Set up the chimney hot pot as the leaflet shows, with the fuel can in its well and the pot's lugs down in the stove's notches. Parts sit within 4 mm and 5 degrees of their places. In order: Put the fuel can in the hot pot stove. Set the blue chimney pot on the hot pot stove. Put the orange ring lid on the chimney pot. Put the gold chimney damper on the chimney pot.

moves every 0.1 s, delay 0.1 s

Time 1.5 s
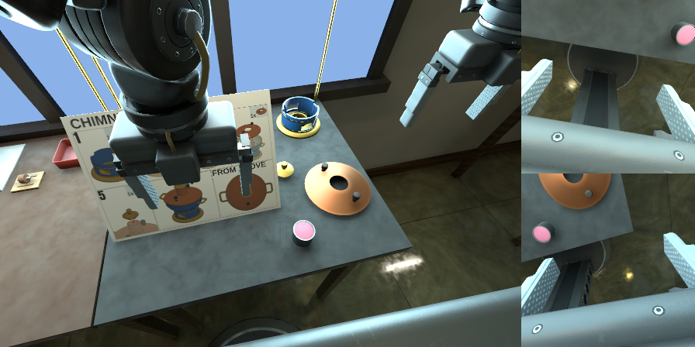C552 R574565329500600500599500517110e618482284 L480569294500600500598500517110e418488293

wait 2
R503500500
R508500500501501501500
R513500499502501503500
R518501498502501504500e518507484
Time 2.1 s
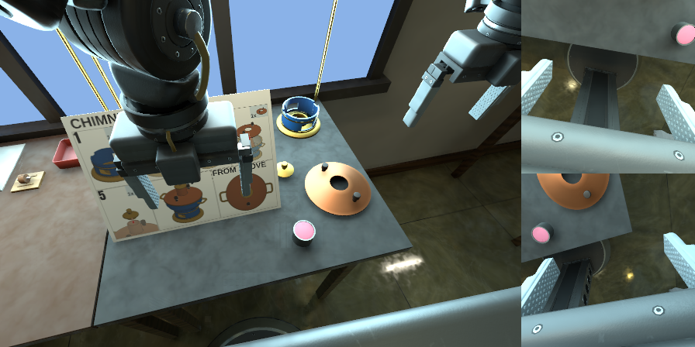C552 R576565329499600500599501516110e619483283 L480569294500600500598500517110e418488293

R523503498502501504500e521509481
R526505497503501505500e524513479
R527508496503501506500e530519476
R528512494504500508500e533525474
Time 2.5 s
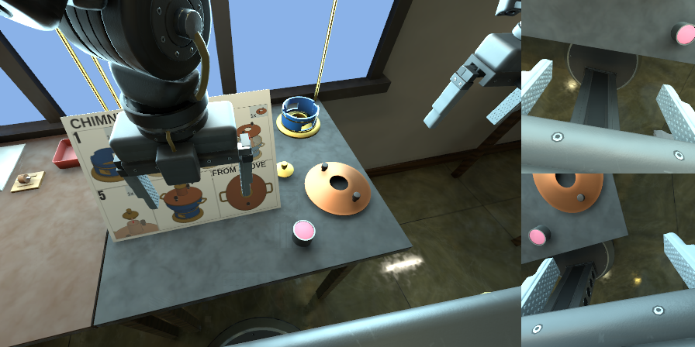C552 R585566328492600504599507515110e627487276 L480569294500600500598500517110e418488293

R528517492504499509500e534531474
R524522491503497510500e534537476
R519527491503496511500e533544479
R512532492504494512500e531550482
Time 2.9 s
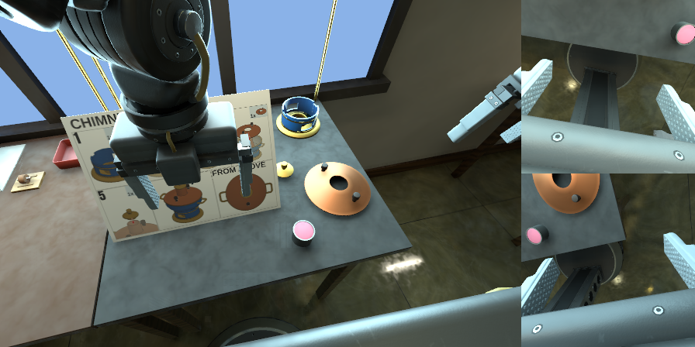C552 R595574325479597508596520518110e641499266 L480569294500600500598500517110e418488293

R504536493504492512500e529556488
R494539494504489513500e524559495
R482542495505486513500e519562502
R471541497506483513500e514564509
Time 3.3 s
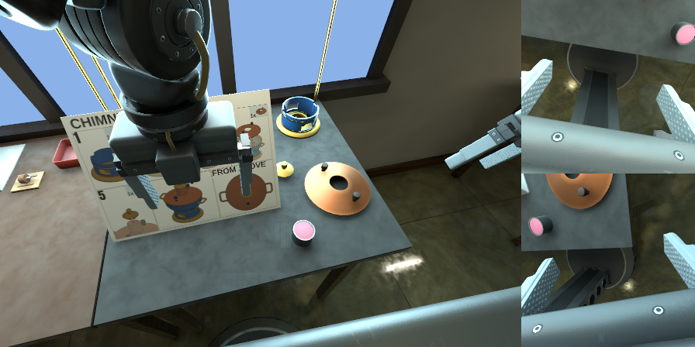C552 R595588322460591510588535531110e653521261 L480569294500600500598500517110e418488293

R461539499506480513500e507565520
R452536500507477512500
R444532499508474511500e494558537
R439527498509472510500e486552545
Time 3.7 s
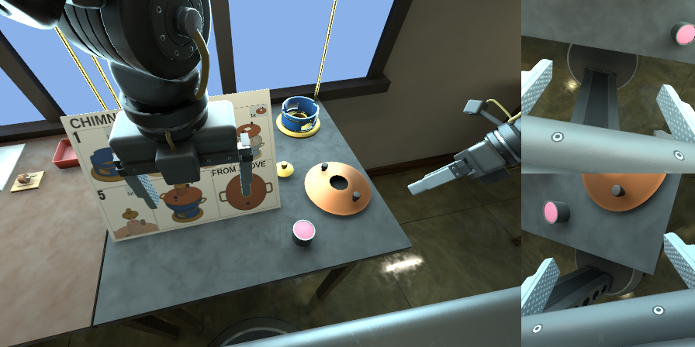C552 R579603322443582503568545558110e656546268 L480569294500600500598500517110e418488293

R436521497510470508500e479542551
R436517494511469506500e474533553
R438513491513468505500e470522554
R442510489513468503500e466511555
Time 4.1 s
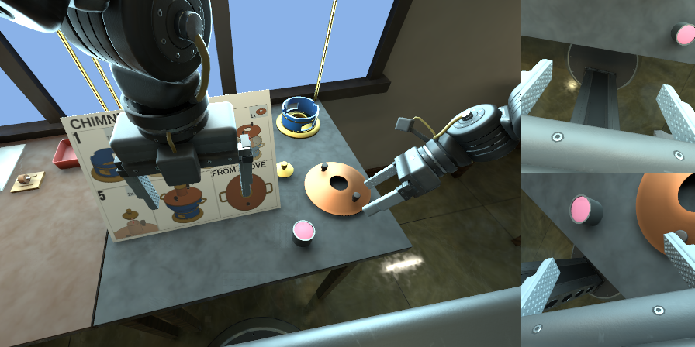C552 R554612320436576489533540585110e648564287 L480569294500600500598500517110e418488293

R449508487514468501500e463504553
R456506487514469499500e462495550
R463506486514470498500e461489546
R470506487513472497500e460485542
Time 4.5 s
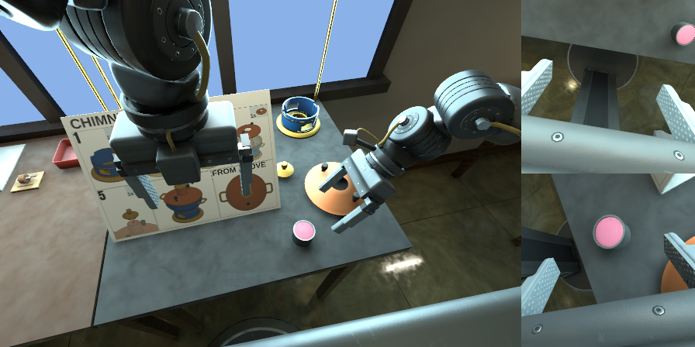C552 R535615315443579477491523597110e634566308 L480569294500600500598500517110e418488293

R477505489513474496500e462481536
R484505491512476495500e464479531
R489505494511478495500e467477526
R493505495510481495500e471478521
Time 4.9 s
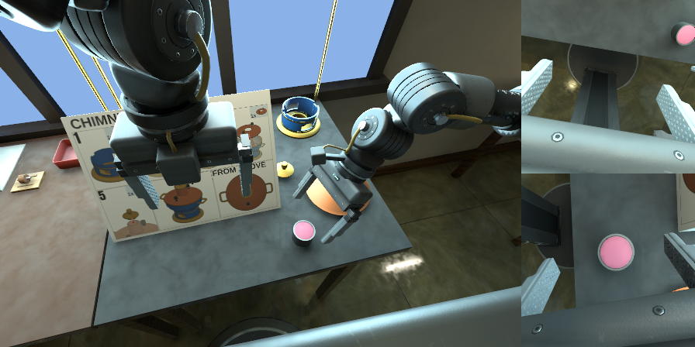C552 R526618311457586473458508591110e619559323 L480569294500600500598500517110e418488293

R496504497509484495500e475477517
R498503498507487495500e478481513
R499502499506490496500
R500502500504493497500e489489507
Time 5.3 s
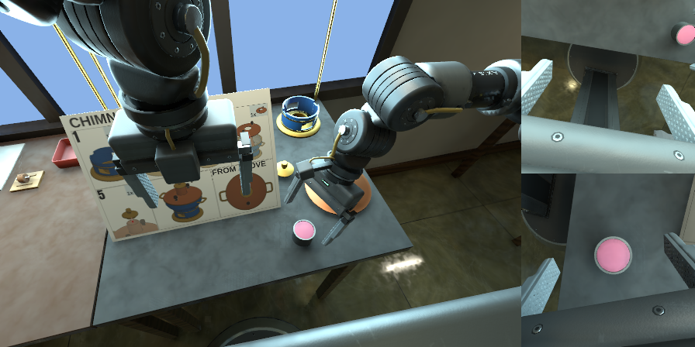C552 R524618310468591475440501580110e608550330 L480568294500600500598500517110e418487293

R501501500502496499500
R500500500501498500500
hold
hold
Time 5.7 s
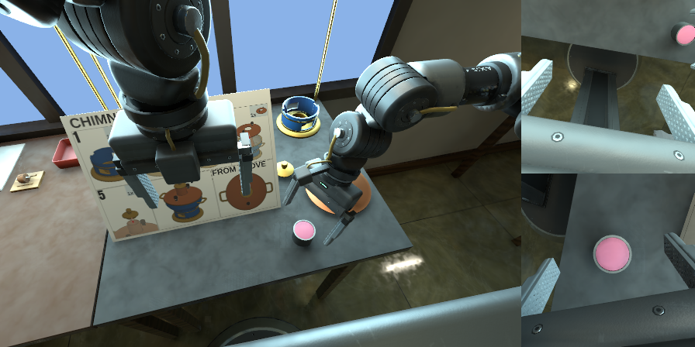C552 R525619310471593476436500577110e605548332 L480569294500600500598500517110e418488293

R500500500
hold
R501504500500500499460
R501512500499500499460
R500520500499500499462
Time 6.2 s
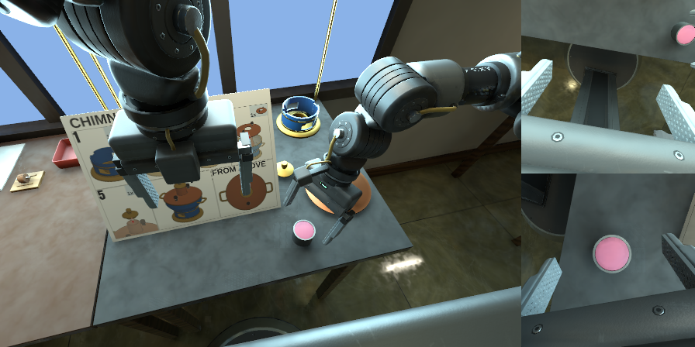C552 R525620310472593476436500577099e605548332 L480569294500600500598500517110e418488293

R500527500
R501529501
R501527500
R501522500
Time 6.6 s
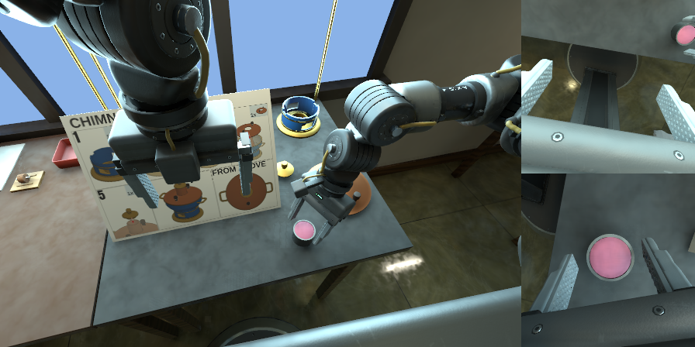C552 R525630310472593475436501577068e604555332 L480569294500600500598500517110e418488293

R500516500
R500510501
hold
R500501500
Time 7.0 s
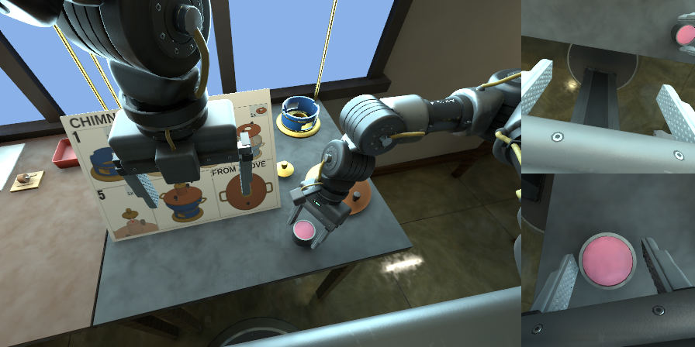C552 R525636310472593475436501577068e604560332 L480569294500600500598500517110e418488293

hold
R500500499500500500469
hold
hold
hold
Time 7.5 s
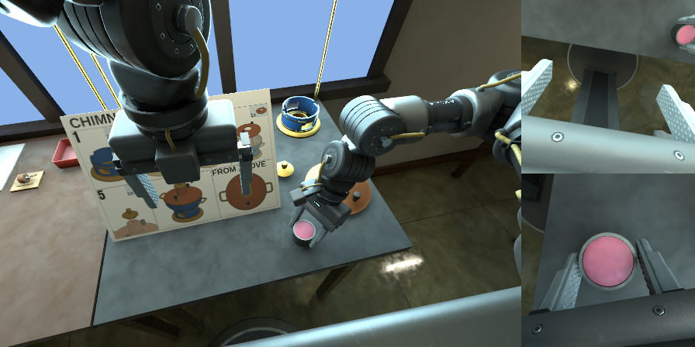C552 R525636310472593475436501577051e604561332 L480569294500600500598500517110e418488293

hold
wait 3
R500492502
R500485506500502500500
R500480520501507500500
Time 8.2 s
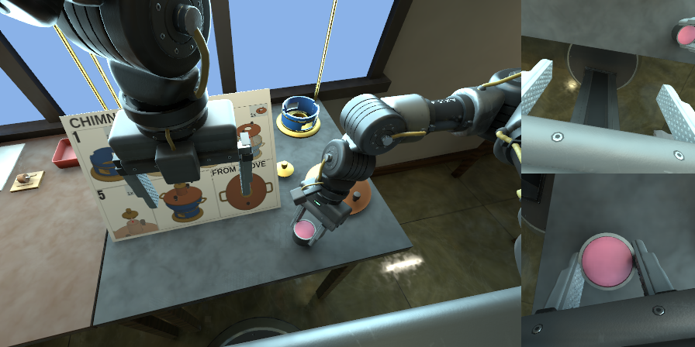C552 R525635311472593475436501577049e604560332 L480569294500600500598500517110e418488293

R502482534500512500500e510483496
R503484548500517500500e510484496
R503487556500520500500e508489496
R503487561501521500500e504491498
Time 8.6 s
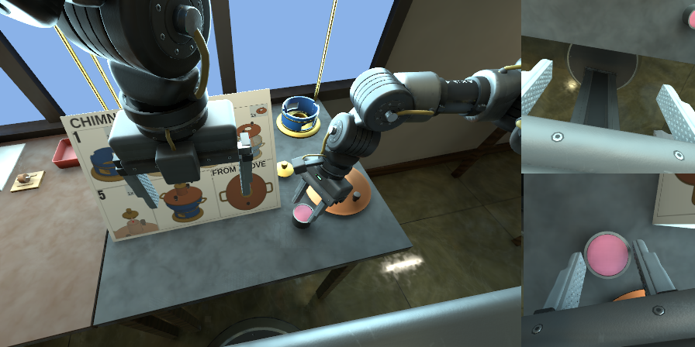C552 R526628325468593481451501587051e607554331 L480569294500600500598500517110e418488293

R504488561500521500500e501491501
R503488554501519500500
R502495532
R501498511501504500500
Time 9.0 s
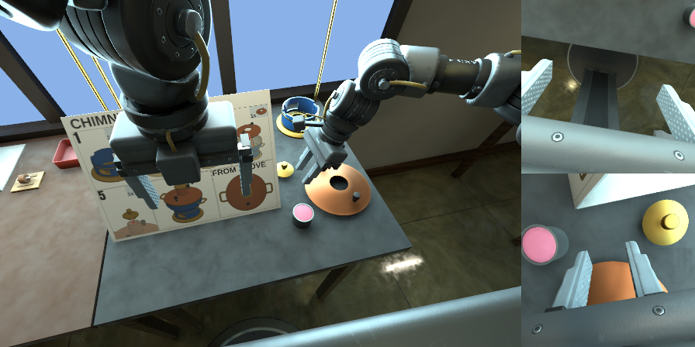C552 R527624347464593490475501597037e608551330 L480569294500600500598500517110e418488293

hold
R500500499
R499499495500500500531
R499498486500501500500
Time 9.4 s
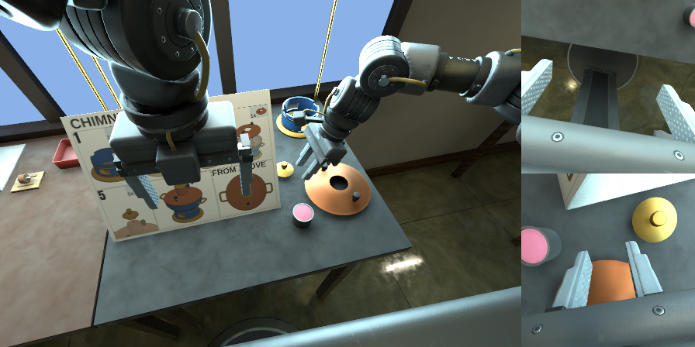C552 R527624348464593491477500597037e608551331 L480569294500600500598500517110e418488293

R498495474501502500500
R498493462501503500500
R497492457500503500500
R497493456499503500500
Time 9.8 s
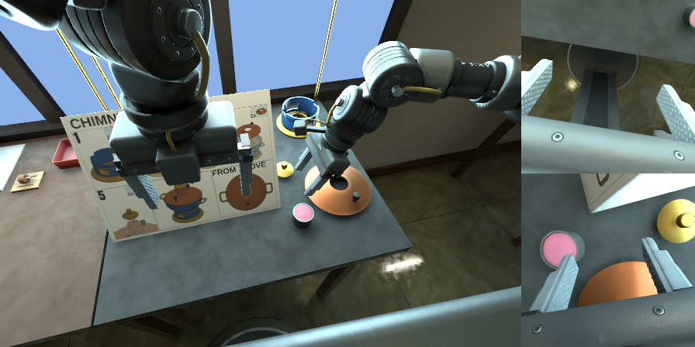C552 R526622337464593493480499598068e610551329 L480569294500600500598500517110e418488293

R497494463
R498495472500502501500
R499497482
hold
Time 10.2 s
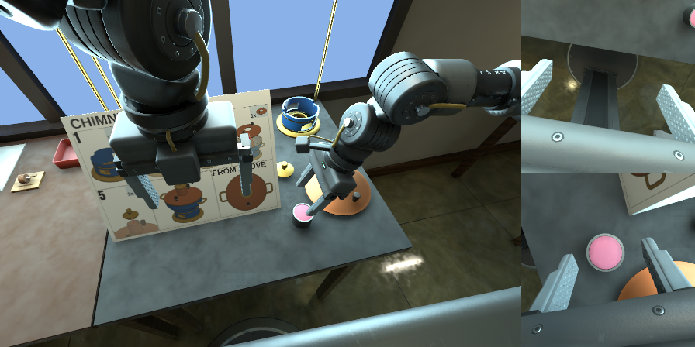C552 R526619323463593494483499599068e612550328 L480569294500600500598500517110e418488293

hold
hold
hold
hold
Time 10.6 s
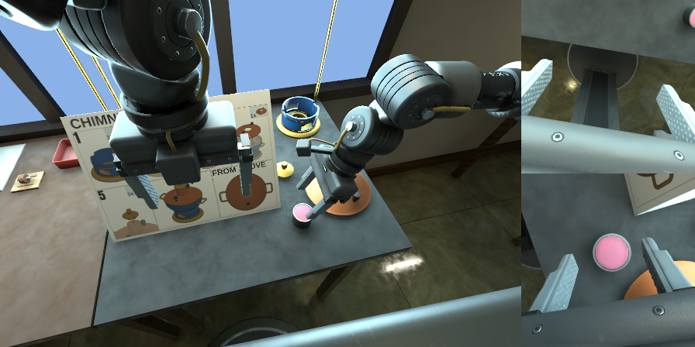C552 R526619322463593494483500599068e612550328 L480569294500600500598500517110e418488293

R500508499
R500516500e499507501
R500525500
R500528501
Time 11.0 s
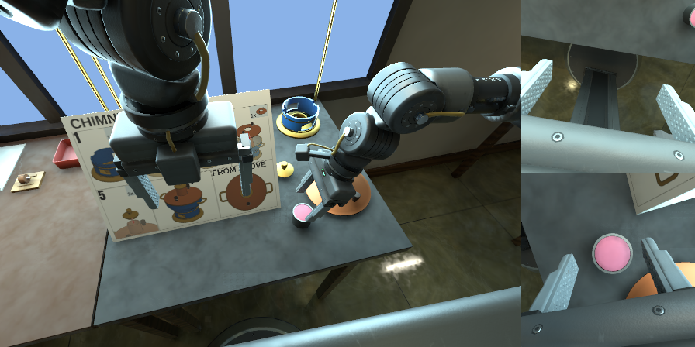C552 R525623322463593494483500599068e612552328 L480569294500600500598500517110e418488293

R501528499
R501525500
R500519500
R500514500
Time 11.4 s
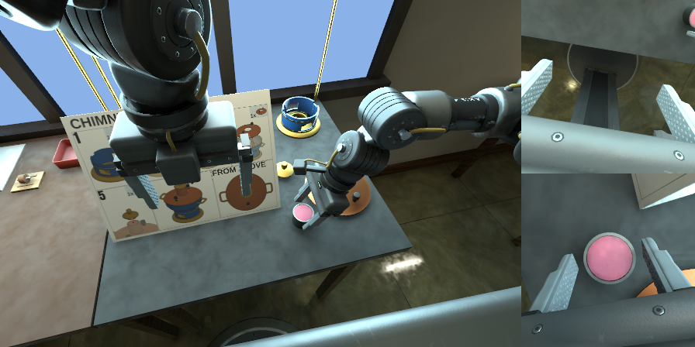C552 R526634322463593494483500599068e611559328 L480569294500600500598500517110e418488293

R500507500
R500502500
hold
R500500500500500500469
R500500500
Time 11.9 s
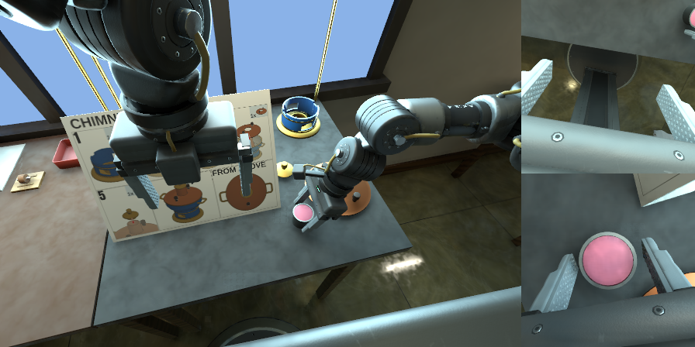C552 R526637322463593494483500599068e612562328 L480569294500600500598500517110e418488293

hold
hold
hold
hold
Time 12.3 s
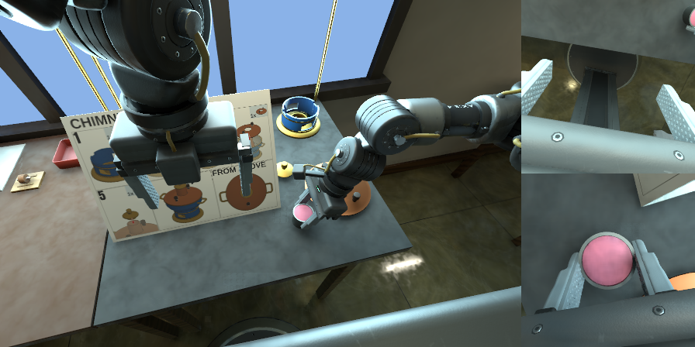C552 R526637322463593494483500599049e612562327 L480569294500600500598500517110e418488293

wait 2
R500492502
R500484506500501500500
R501480519500506500500
R502481533500511499500
R503483548500515500500
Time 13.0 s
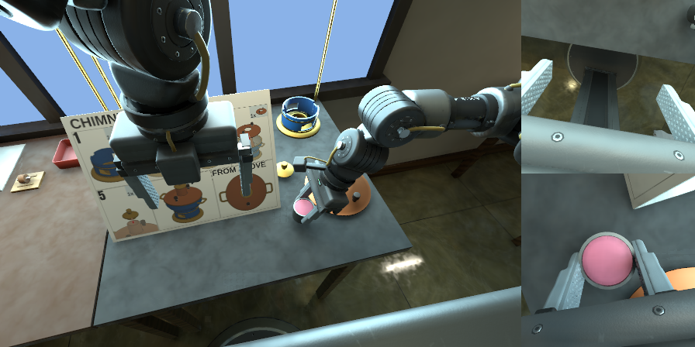C552 R526632325463593495486500599049e612559328 L480569294500600500598500517110e418488293

R503485557500517500500
R504486561500519500500e495486504
R504485561500520500500
R505485560501519500500
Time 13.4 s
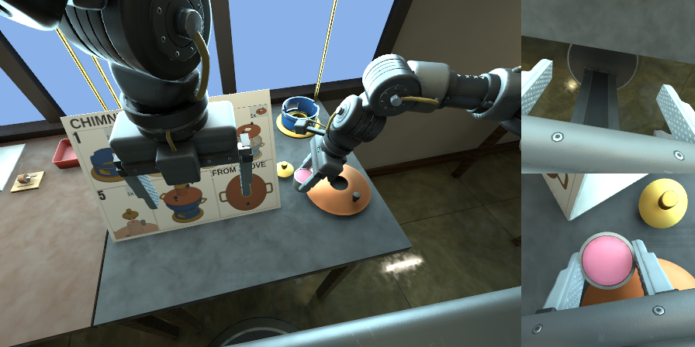C552 R527626346463593502508501600049e611554328 L480569294500600500598500517110e418488293

R505485561501519500500
R505486561501519499500
R504486561500520500500
R504485561501519500500
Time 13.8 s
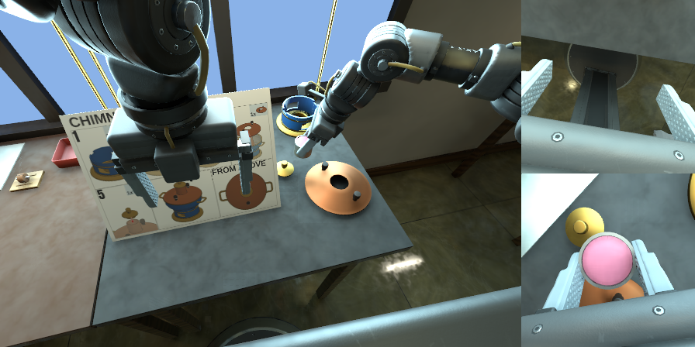C552 R529619370465593512534501594049e606550331 L480568294500600500598500517110e418487293

R505485561501519500500e471487512
R505485560501519499500 Le500499502
R505486559501519499500
R504490555501518499500
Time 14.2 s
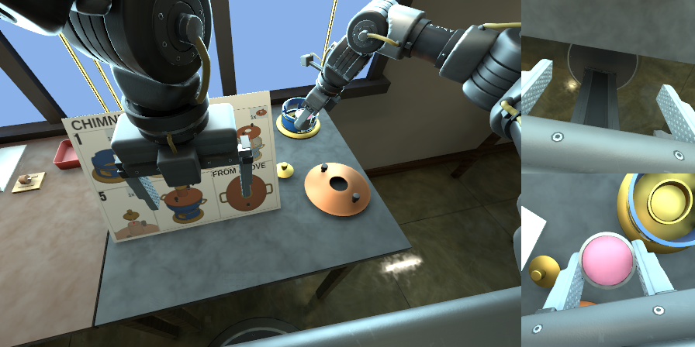C552 R531615394469593520557501582049e594547336 L480570294500600500598500517110e418488294

R504489551501516500500
R503499541501513500500
R503506531501510499500
R501512518501506499500
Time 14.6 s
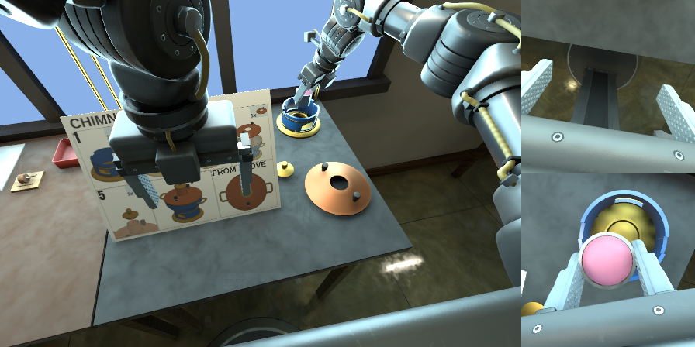C552 R532611414474593527573501568049e576543340 L480569294500600500598500517110e418488293

R500512509
R500509502
hold
hold
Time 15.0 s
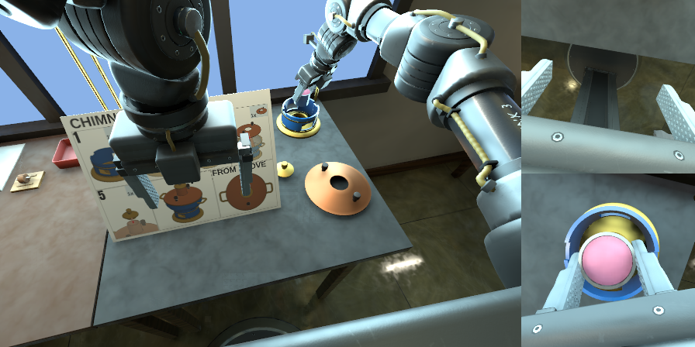C552 R533615419476593529577500564049e568546341 L480569294500600500598500517110e418488293

hold
R499508498
R499517497
R500526497
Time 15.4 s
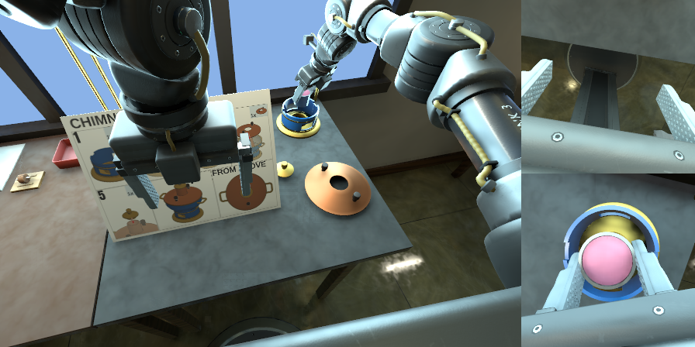C552 R533616419476593529577500564049e569547341 L480569294500600500598500517110e418488293

R501529499
R500529499
R499524500
R499517500
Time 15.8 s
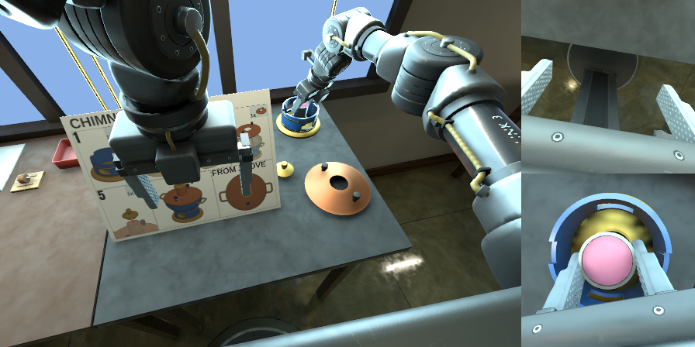C552 R533627418476593529577500564049e569554341 L480569294500600500598500517110e418488293

R500512499
R500508500
R500505500
hold
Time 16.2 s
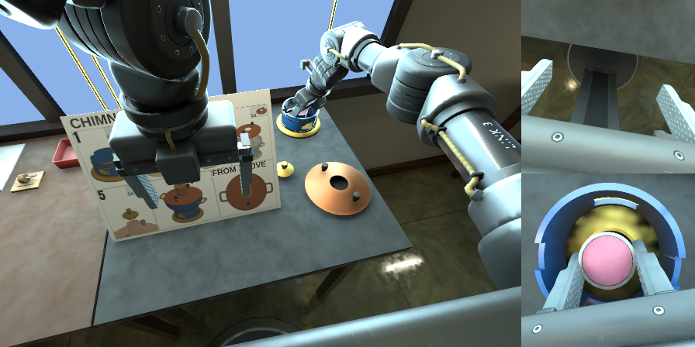C552 R532633418476593529577500564049e569557341 L480569294500600500598500517110e418488293

hold
hold
R501500500500500500510
hold
hold
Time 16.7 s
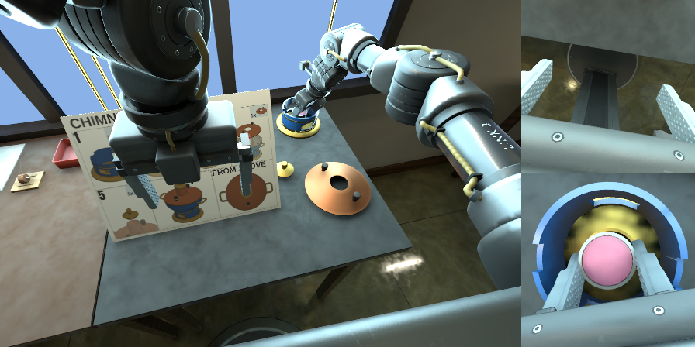C552 R532633418476593529577500564049e569558341 L480569294500600500598500517110e418488293

hold
R499499499
R499491499
R500480500e504485501
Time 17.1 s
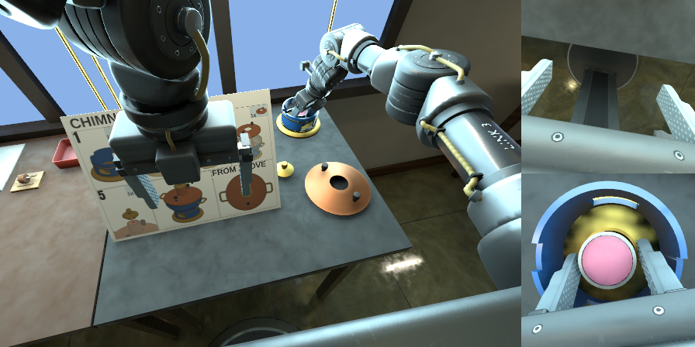C552 R532633418476593529577500564059e569558341 L480569294500600500598500517110e418488293

R498468500500501500500e504476501
R494461499500503500500e502473500
R485463497500509500500e496480500
R477468496500515500507e489484500
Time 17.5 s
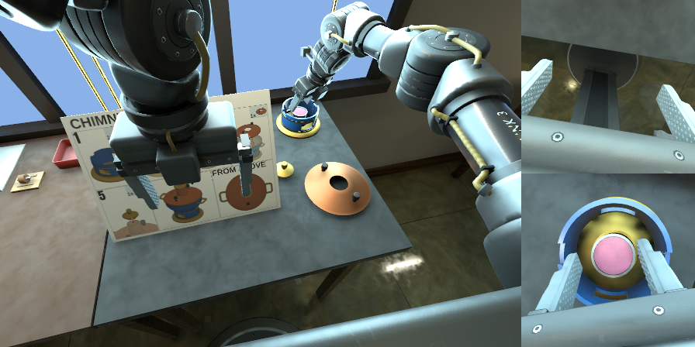C552 R531621418477593530578500562059e570550341 L480569294500600500598500517110e418488293

R470474495499518500500
R469476495499518500500
R468475495500519500500
R470476494500519500500
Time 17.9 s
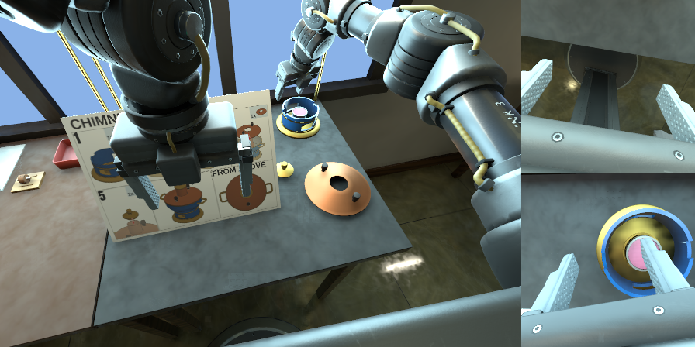C552 R520611416484593534591500541066e563544341 L480569294500600500598500517110e418488293

R472478495500517500500
R475481496500514500500
R481486496500511500500
R487489497500508500500
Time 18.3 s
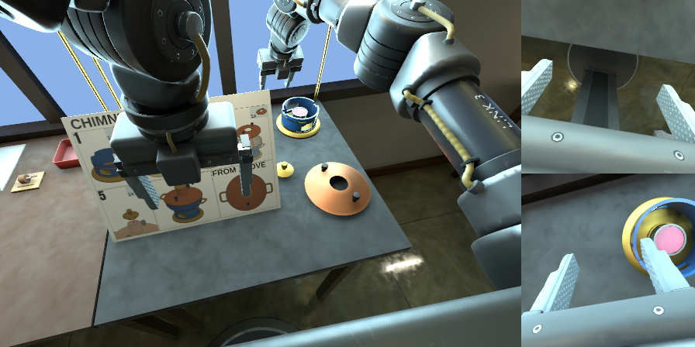C552 R509603414492593537598500520066e550540339 L480569294500600500598500517110e418488293

R494494498
hold
hold
hold
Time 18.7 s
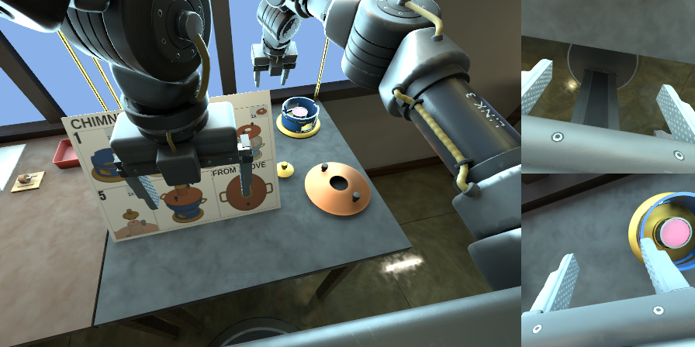C552 R507600414494593537599501515066e544538338 L480569294500600500598500517110e418488293

hold
B500500504
B500500515
R499500500 B500500532
R497500500 B500500548
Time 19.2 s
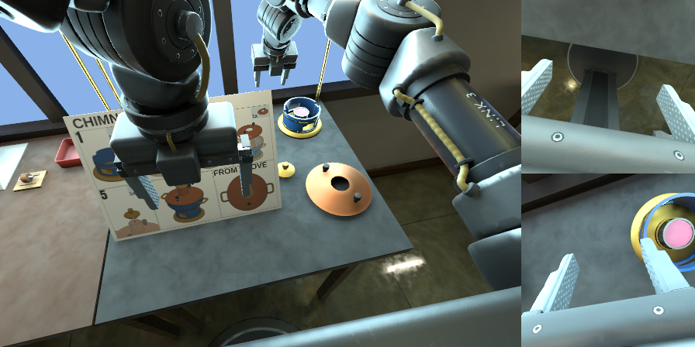C552 R507600414494593537599501515066e544538338 L480569294500600500598500517110e418488293

R495500500 L497500499 B500500561
L497500499 B500500569
R498499499 B500500572
B500500571
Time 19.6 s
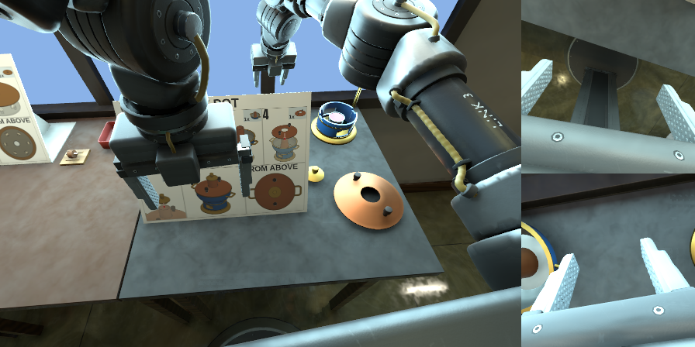C552 R506601414494593537599501515066e543538338 L480569294500600500598500517110e418488293

B500500566
B500500558
R501500500 B500500544
R502500500 B500500528
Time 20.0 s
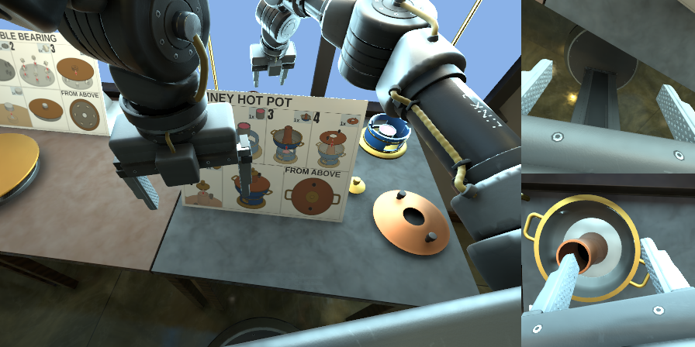C552 R506600414494593537599500515066e543538338 L480569294500600500598500517110e418488293

R503500500 B500500511
R504500500500501500500 L503500500
hold
hold
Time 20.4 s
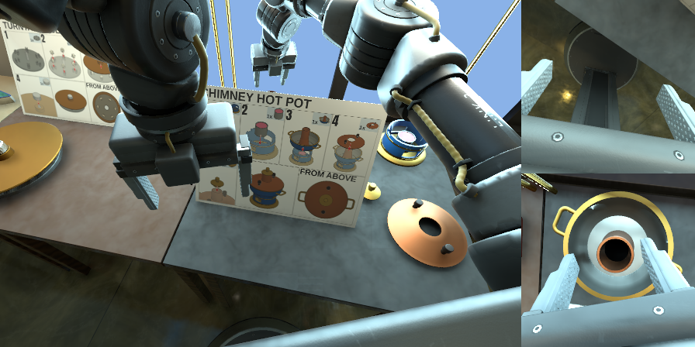C552 R507600414494593537599500515066e543538338 L480569294500600500598500517110e418488293

hold
hold
hold
hold
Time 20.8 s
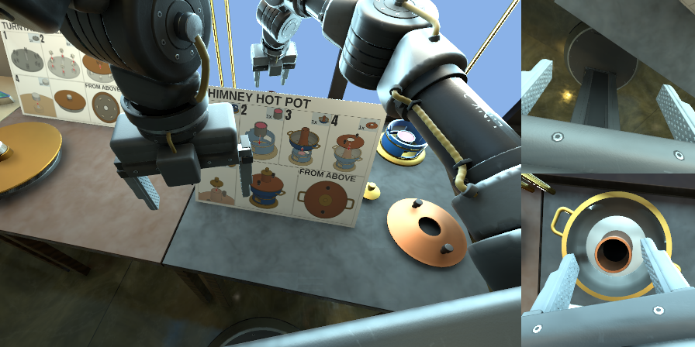C552 R507601414495593537599500514066e543538338 L480570294500600500598500517110e418488293

hold
hold
R500501500
R500508500
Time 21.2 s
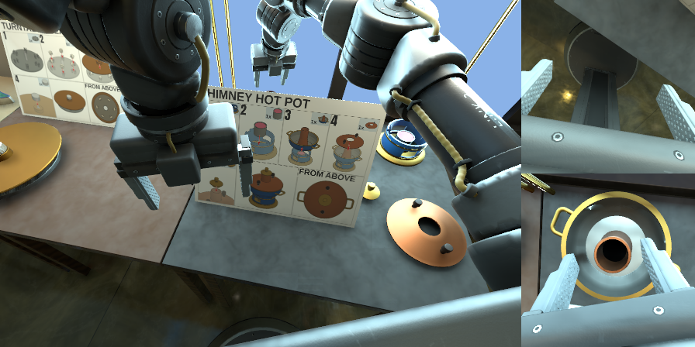C552 R507601414495593537599500514066e543538338 L480570294500600500598500517110e418488293

R501516500500501500500
R501524500
R501528501
R500529500
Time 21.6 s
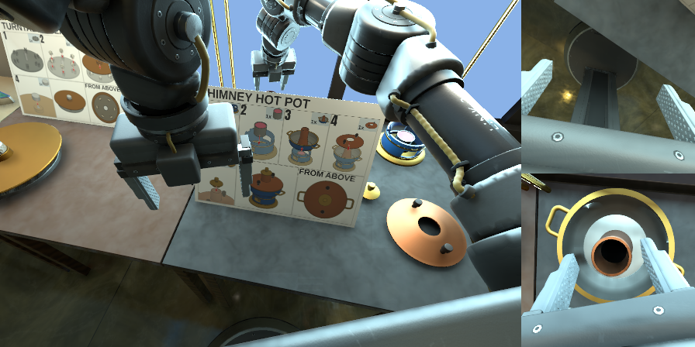C552 R507606414495593537599500514066e544541339 L480570294500600500598500517110e418488293

R500526500
R500519500
R500513500
R500507500
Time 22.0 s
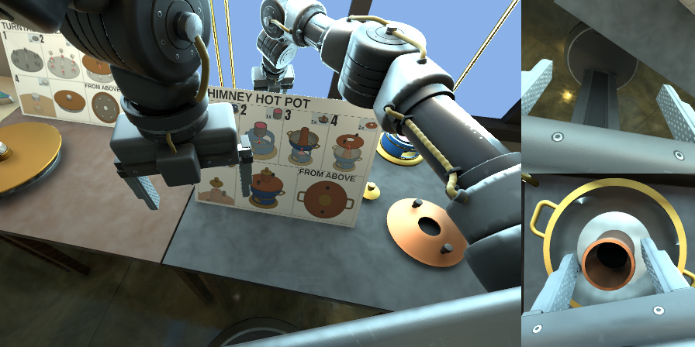C552 R507616414495593537599500514066e545548339 L480570294500600500598500517110e418488293

hold
hold
R500499500500500500468
hold
hold
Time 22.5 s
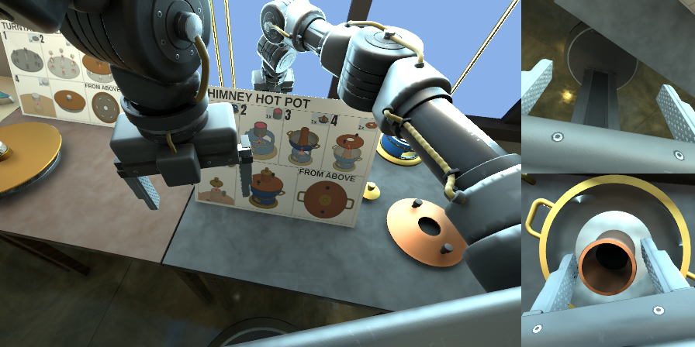C552 R507618414495593537599500514066e545549339 L480570294500600500598500517110e418488293

hold
hold
R500500499
hold
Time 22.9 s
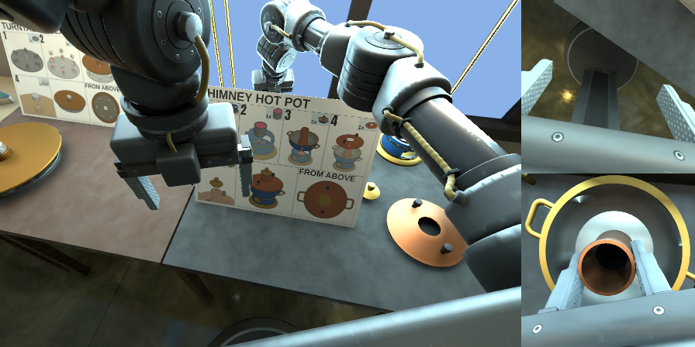C552 R507618414495593537599500514047e545549339 L480570294500600500598500517110e418488293

hold
R502492499
R506485498
R519478496501498500500
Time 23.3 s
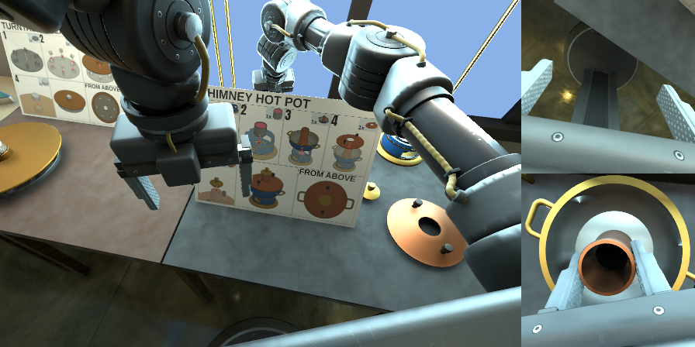C552 R507617413495593536599500514047e545549339 L480570294500600500598500517110e418488293

R532478492501495500500
R548478488501493500500e569489503
R555479486500493501500e572485498
R559481486500493500500e572481491
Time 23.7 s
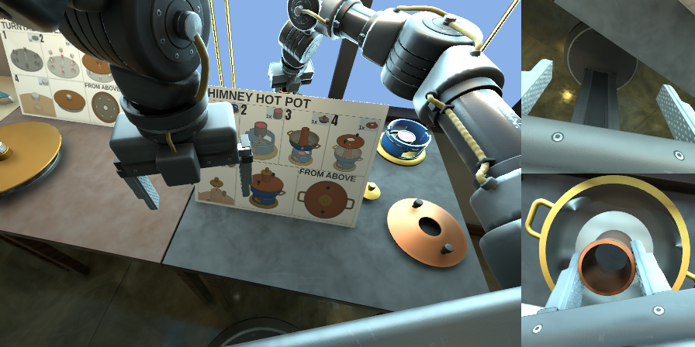C552 R521609410493593537598500520047e563545341 L480569294500600500598500517110e418488293

R558483485500492500500e565481488
R558484484500491500500e563487484
R558483484500492500500e559490481
R559483485500492500500e554488478
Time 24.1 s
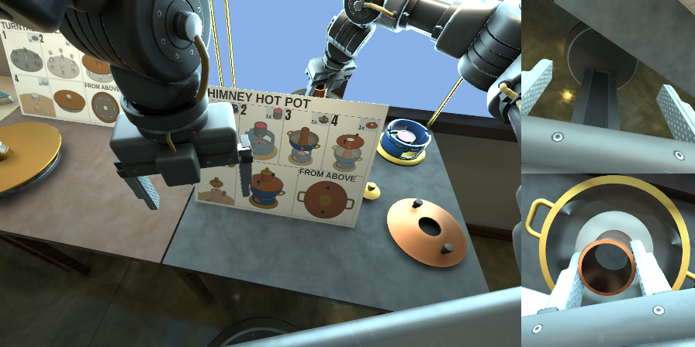C552 R544604405488593535595500531047e590539337 L480570294500600500598500517110e418488293

R559483486500492500500e550485475
R558483485500492500500e548489473
R557483485501492500500e543490473
R557484485501493500500e539488472
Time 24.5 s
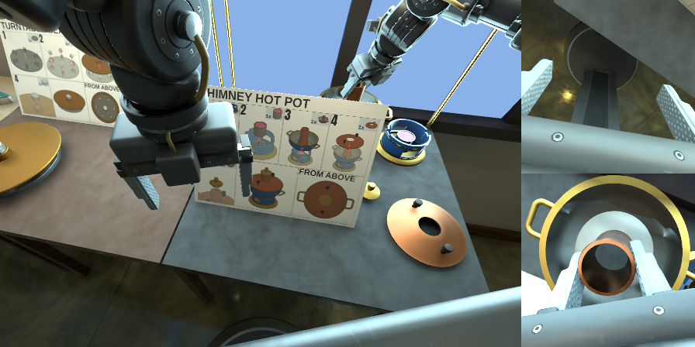C552 R567599399484593534591500542047e610535327 L480569294500600500598500517110e418488293

R558484485500493500500e536490471
R558483485500492500500e532492472
R556484485500492499500e527494474
R553485486501493499500e523493476
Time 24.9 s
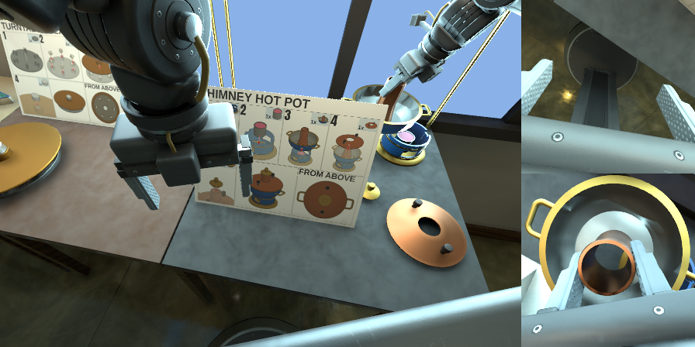C552 R590594394480593532585501552047e624531317 L480570294500600500598500517110e418488293

R548489487500494500500e518492479
R538496490500495500500e513497485
R528504493500497500500e510502489
R516510495e507506494
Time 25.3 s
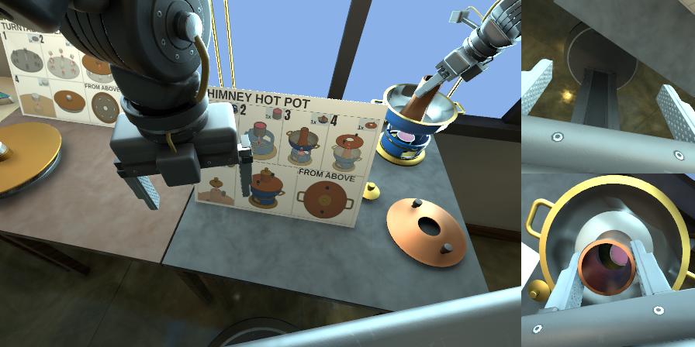C552 R607592390478593530581500559047e632529309 L480570294500600500598500517110e418488293

R507509497e505505496
R501505498e502503499
Re501501499
R499497499
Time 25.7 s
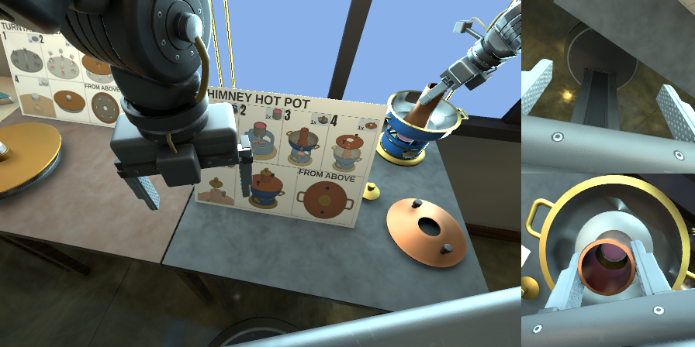C552 R611596389477593530581501559047e634532307 L480570294500600500598500517110e418488293

hold
R499496499501499500500
hold
hold
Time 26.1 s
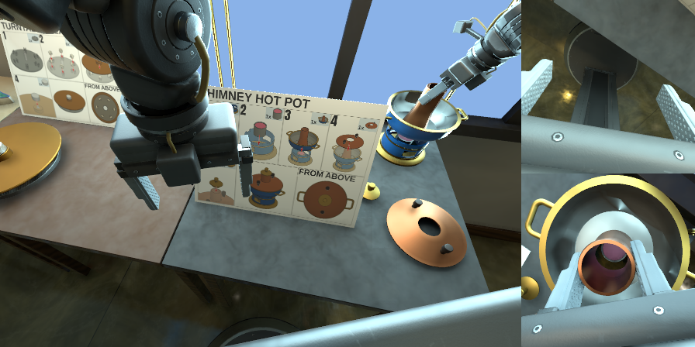C552 R611596389477593530580500560047e634532307 L480570294500600500598500517110e418488293

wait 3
R499496499
hold
hold
R499500498
R499505498
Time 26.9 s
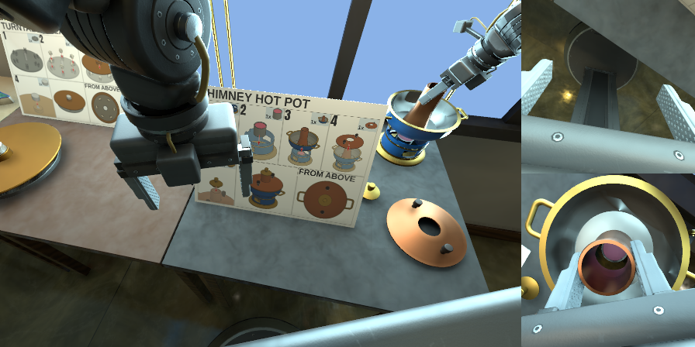C552 R610596389477593530580500560047e634532307 L480570294500600500598500517110e418488293

R500508498
R500508499500499500500
R499507499
R499505499
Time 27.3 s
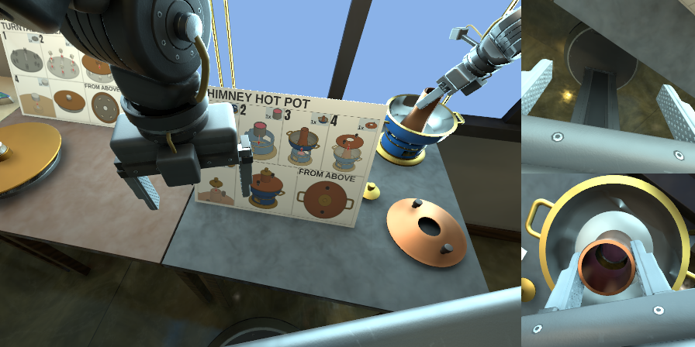C552 R610600389477593530580500560047e634533307 L480570294500600500598500517110e418488293

R499502499
R500501498
hold
hold
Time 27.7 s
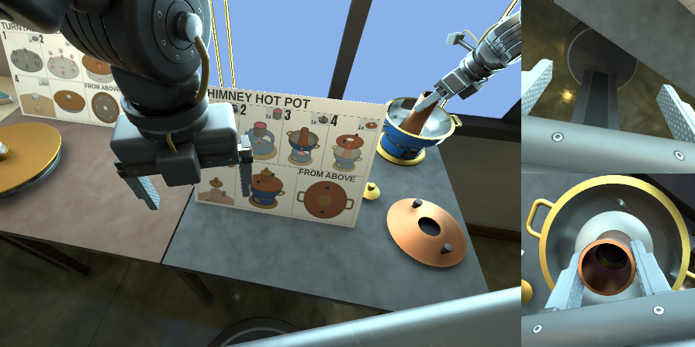C552 R610602389477593530580500561047e635535307 L480570294500600500598500517110e418488293

hold
R499500500500500500515
hold
hold
hold
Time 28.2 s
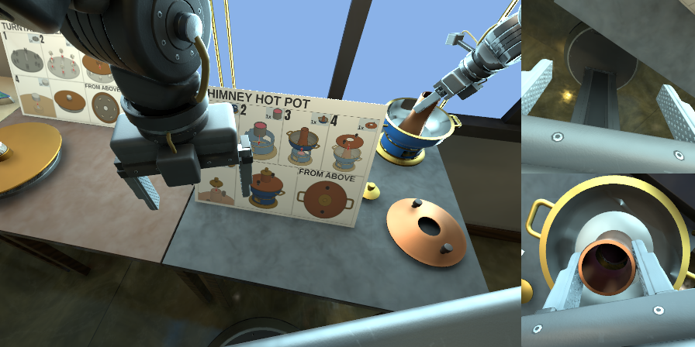C552 R610602389477593530580500561056e635535308 L480570294500600500598500517110e418488293

R500498499
R500490499
R500479499
R498466495500498500500
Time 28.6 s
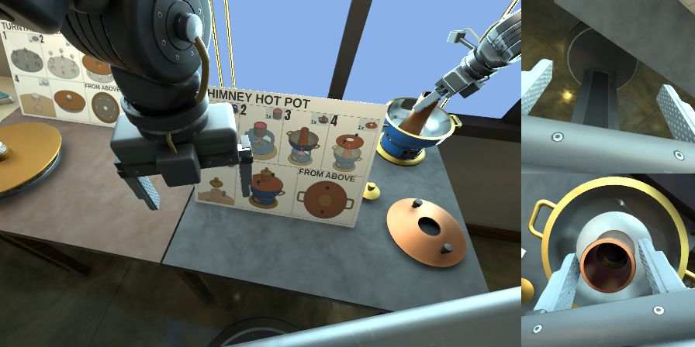C552 R610600389477593530580500561062e635534307 L480570294500600500598500517110e418488293

R495460489500494500500e499476493
R490471472500490500500e509480482
R484488456500486500500
R482507446500484500500
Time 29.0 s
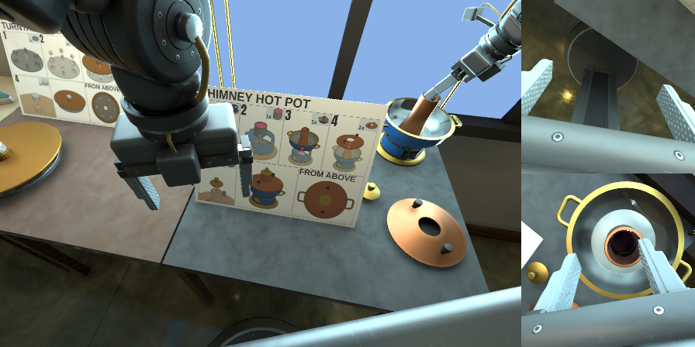C552 R608587382475593528574500568062e636527304 L480570294500600500598500517110e418488293

R483518446500484500475
R485525447499484500500
R486525448499484500500
R489525446499483500500
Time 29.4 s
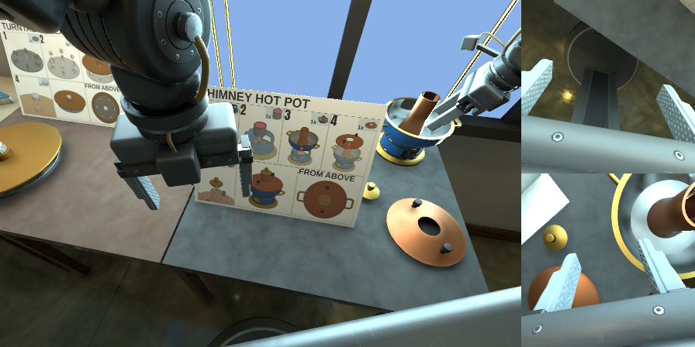C552 R601594361470593522557499582055e645533291 L480570294500600500598500517110e418488293

R492526445499483500500
R495526444499484501500
R498526445499484501500
R501526445500484500500
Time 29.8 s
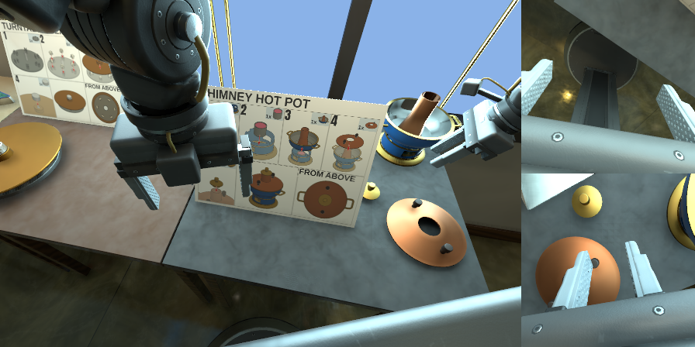C552 R599604340465593515538500592037e653543279 L480570294500600500598500517110e418488293

R504526445500483500500
R506525445499484500500
R507524446499484500500
R508522451499486500500
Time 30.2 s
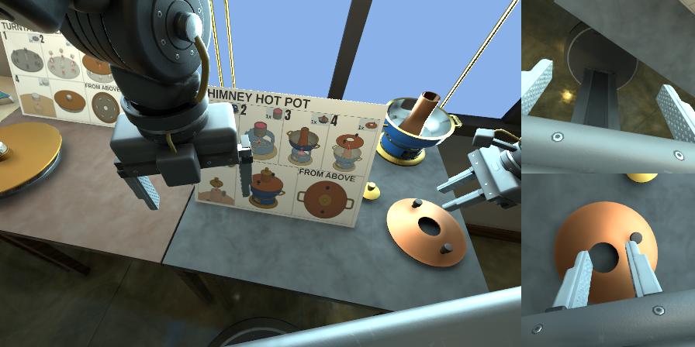C552 R600614318463593507517500599037e657553264 L480570294500600500598500517110e418488293

R507519458500487500500e503509466
R506515468499490500500e501501473
R504510477499493500500e501496482
R502505488
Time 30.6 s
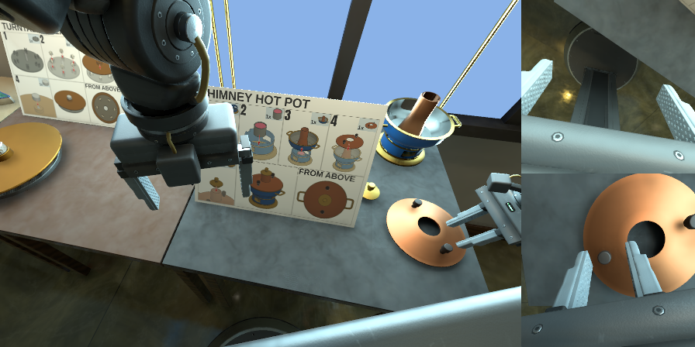C552 R603622302462593500500500600037e658558250 L480570294500600500598500517110e418488294

hold
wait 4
R500500500
R501501500
hold
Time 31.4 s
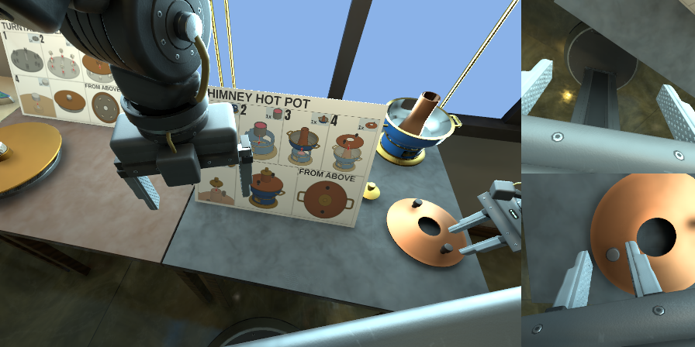C552 R603622300462593499499500600037e659557248 L480570294500600500598500517110e418488293

hold
hold
R500508500500499500500
R500516501e500493501
R501523501
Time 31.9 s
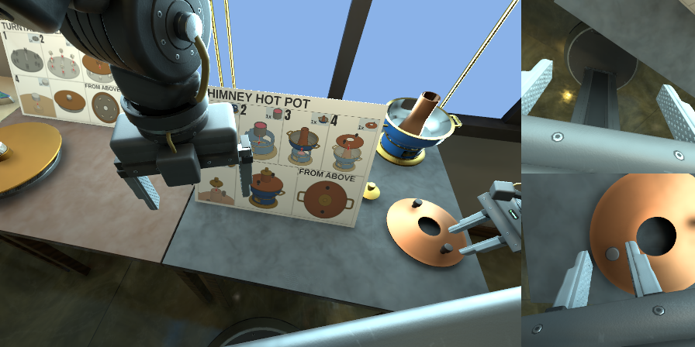C552 R604623300462593499499500600037e659557248 L480570294500600500598500517110e418488293

R501524501
R501520501
R501515500
hold
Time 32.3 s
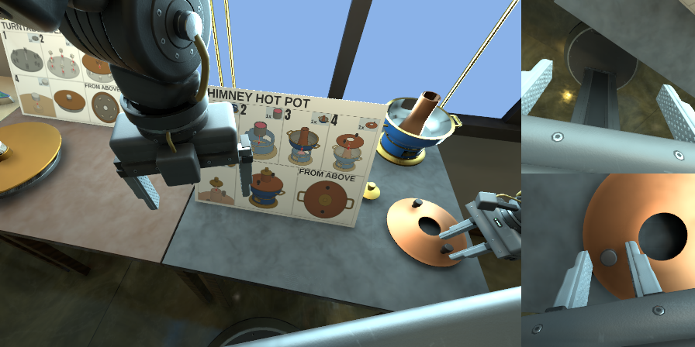C552 R604632301462593499498500600037e659555249 L480569294500600500598500517110e418488293

hold
R500500500
R500500500500500500471
hold
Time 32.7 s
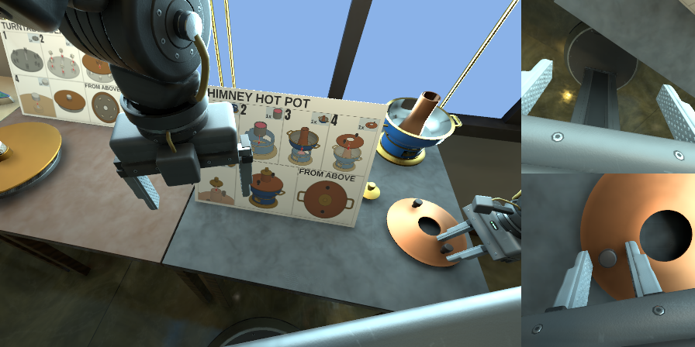C552 R604634301462593499498500600037e659555249 L480569294500600500598500517110e418488293

hold
hold
hold
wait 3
R499492500
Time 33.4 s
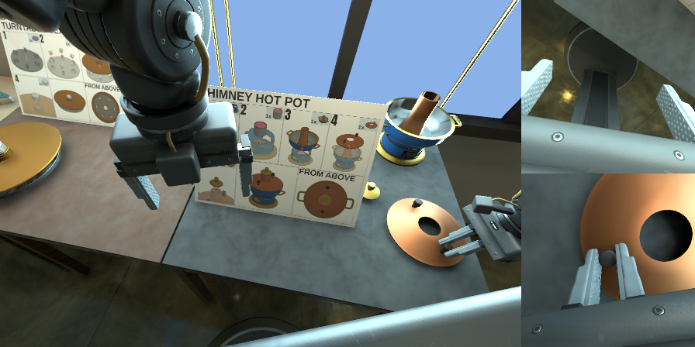C552 R604634301462593499498500600017e659555249 L480569294500600500598500517110e418488293

R499482501
R500469503
R500459505501501500500e501492498
R501450510501503500500e500486503 Le500499500
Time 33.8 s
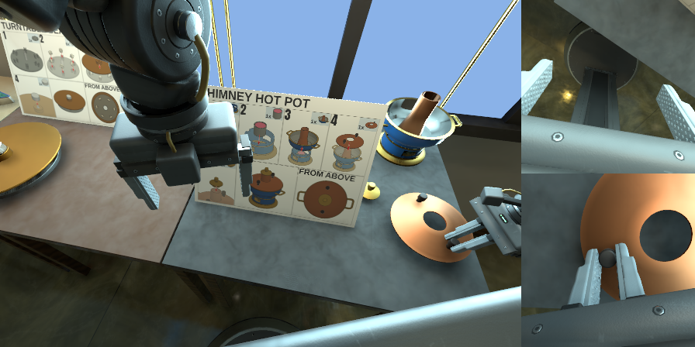C552 R604626301462593499498500600017e659554249 L480569294500600500598500517110e418488293

R501447515500503500500e501482510
R501456517500502500500e499486515
R500466517500502500500e499484514
R501472516e498481512
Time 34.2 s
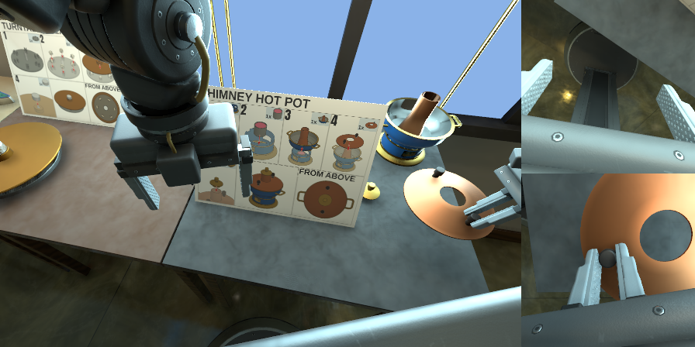C552 R605608307463593501502500600017e659549252 L480570294500600500598500517110e418488293

R501474514500501500500e498480511
R501474515501501500500e497479510
R501475517501502500500e497479510
R501477518e496478511
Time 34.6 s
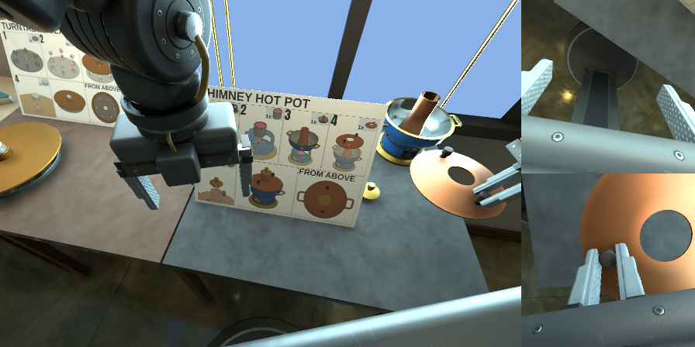C552 R605598313463593501504500600017e658541257 L480569294500600500598500517110e418488293

R501477518e496479511
R501477520501501501500e494478512
R501477522501502501500e492471511
R502478525500502500500e489460510
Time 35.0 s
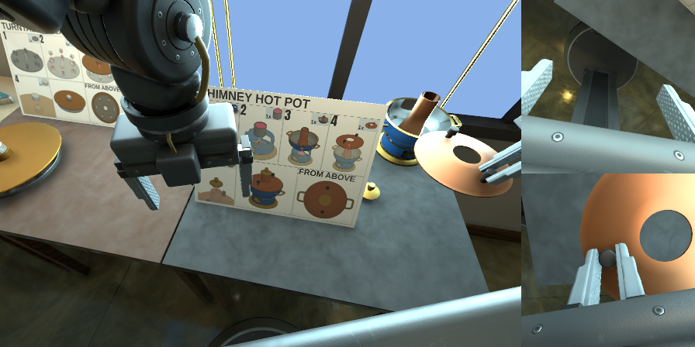C552 R606589320462593502506500600017e656533262 L480570294500600500598500517110e418488293

R502479528500502500500e484452511
R503478538501503500500e476446518
R504478548501503500500e471449527
R505481556501503500500
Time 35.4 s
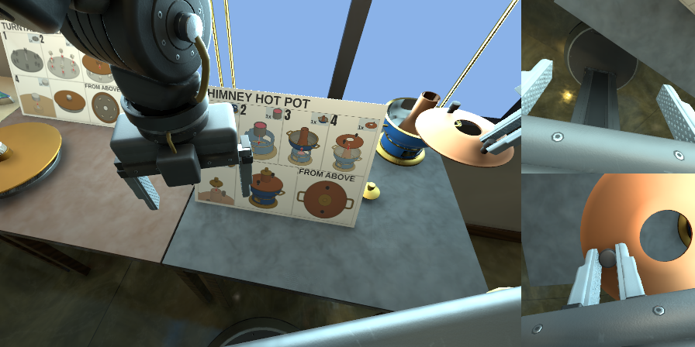C552 R607581333462593502509501600017e649515268 L480570294500600500598500517110e418488293

R506488560501504500500
R507494561502504500500
R507499559502504500500
R506506553501504500500
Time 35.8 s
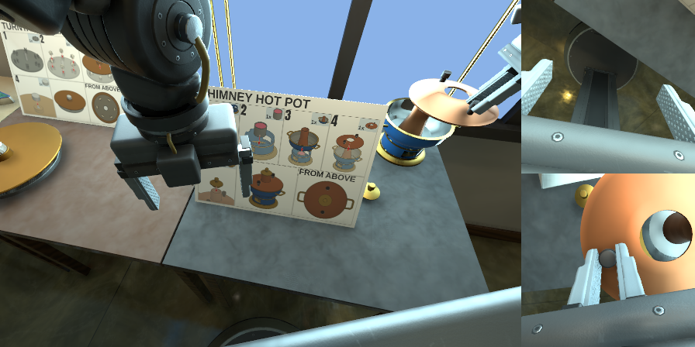C552 R609577356462593504512501599017e636503285 L480570294500600500598500517110e418488293

R505513544
R505520530501503499500
R504524516
R503521505
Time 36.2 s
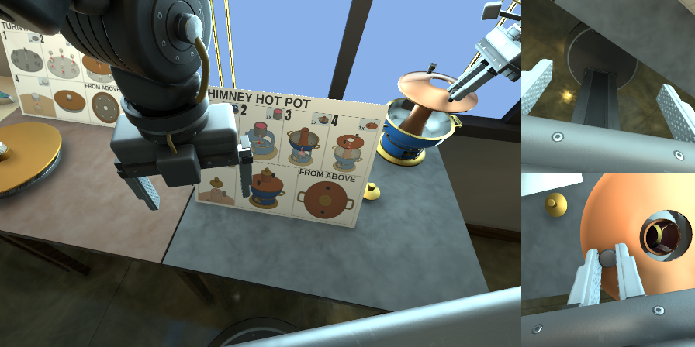C552 R610583371463593505516501599017e626505301 L480570294500600500598500517110e418488293

R502515500
R502507499
hold
R500499500
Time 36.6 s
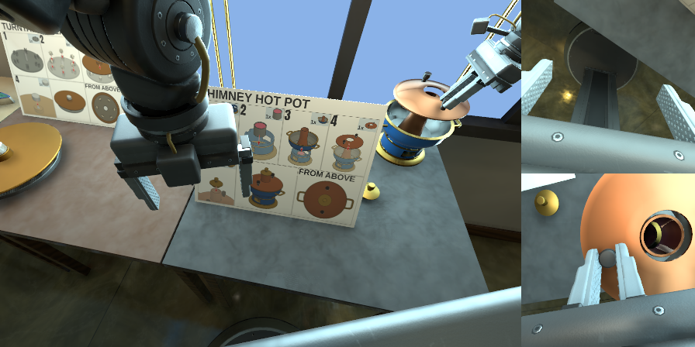C552 R611589372463593506517500599017e627509303 L480570294500600500598500517110e418488293

R500499500501500500500
hold
hold
R500503500
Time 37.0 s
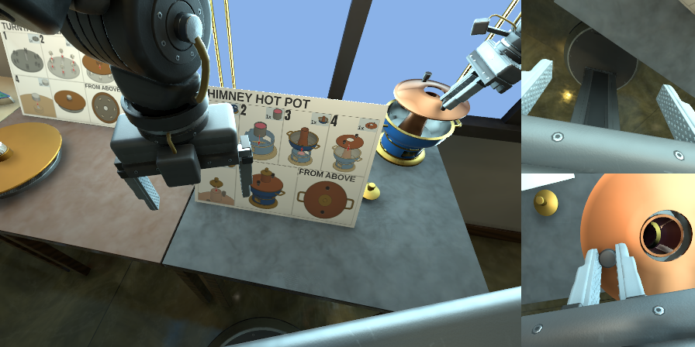C552 R611589372463593506517500599017e628509302 L480570294500600500598500517110e418488293

R501508500
R501513499
R500516499
R500520499
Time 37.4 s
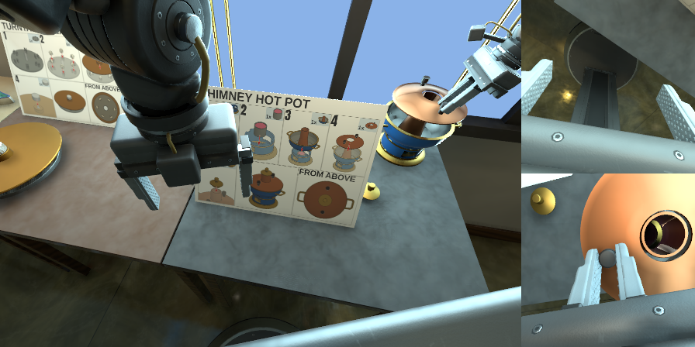C552 R611593372463593506517500599017e628510303 L480570294500600500598500517110e418488293

R500522500
R500520500
R499517500
R500512500
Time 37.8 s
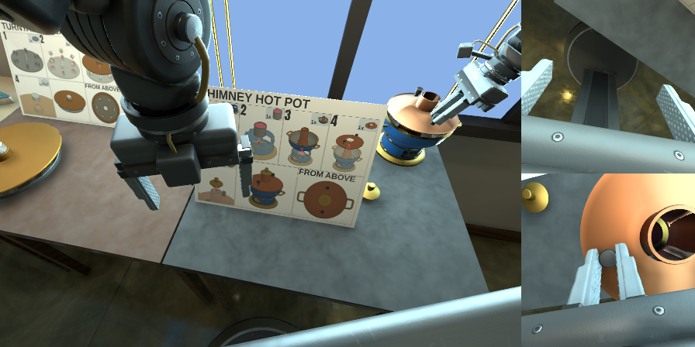C552 R611601372463593506516500599017e630515304 L480570294500600500598500517110e418488293

R500507500
R500503500
hold
hold
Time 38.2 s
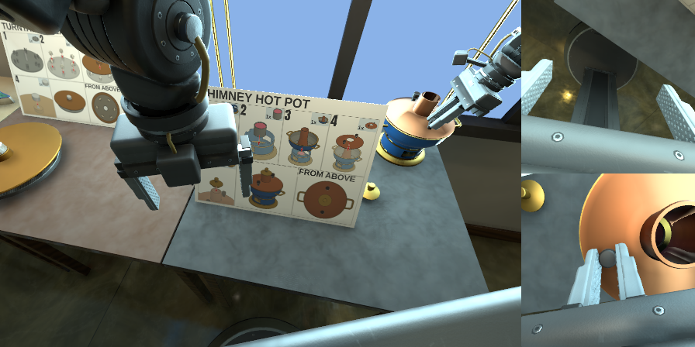C552 R611604373463593506517500599017e630517305 L480570294500600500598500517110e418488293

R500500500500500500510
hold
hold
hold
R500498499
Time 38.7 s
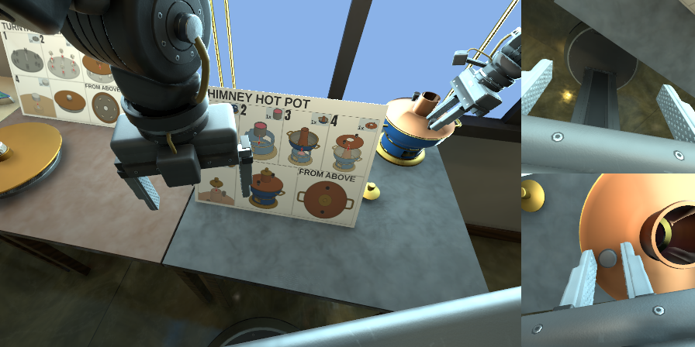C552 R611604373463593506517500599027e630517305 L480570294500600500598500517110e418488293

R500490499
R499481499
R495472497
R489472492
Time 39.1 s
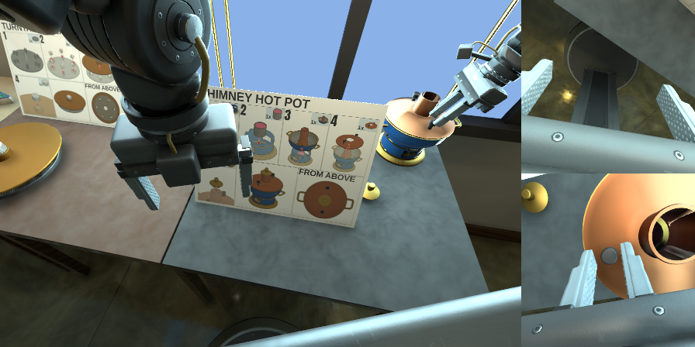C552 R611599372463593506517500599027e630515304 L480570294500600500598500517110e418488293

R479489484500501500500
R469511476500502500500
R464526472500503500500
R463528472500502500508
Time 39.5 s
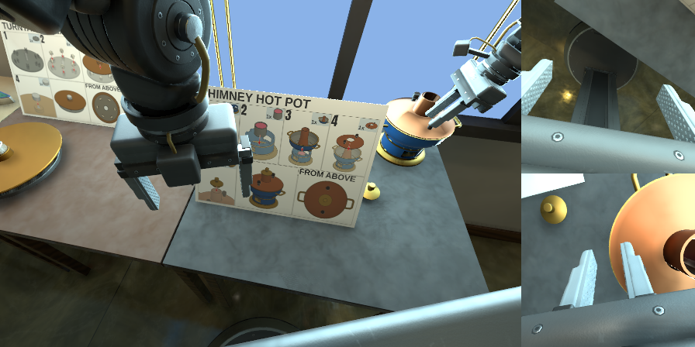C552 R602598365463593507518500598027e633512299 L480570294500600500598500517110e418488293

R463529472500502501500
R462528472500502501500
R463528471
R464528472500502500500
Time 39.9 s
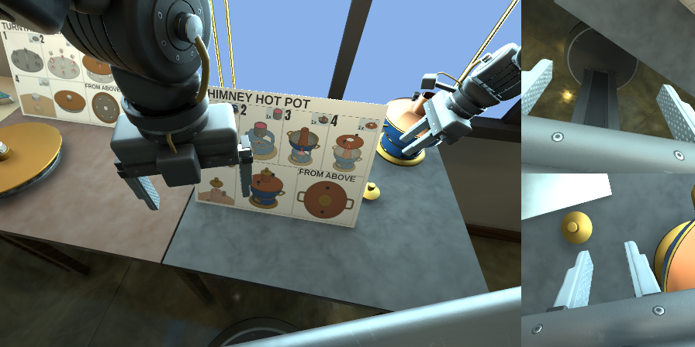C552 R587609354464593508522500598035e638518296 L480570294500600500598500517110e418488293

R469527475500502500500
R473525479500502500500
R482522486500501501500
R490518493500501501500
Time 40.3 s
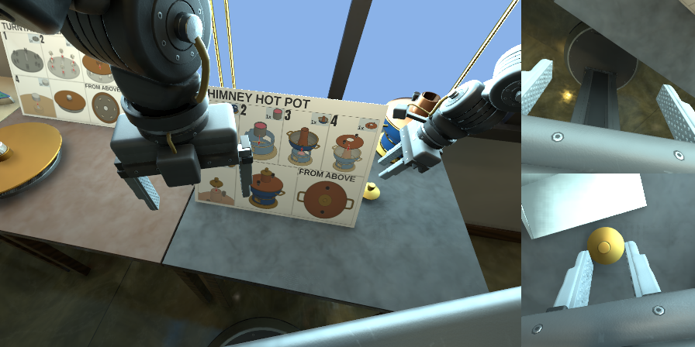C552 R575620345464593509524499597035e637522299 L480570294500600500598500517110e418488293

R497511497
hold
hold
hold
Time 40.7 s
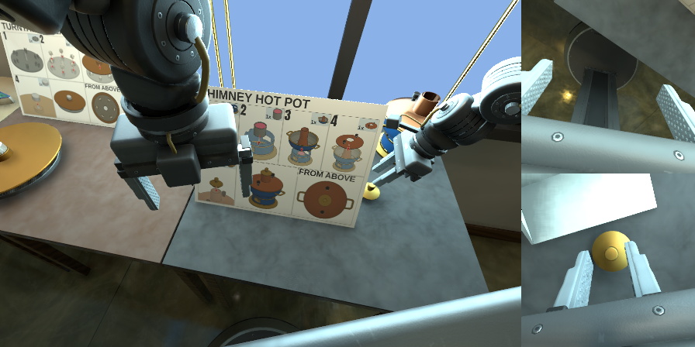C552 R574624344464593510525500597035e637524301 L480570294500600500598500517110e418488293

R500508500
R500517500
R500523500
R501524501
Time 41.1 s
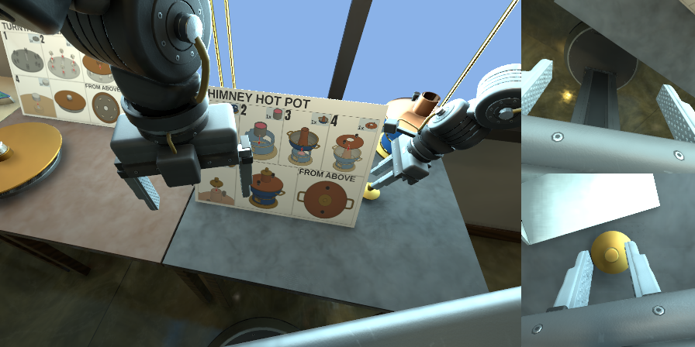C552 R574628344464593509525500597035e636526302 L480570294500600500598500517110e418488293

R500520500
R500514500
R500507500
hold
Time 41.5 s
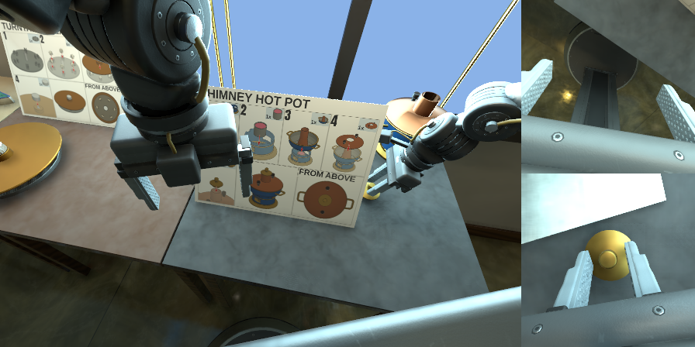C552 R574635344464593509525500597035e635530305 L480570294500600500598500517110e418488293

hold
R500500500500500500472
hold
hold
hold
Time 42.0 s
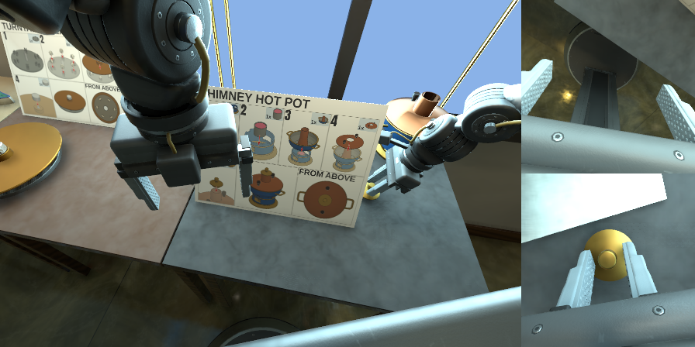C552 R574636344464593509525500597024e635530306 L480570294500600500598500517110e418488293

hold
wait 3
R500491500
R500481500
R501468501500502500500
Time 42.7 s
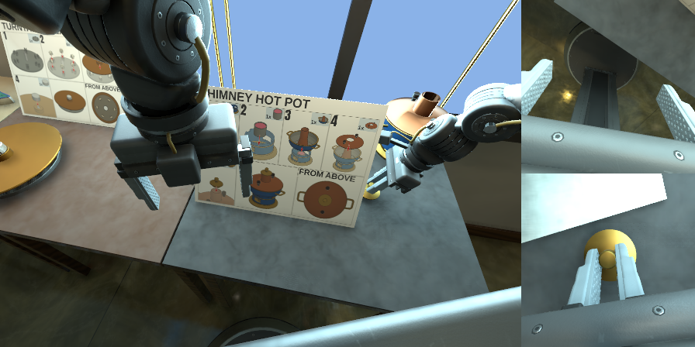C552 R574635344464593509525500597017e635530305 L480570294500600500598500517110e418488293

R503459503500503500500
R505450507500504500500
R509445511500505500500
R514444518500506500500
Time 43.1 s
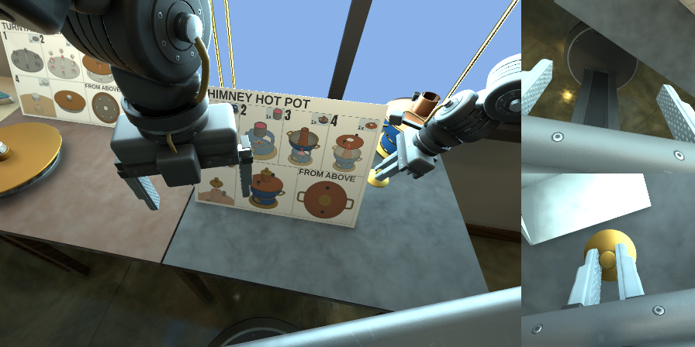C552 R575620345464593511528500596017e638522299 L480570294500600500598500517110e418488293

R519447523499506500500
R524453529499505499500
R528459534500505499500
R532466539500505499500
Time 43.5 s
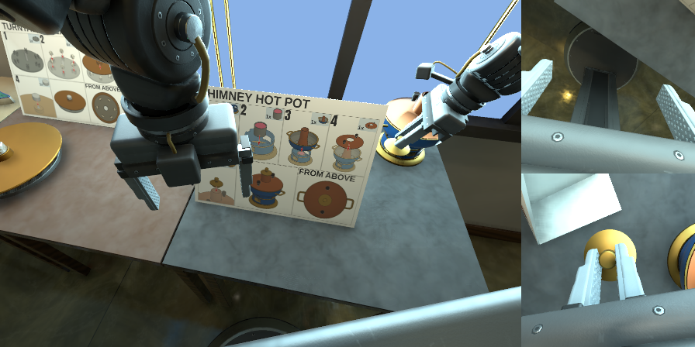C552 R582599354464593513535500594017e638513293 L480570294500600500598500517110e418488293

R535471541500506500500
R537475542500506500500
R536476543501506500500
R533478541501505499500
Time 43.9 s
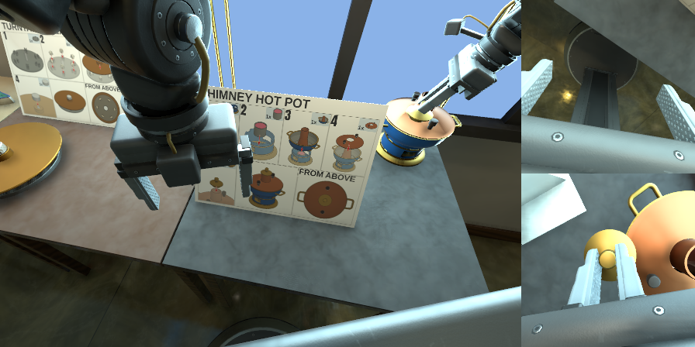C552 R596586369466593515542501591017e632507296 L480570294500600500598500517110e418488293

R530482537500505499500
R525492530500504499500
R520502523500503500500
R513510513
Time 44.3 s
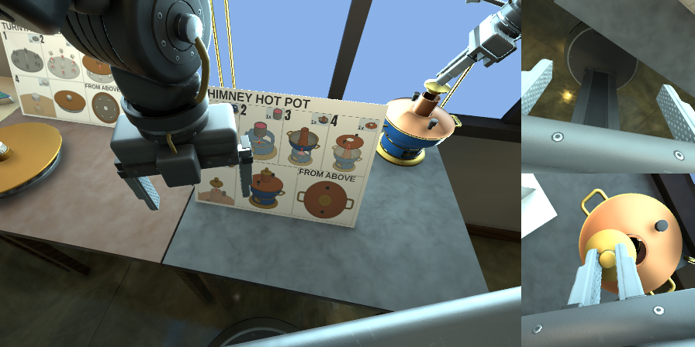C552 R608579384467593517548500588017e623506305 L480570294500600500598500517110e418488293

R506511506
R501507501
hold
hold
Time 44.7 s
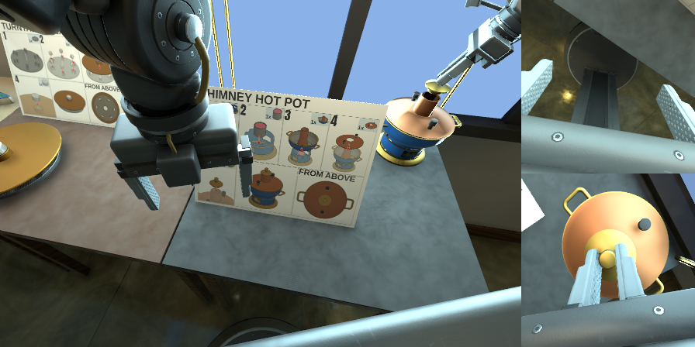C552 R611583388467593518549500587017e621509309 L480570294500600500598500517110e418488293

hold
hold
R500505500
R500509500
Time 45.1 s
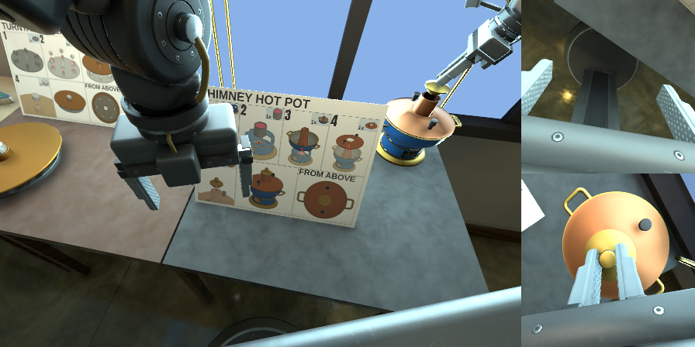C552 R611583388467593518549500587017e622509309 L480570294500600500598500517110e418488293

R500512500
R500510500
R500509500
R500508499
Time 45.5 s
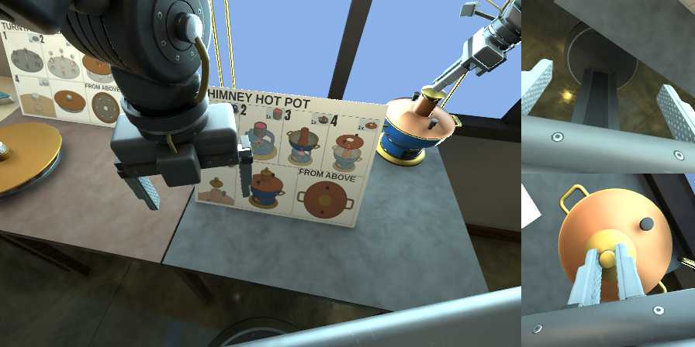C552 R611587388467593518549500587017e623511309 L480570294500600500598500517110e418488293

R500507499
R500505500
hold
hold
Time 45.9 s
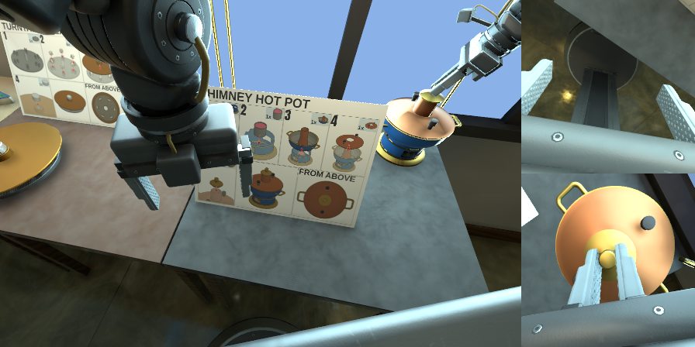C552 R611590388467593518549500587017e623512309 L480570294500600500598500517110e418488293

hold
R499501500500500500514
hold
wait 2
R500498500
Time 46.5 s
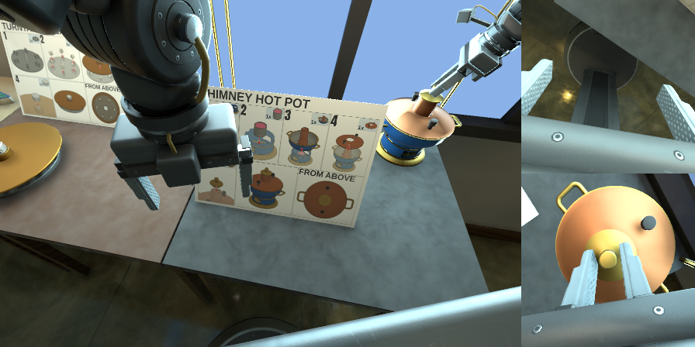C552 R611590388467593518549500587031e623512310 L480570294500600500598500517110e418488293

R500489499
R501480496
R505472486
R510470474500500500515
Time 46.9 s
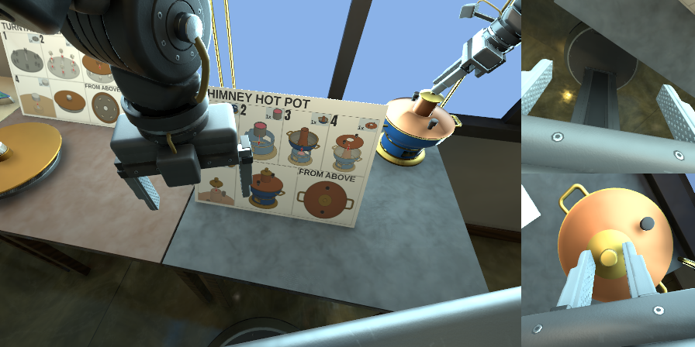C552 R611586387467593518549500587031e623510308 L480570294500600500598500517110e418488293

R513471467
R513476466
R511482473
R507487481
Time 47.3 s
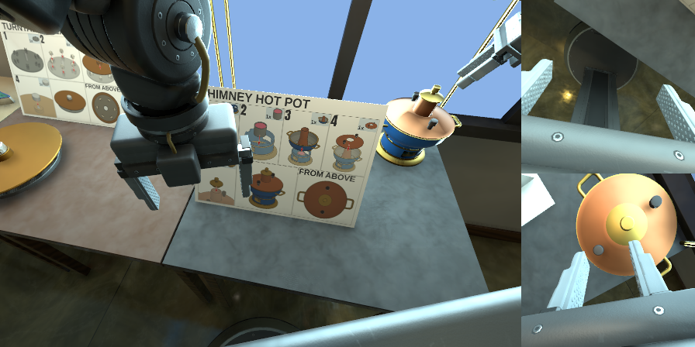C552 R615576377467592519549500587046e629504298 L480570294500600500598500517110e418488294

R504493490
R501498496
hold
hold
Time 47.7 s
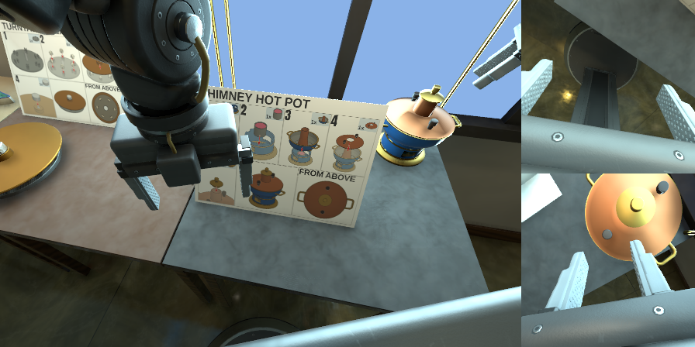C552 R618572371467593518549500587046e631502292 L480570294500600500598500517110e418488293

hold
hold
hold
hold
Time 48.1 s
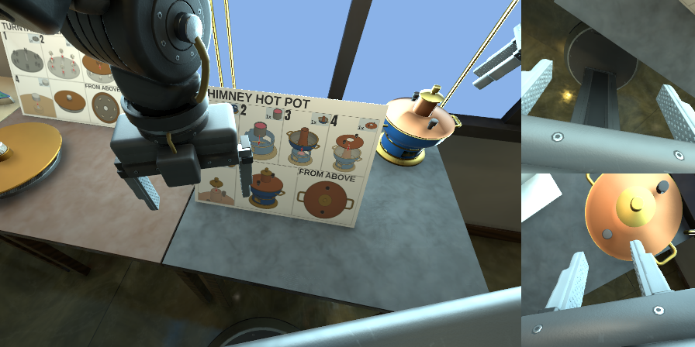C552 R617572371467593518549500587046e631502293 L480570294500600500598500517110e418488293

hold
hold
hold
hold
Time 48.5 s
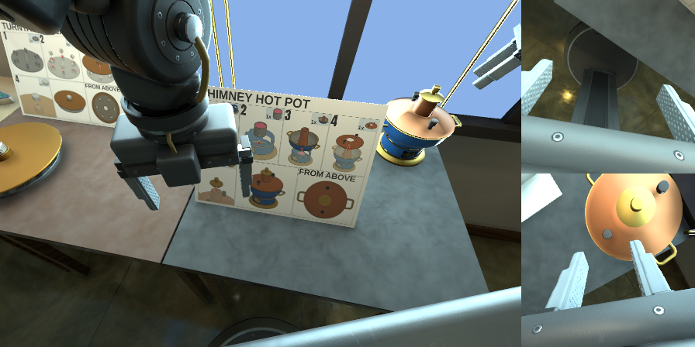C552 R617572371467593518549500587046e631502293 L480570294500600500598500517110e418488293

done
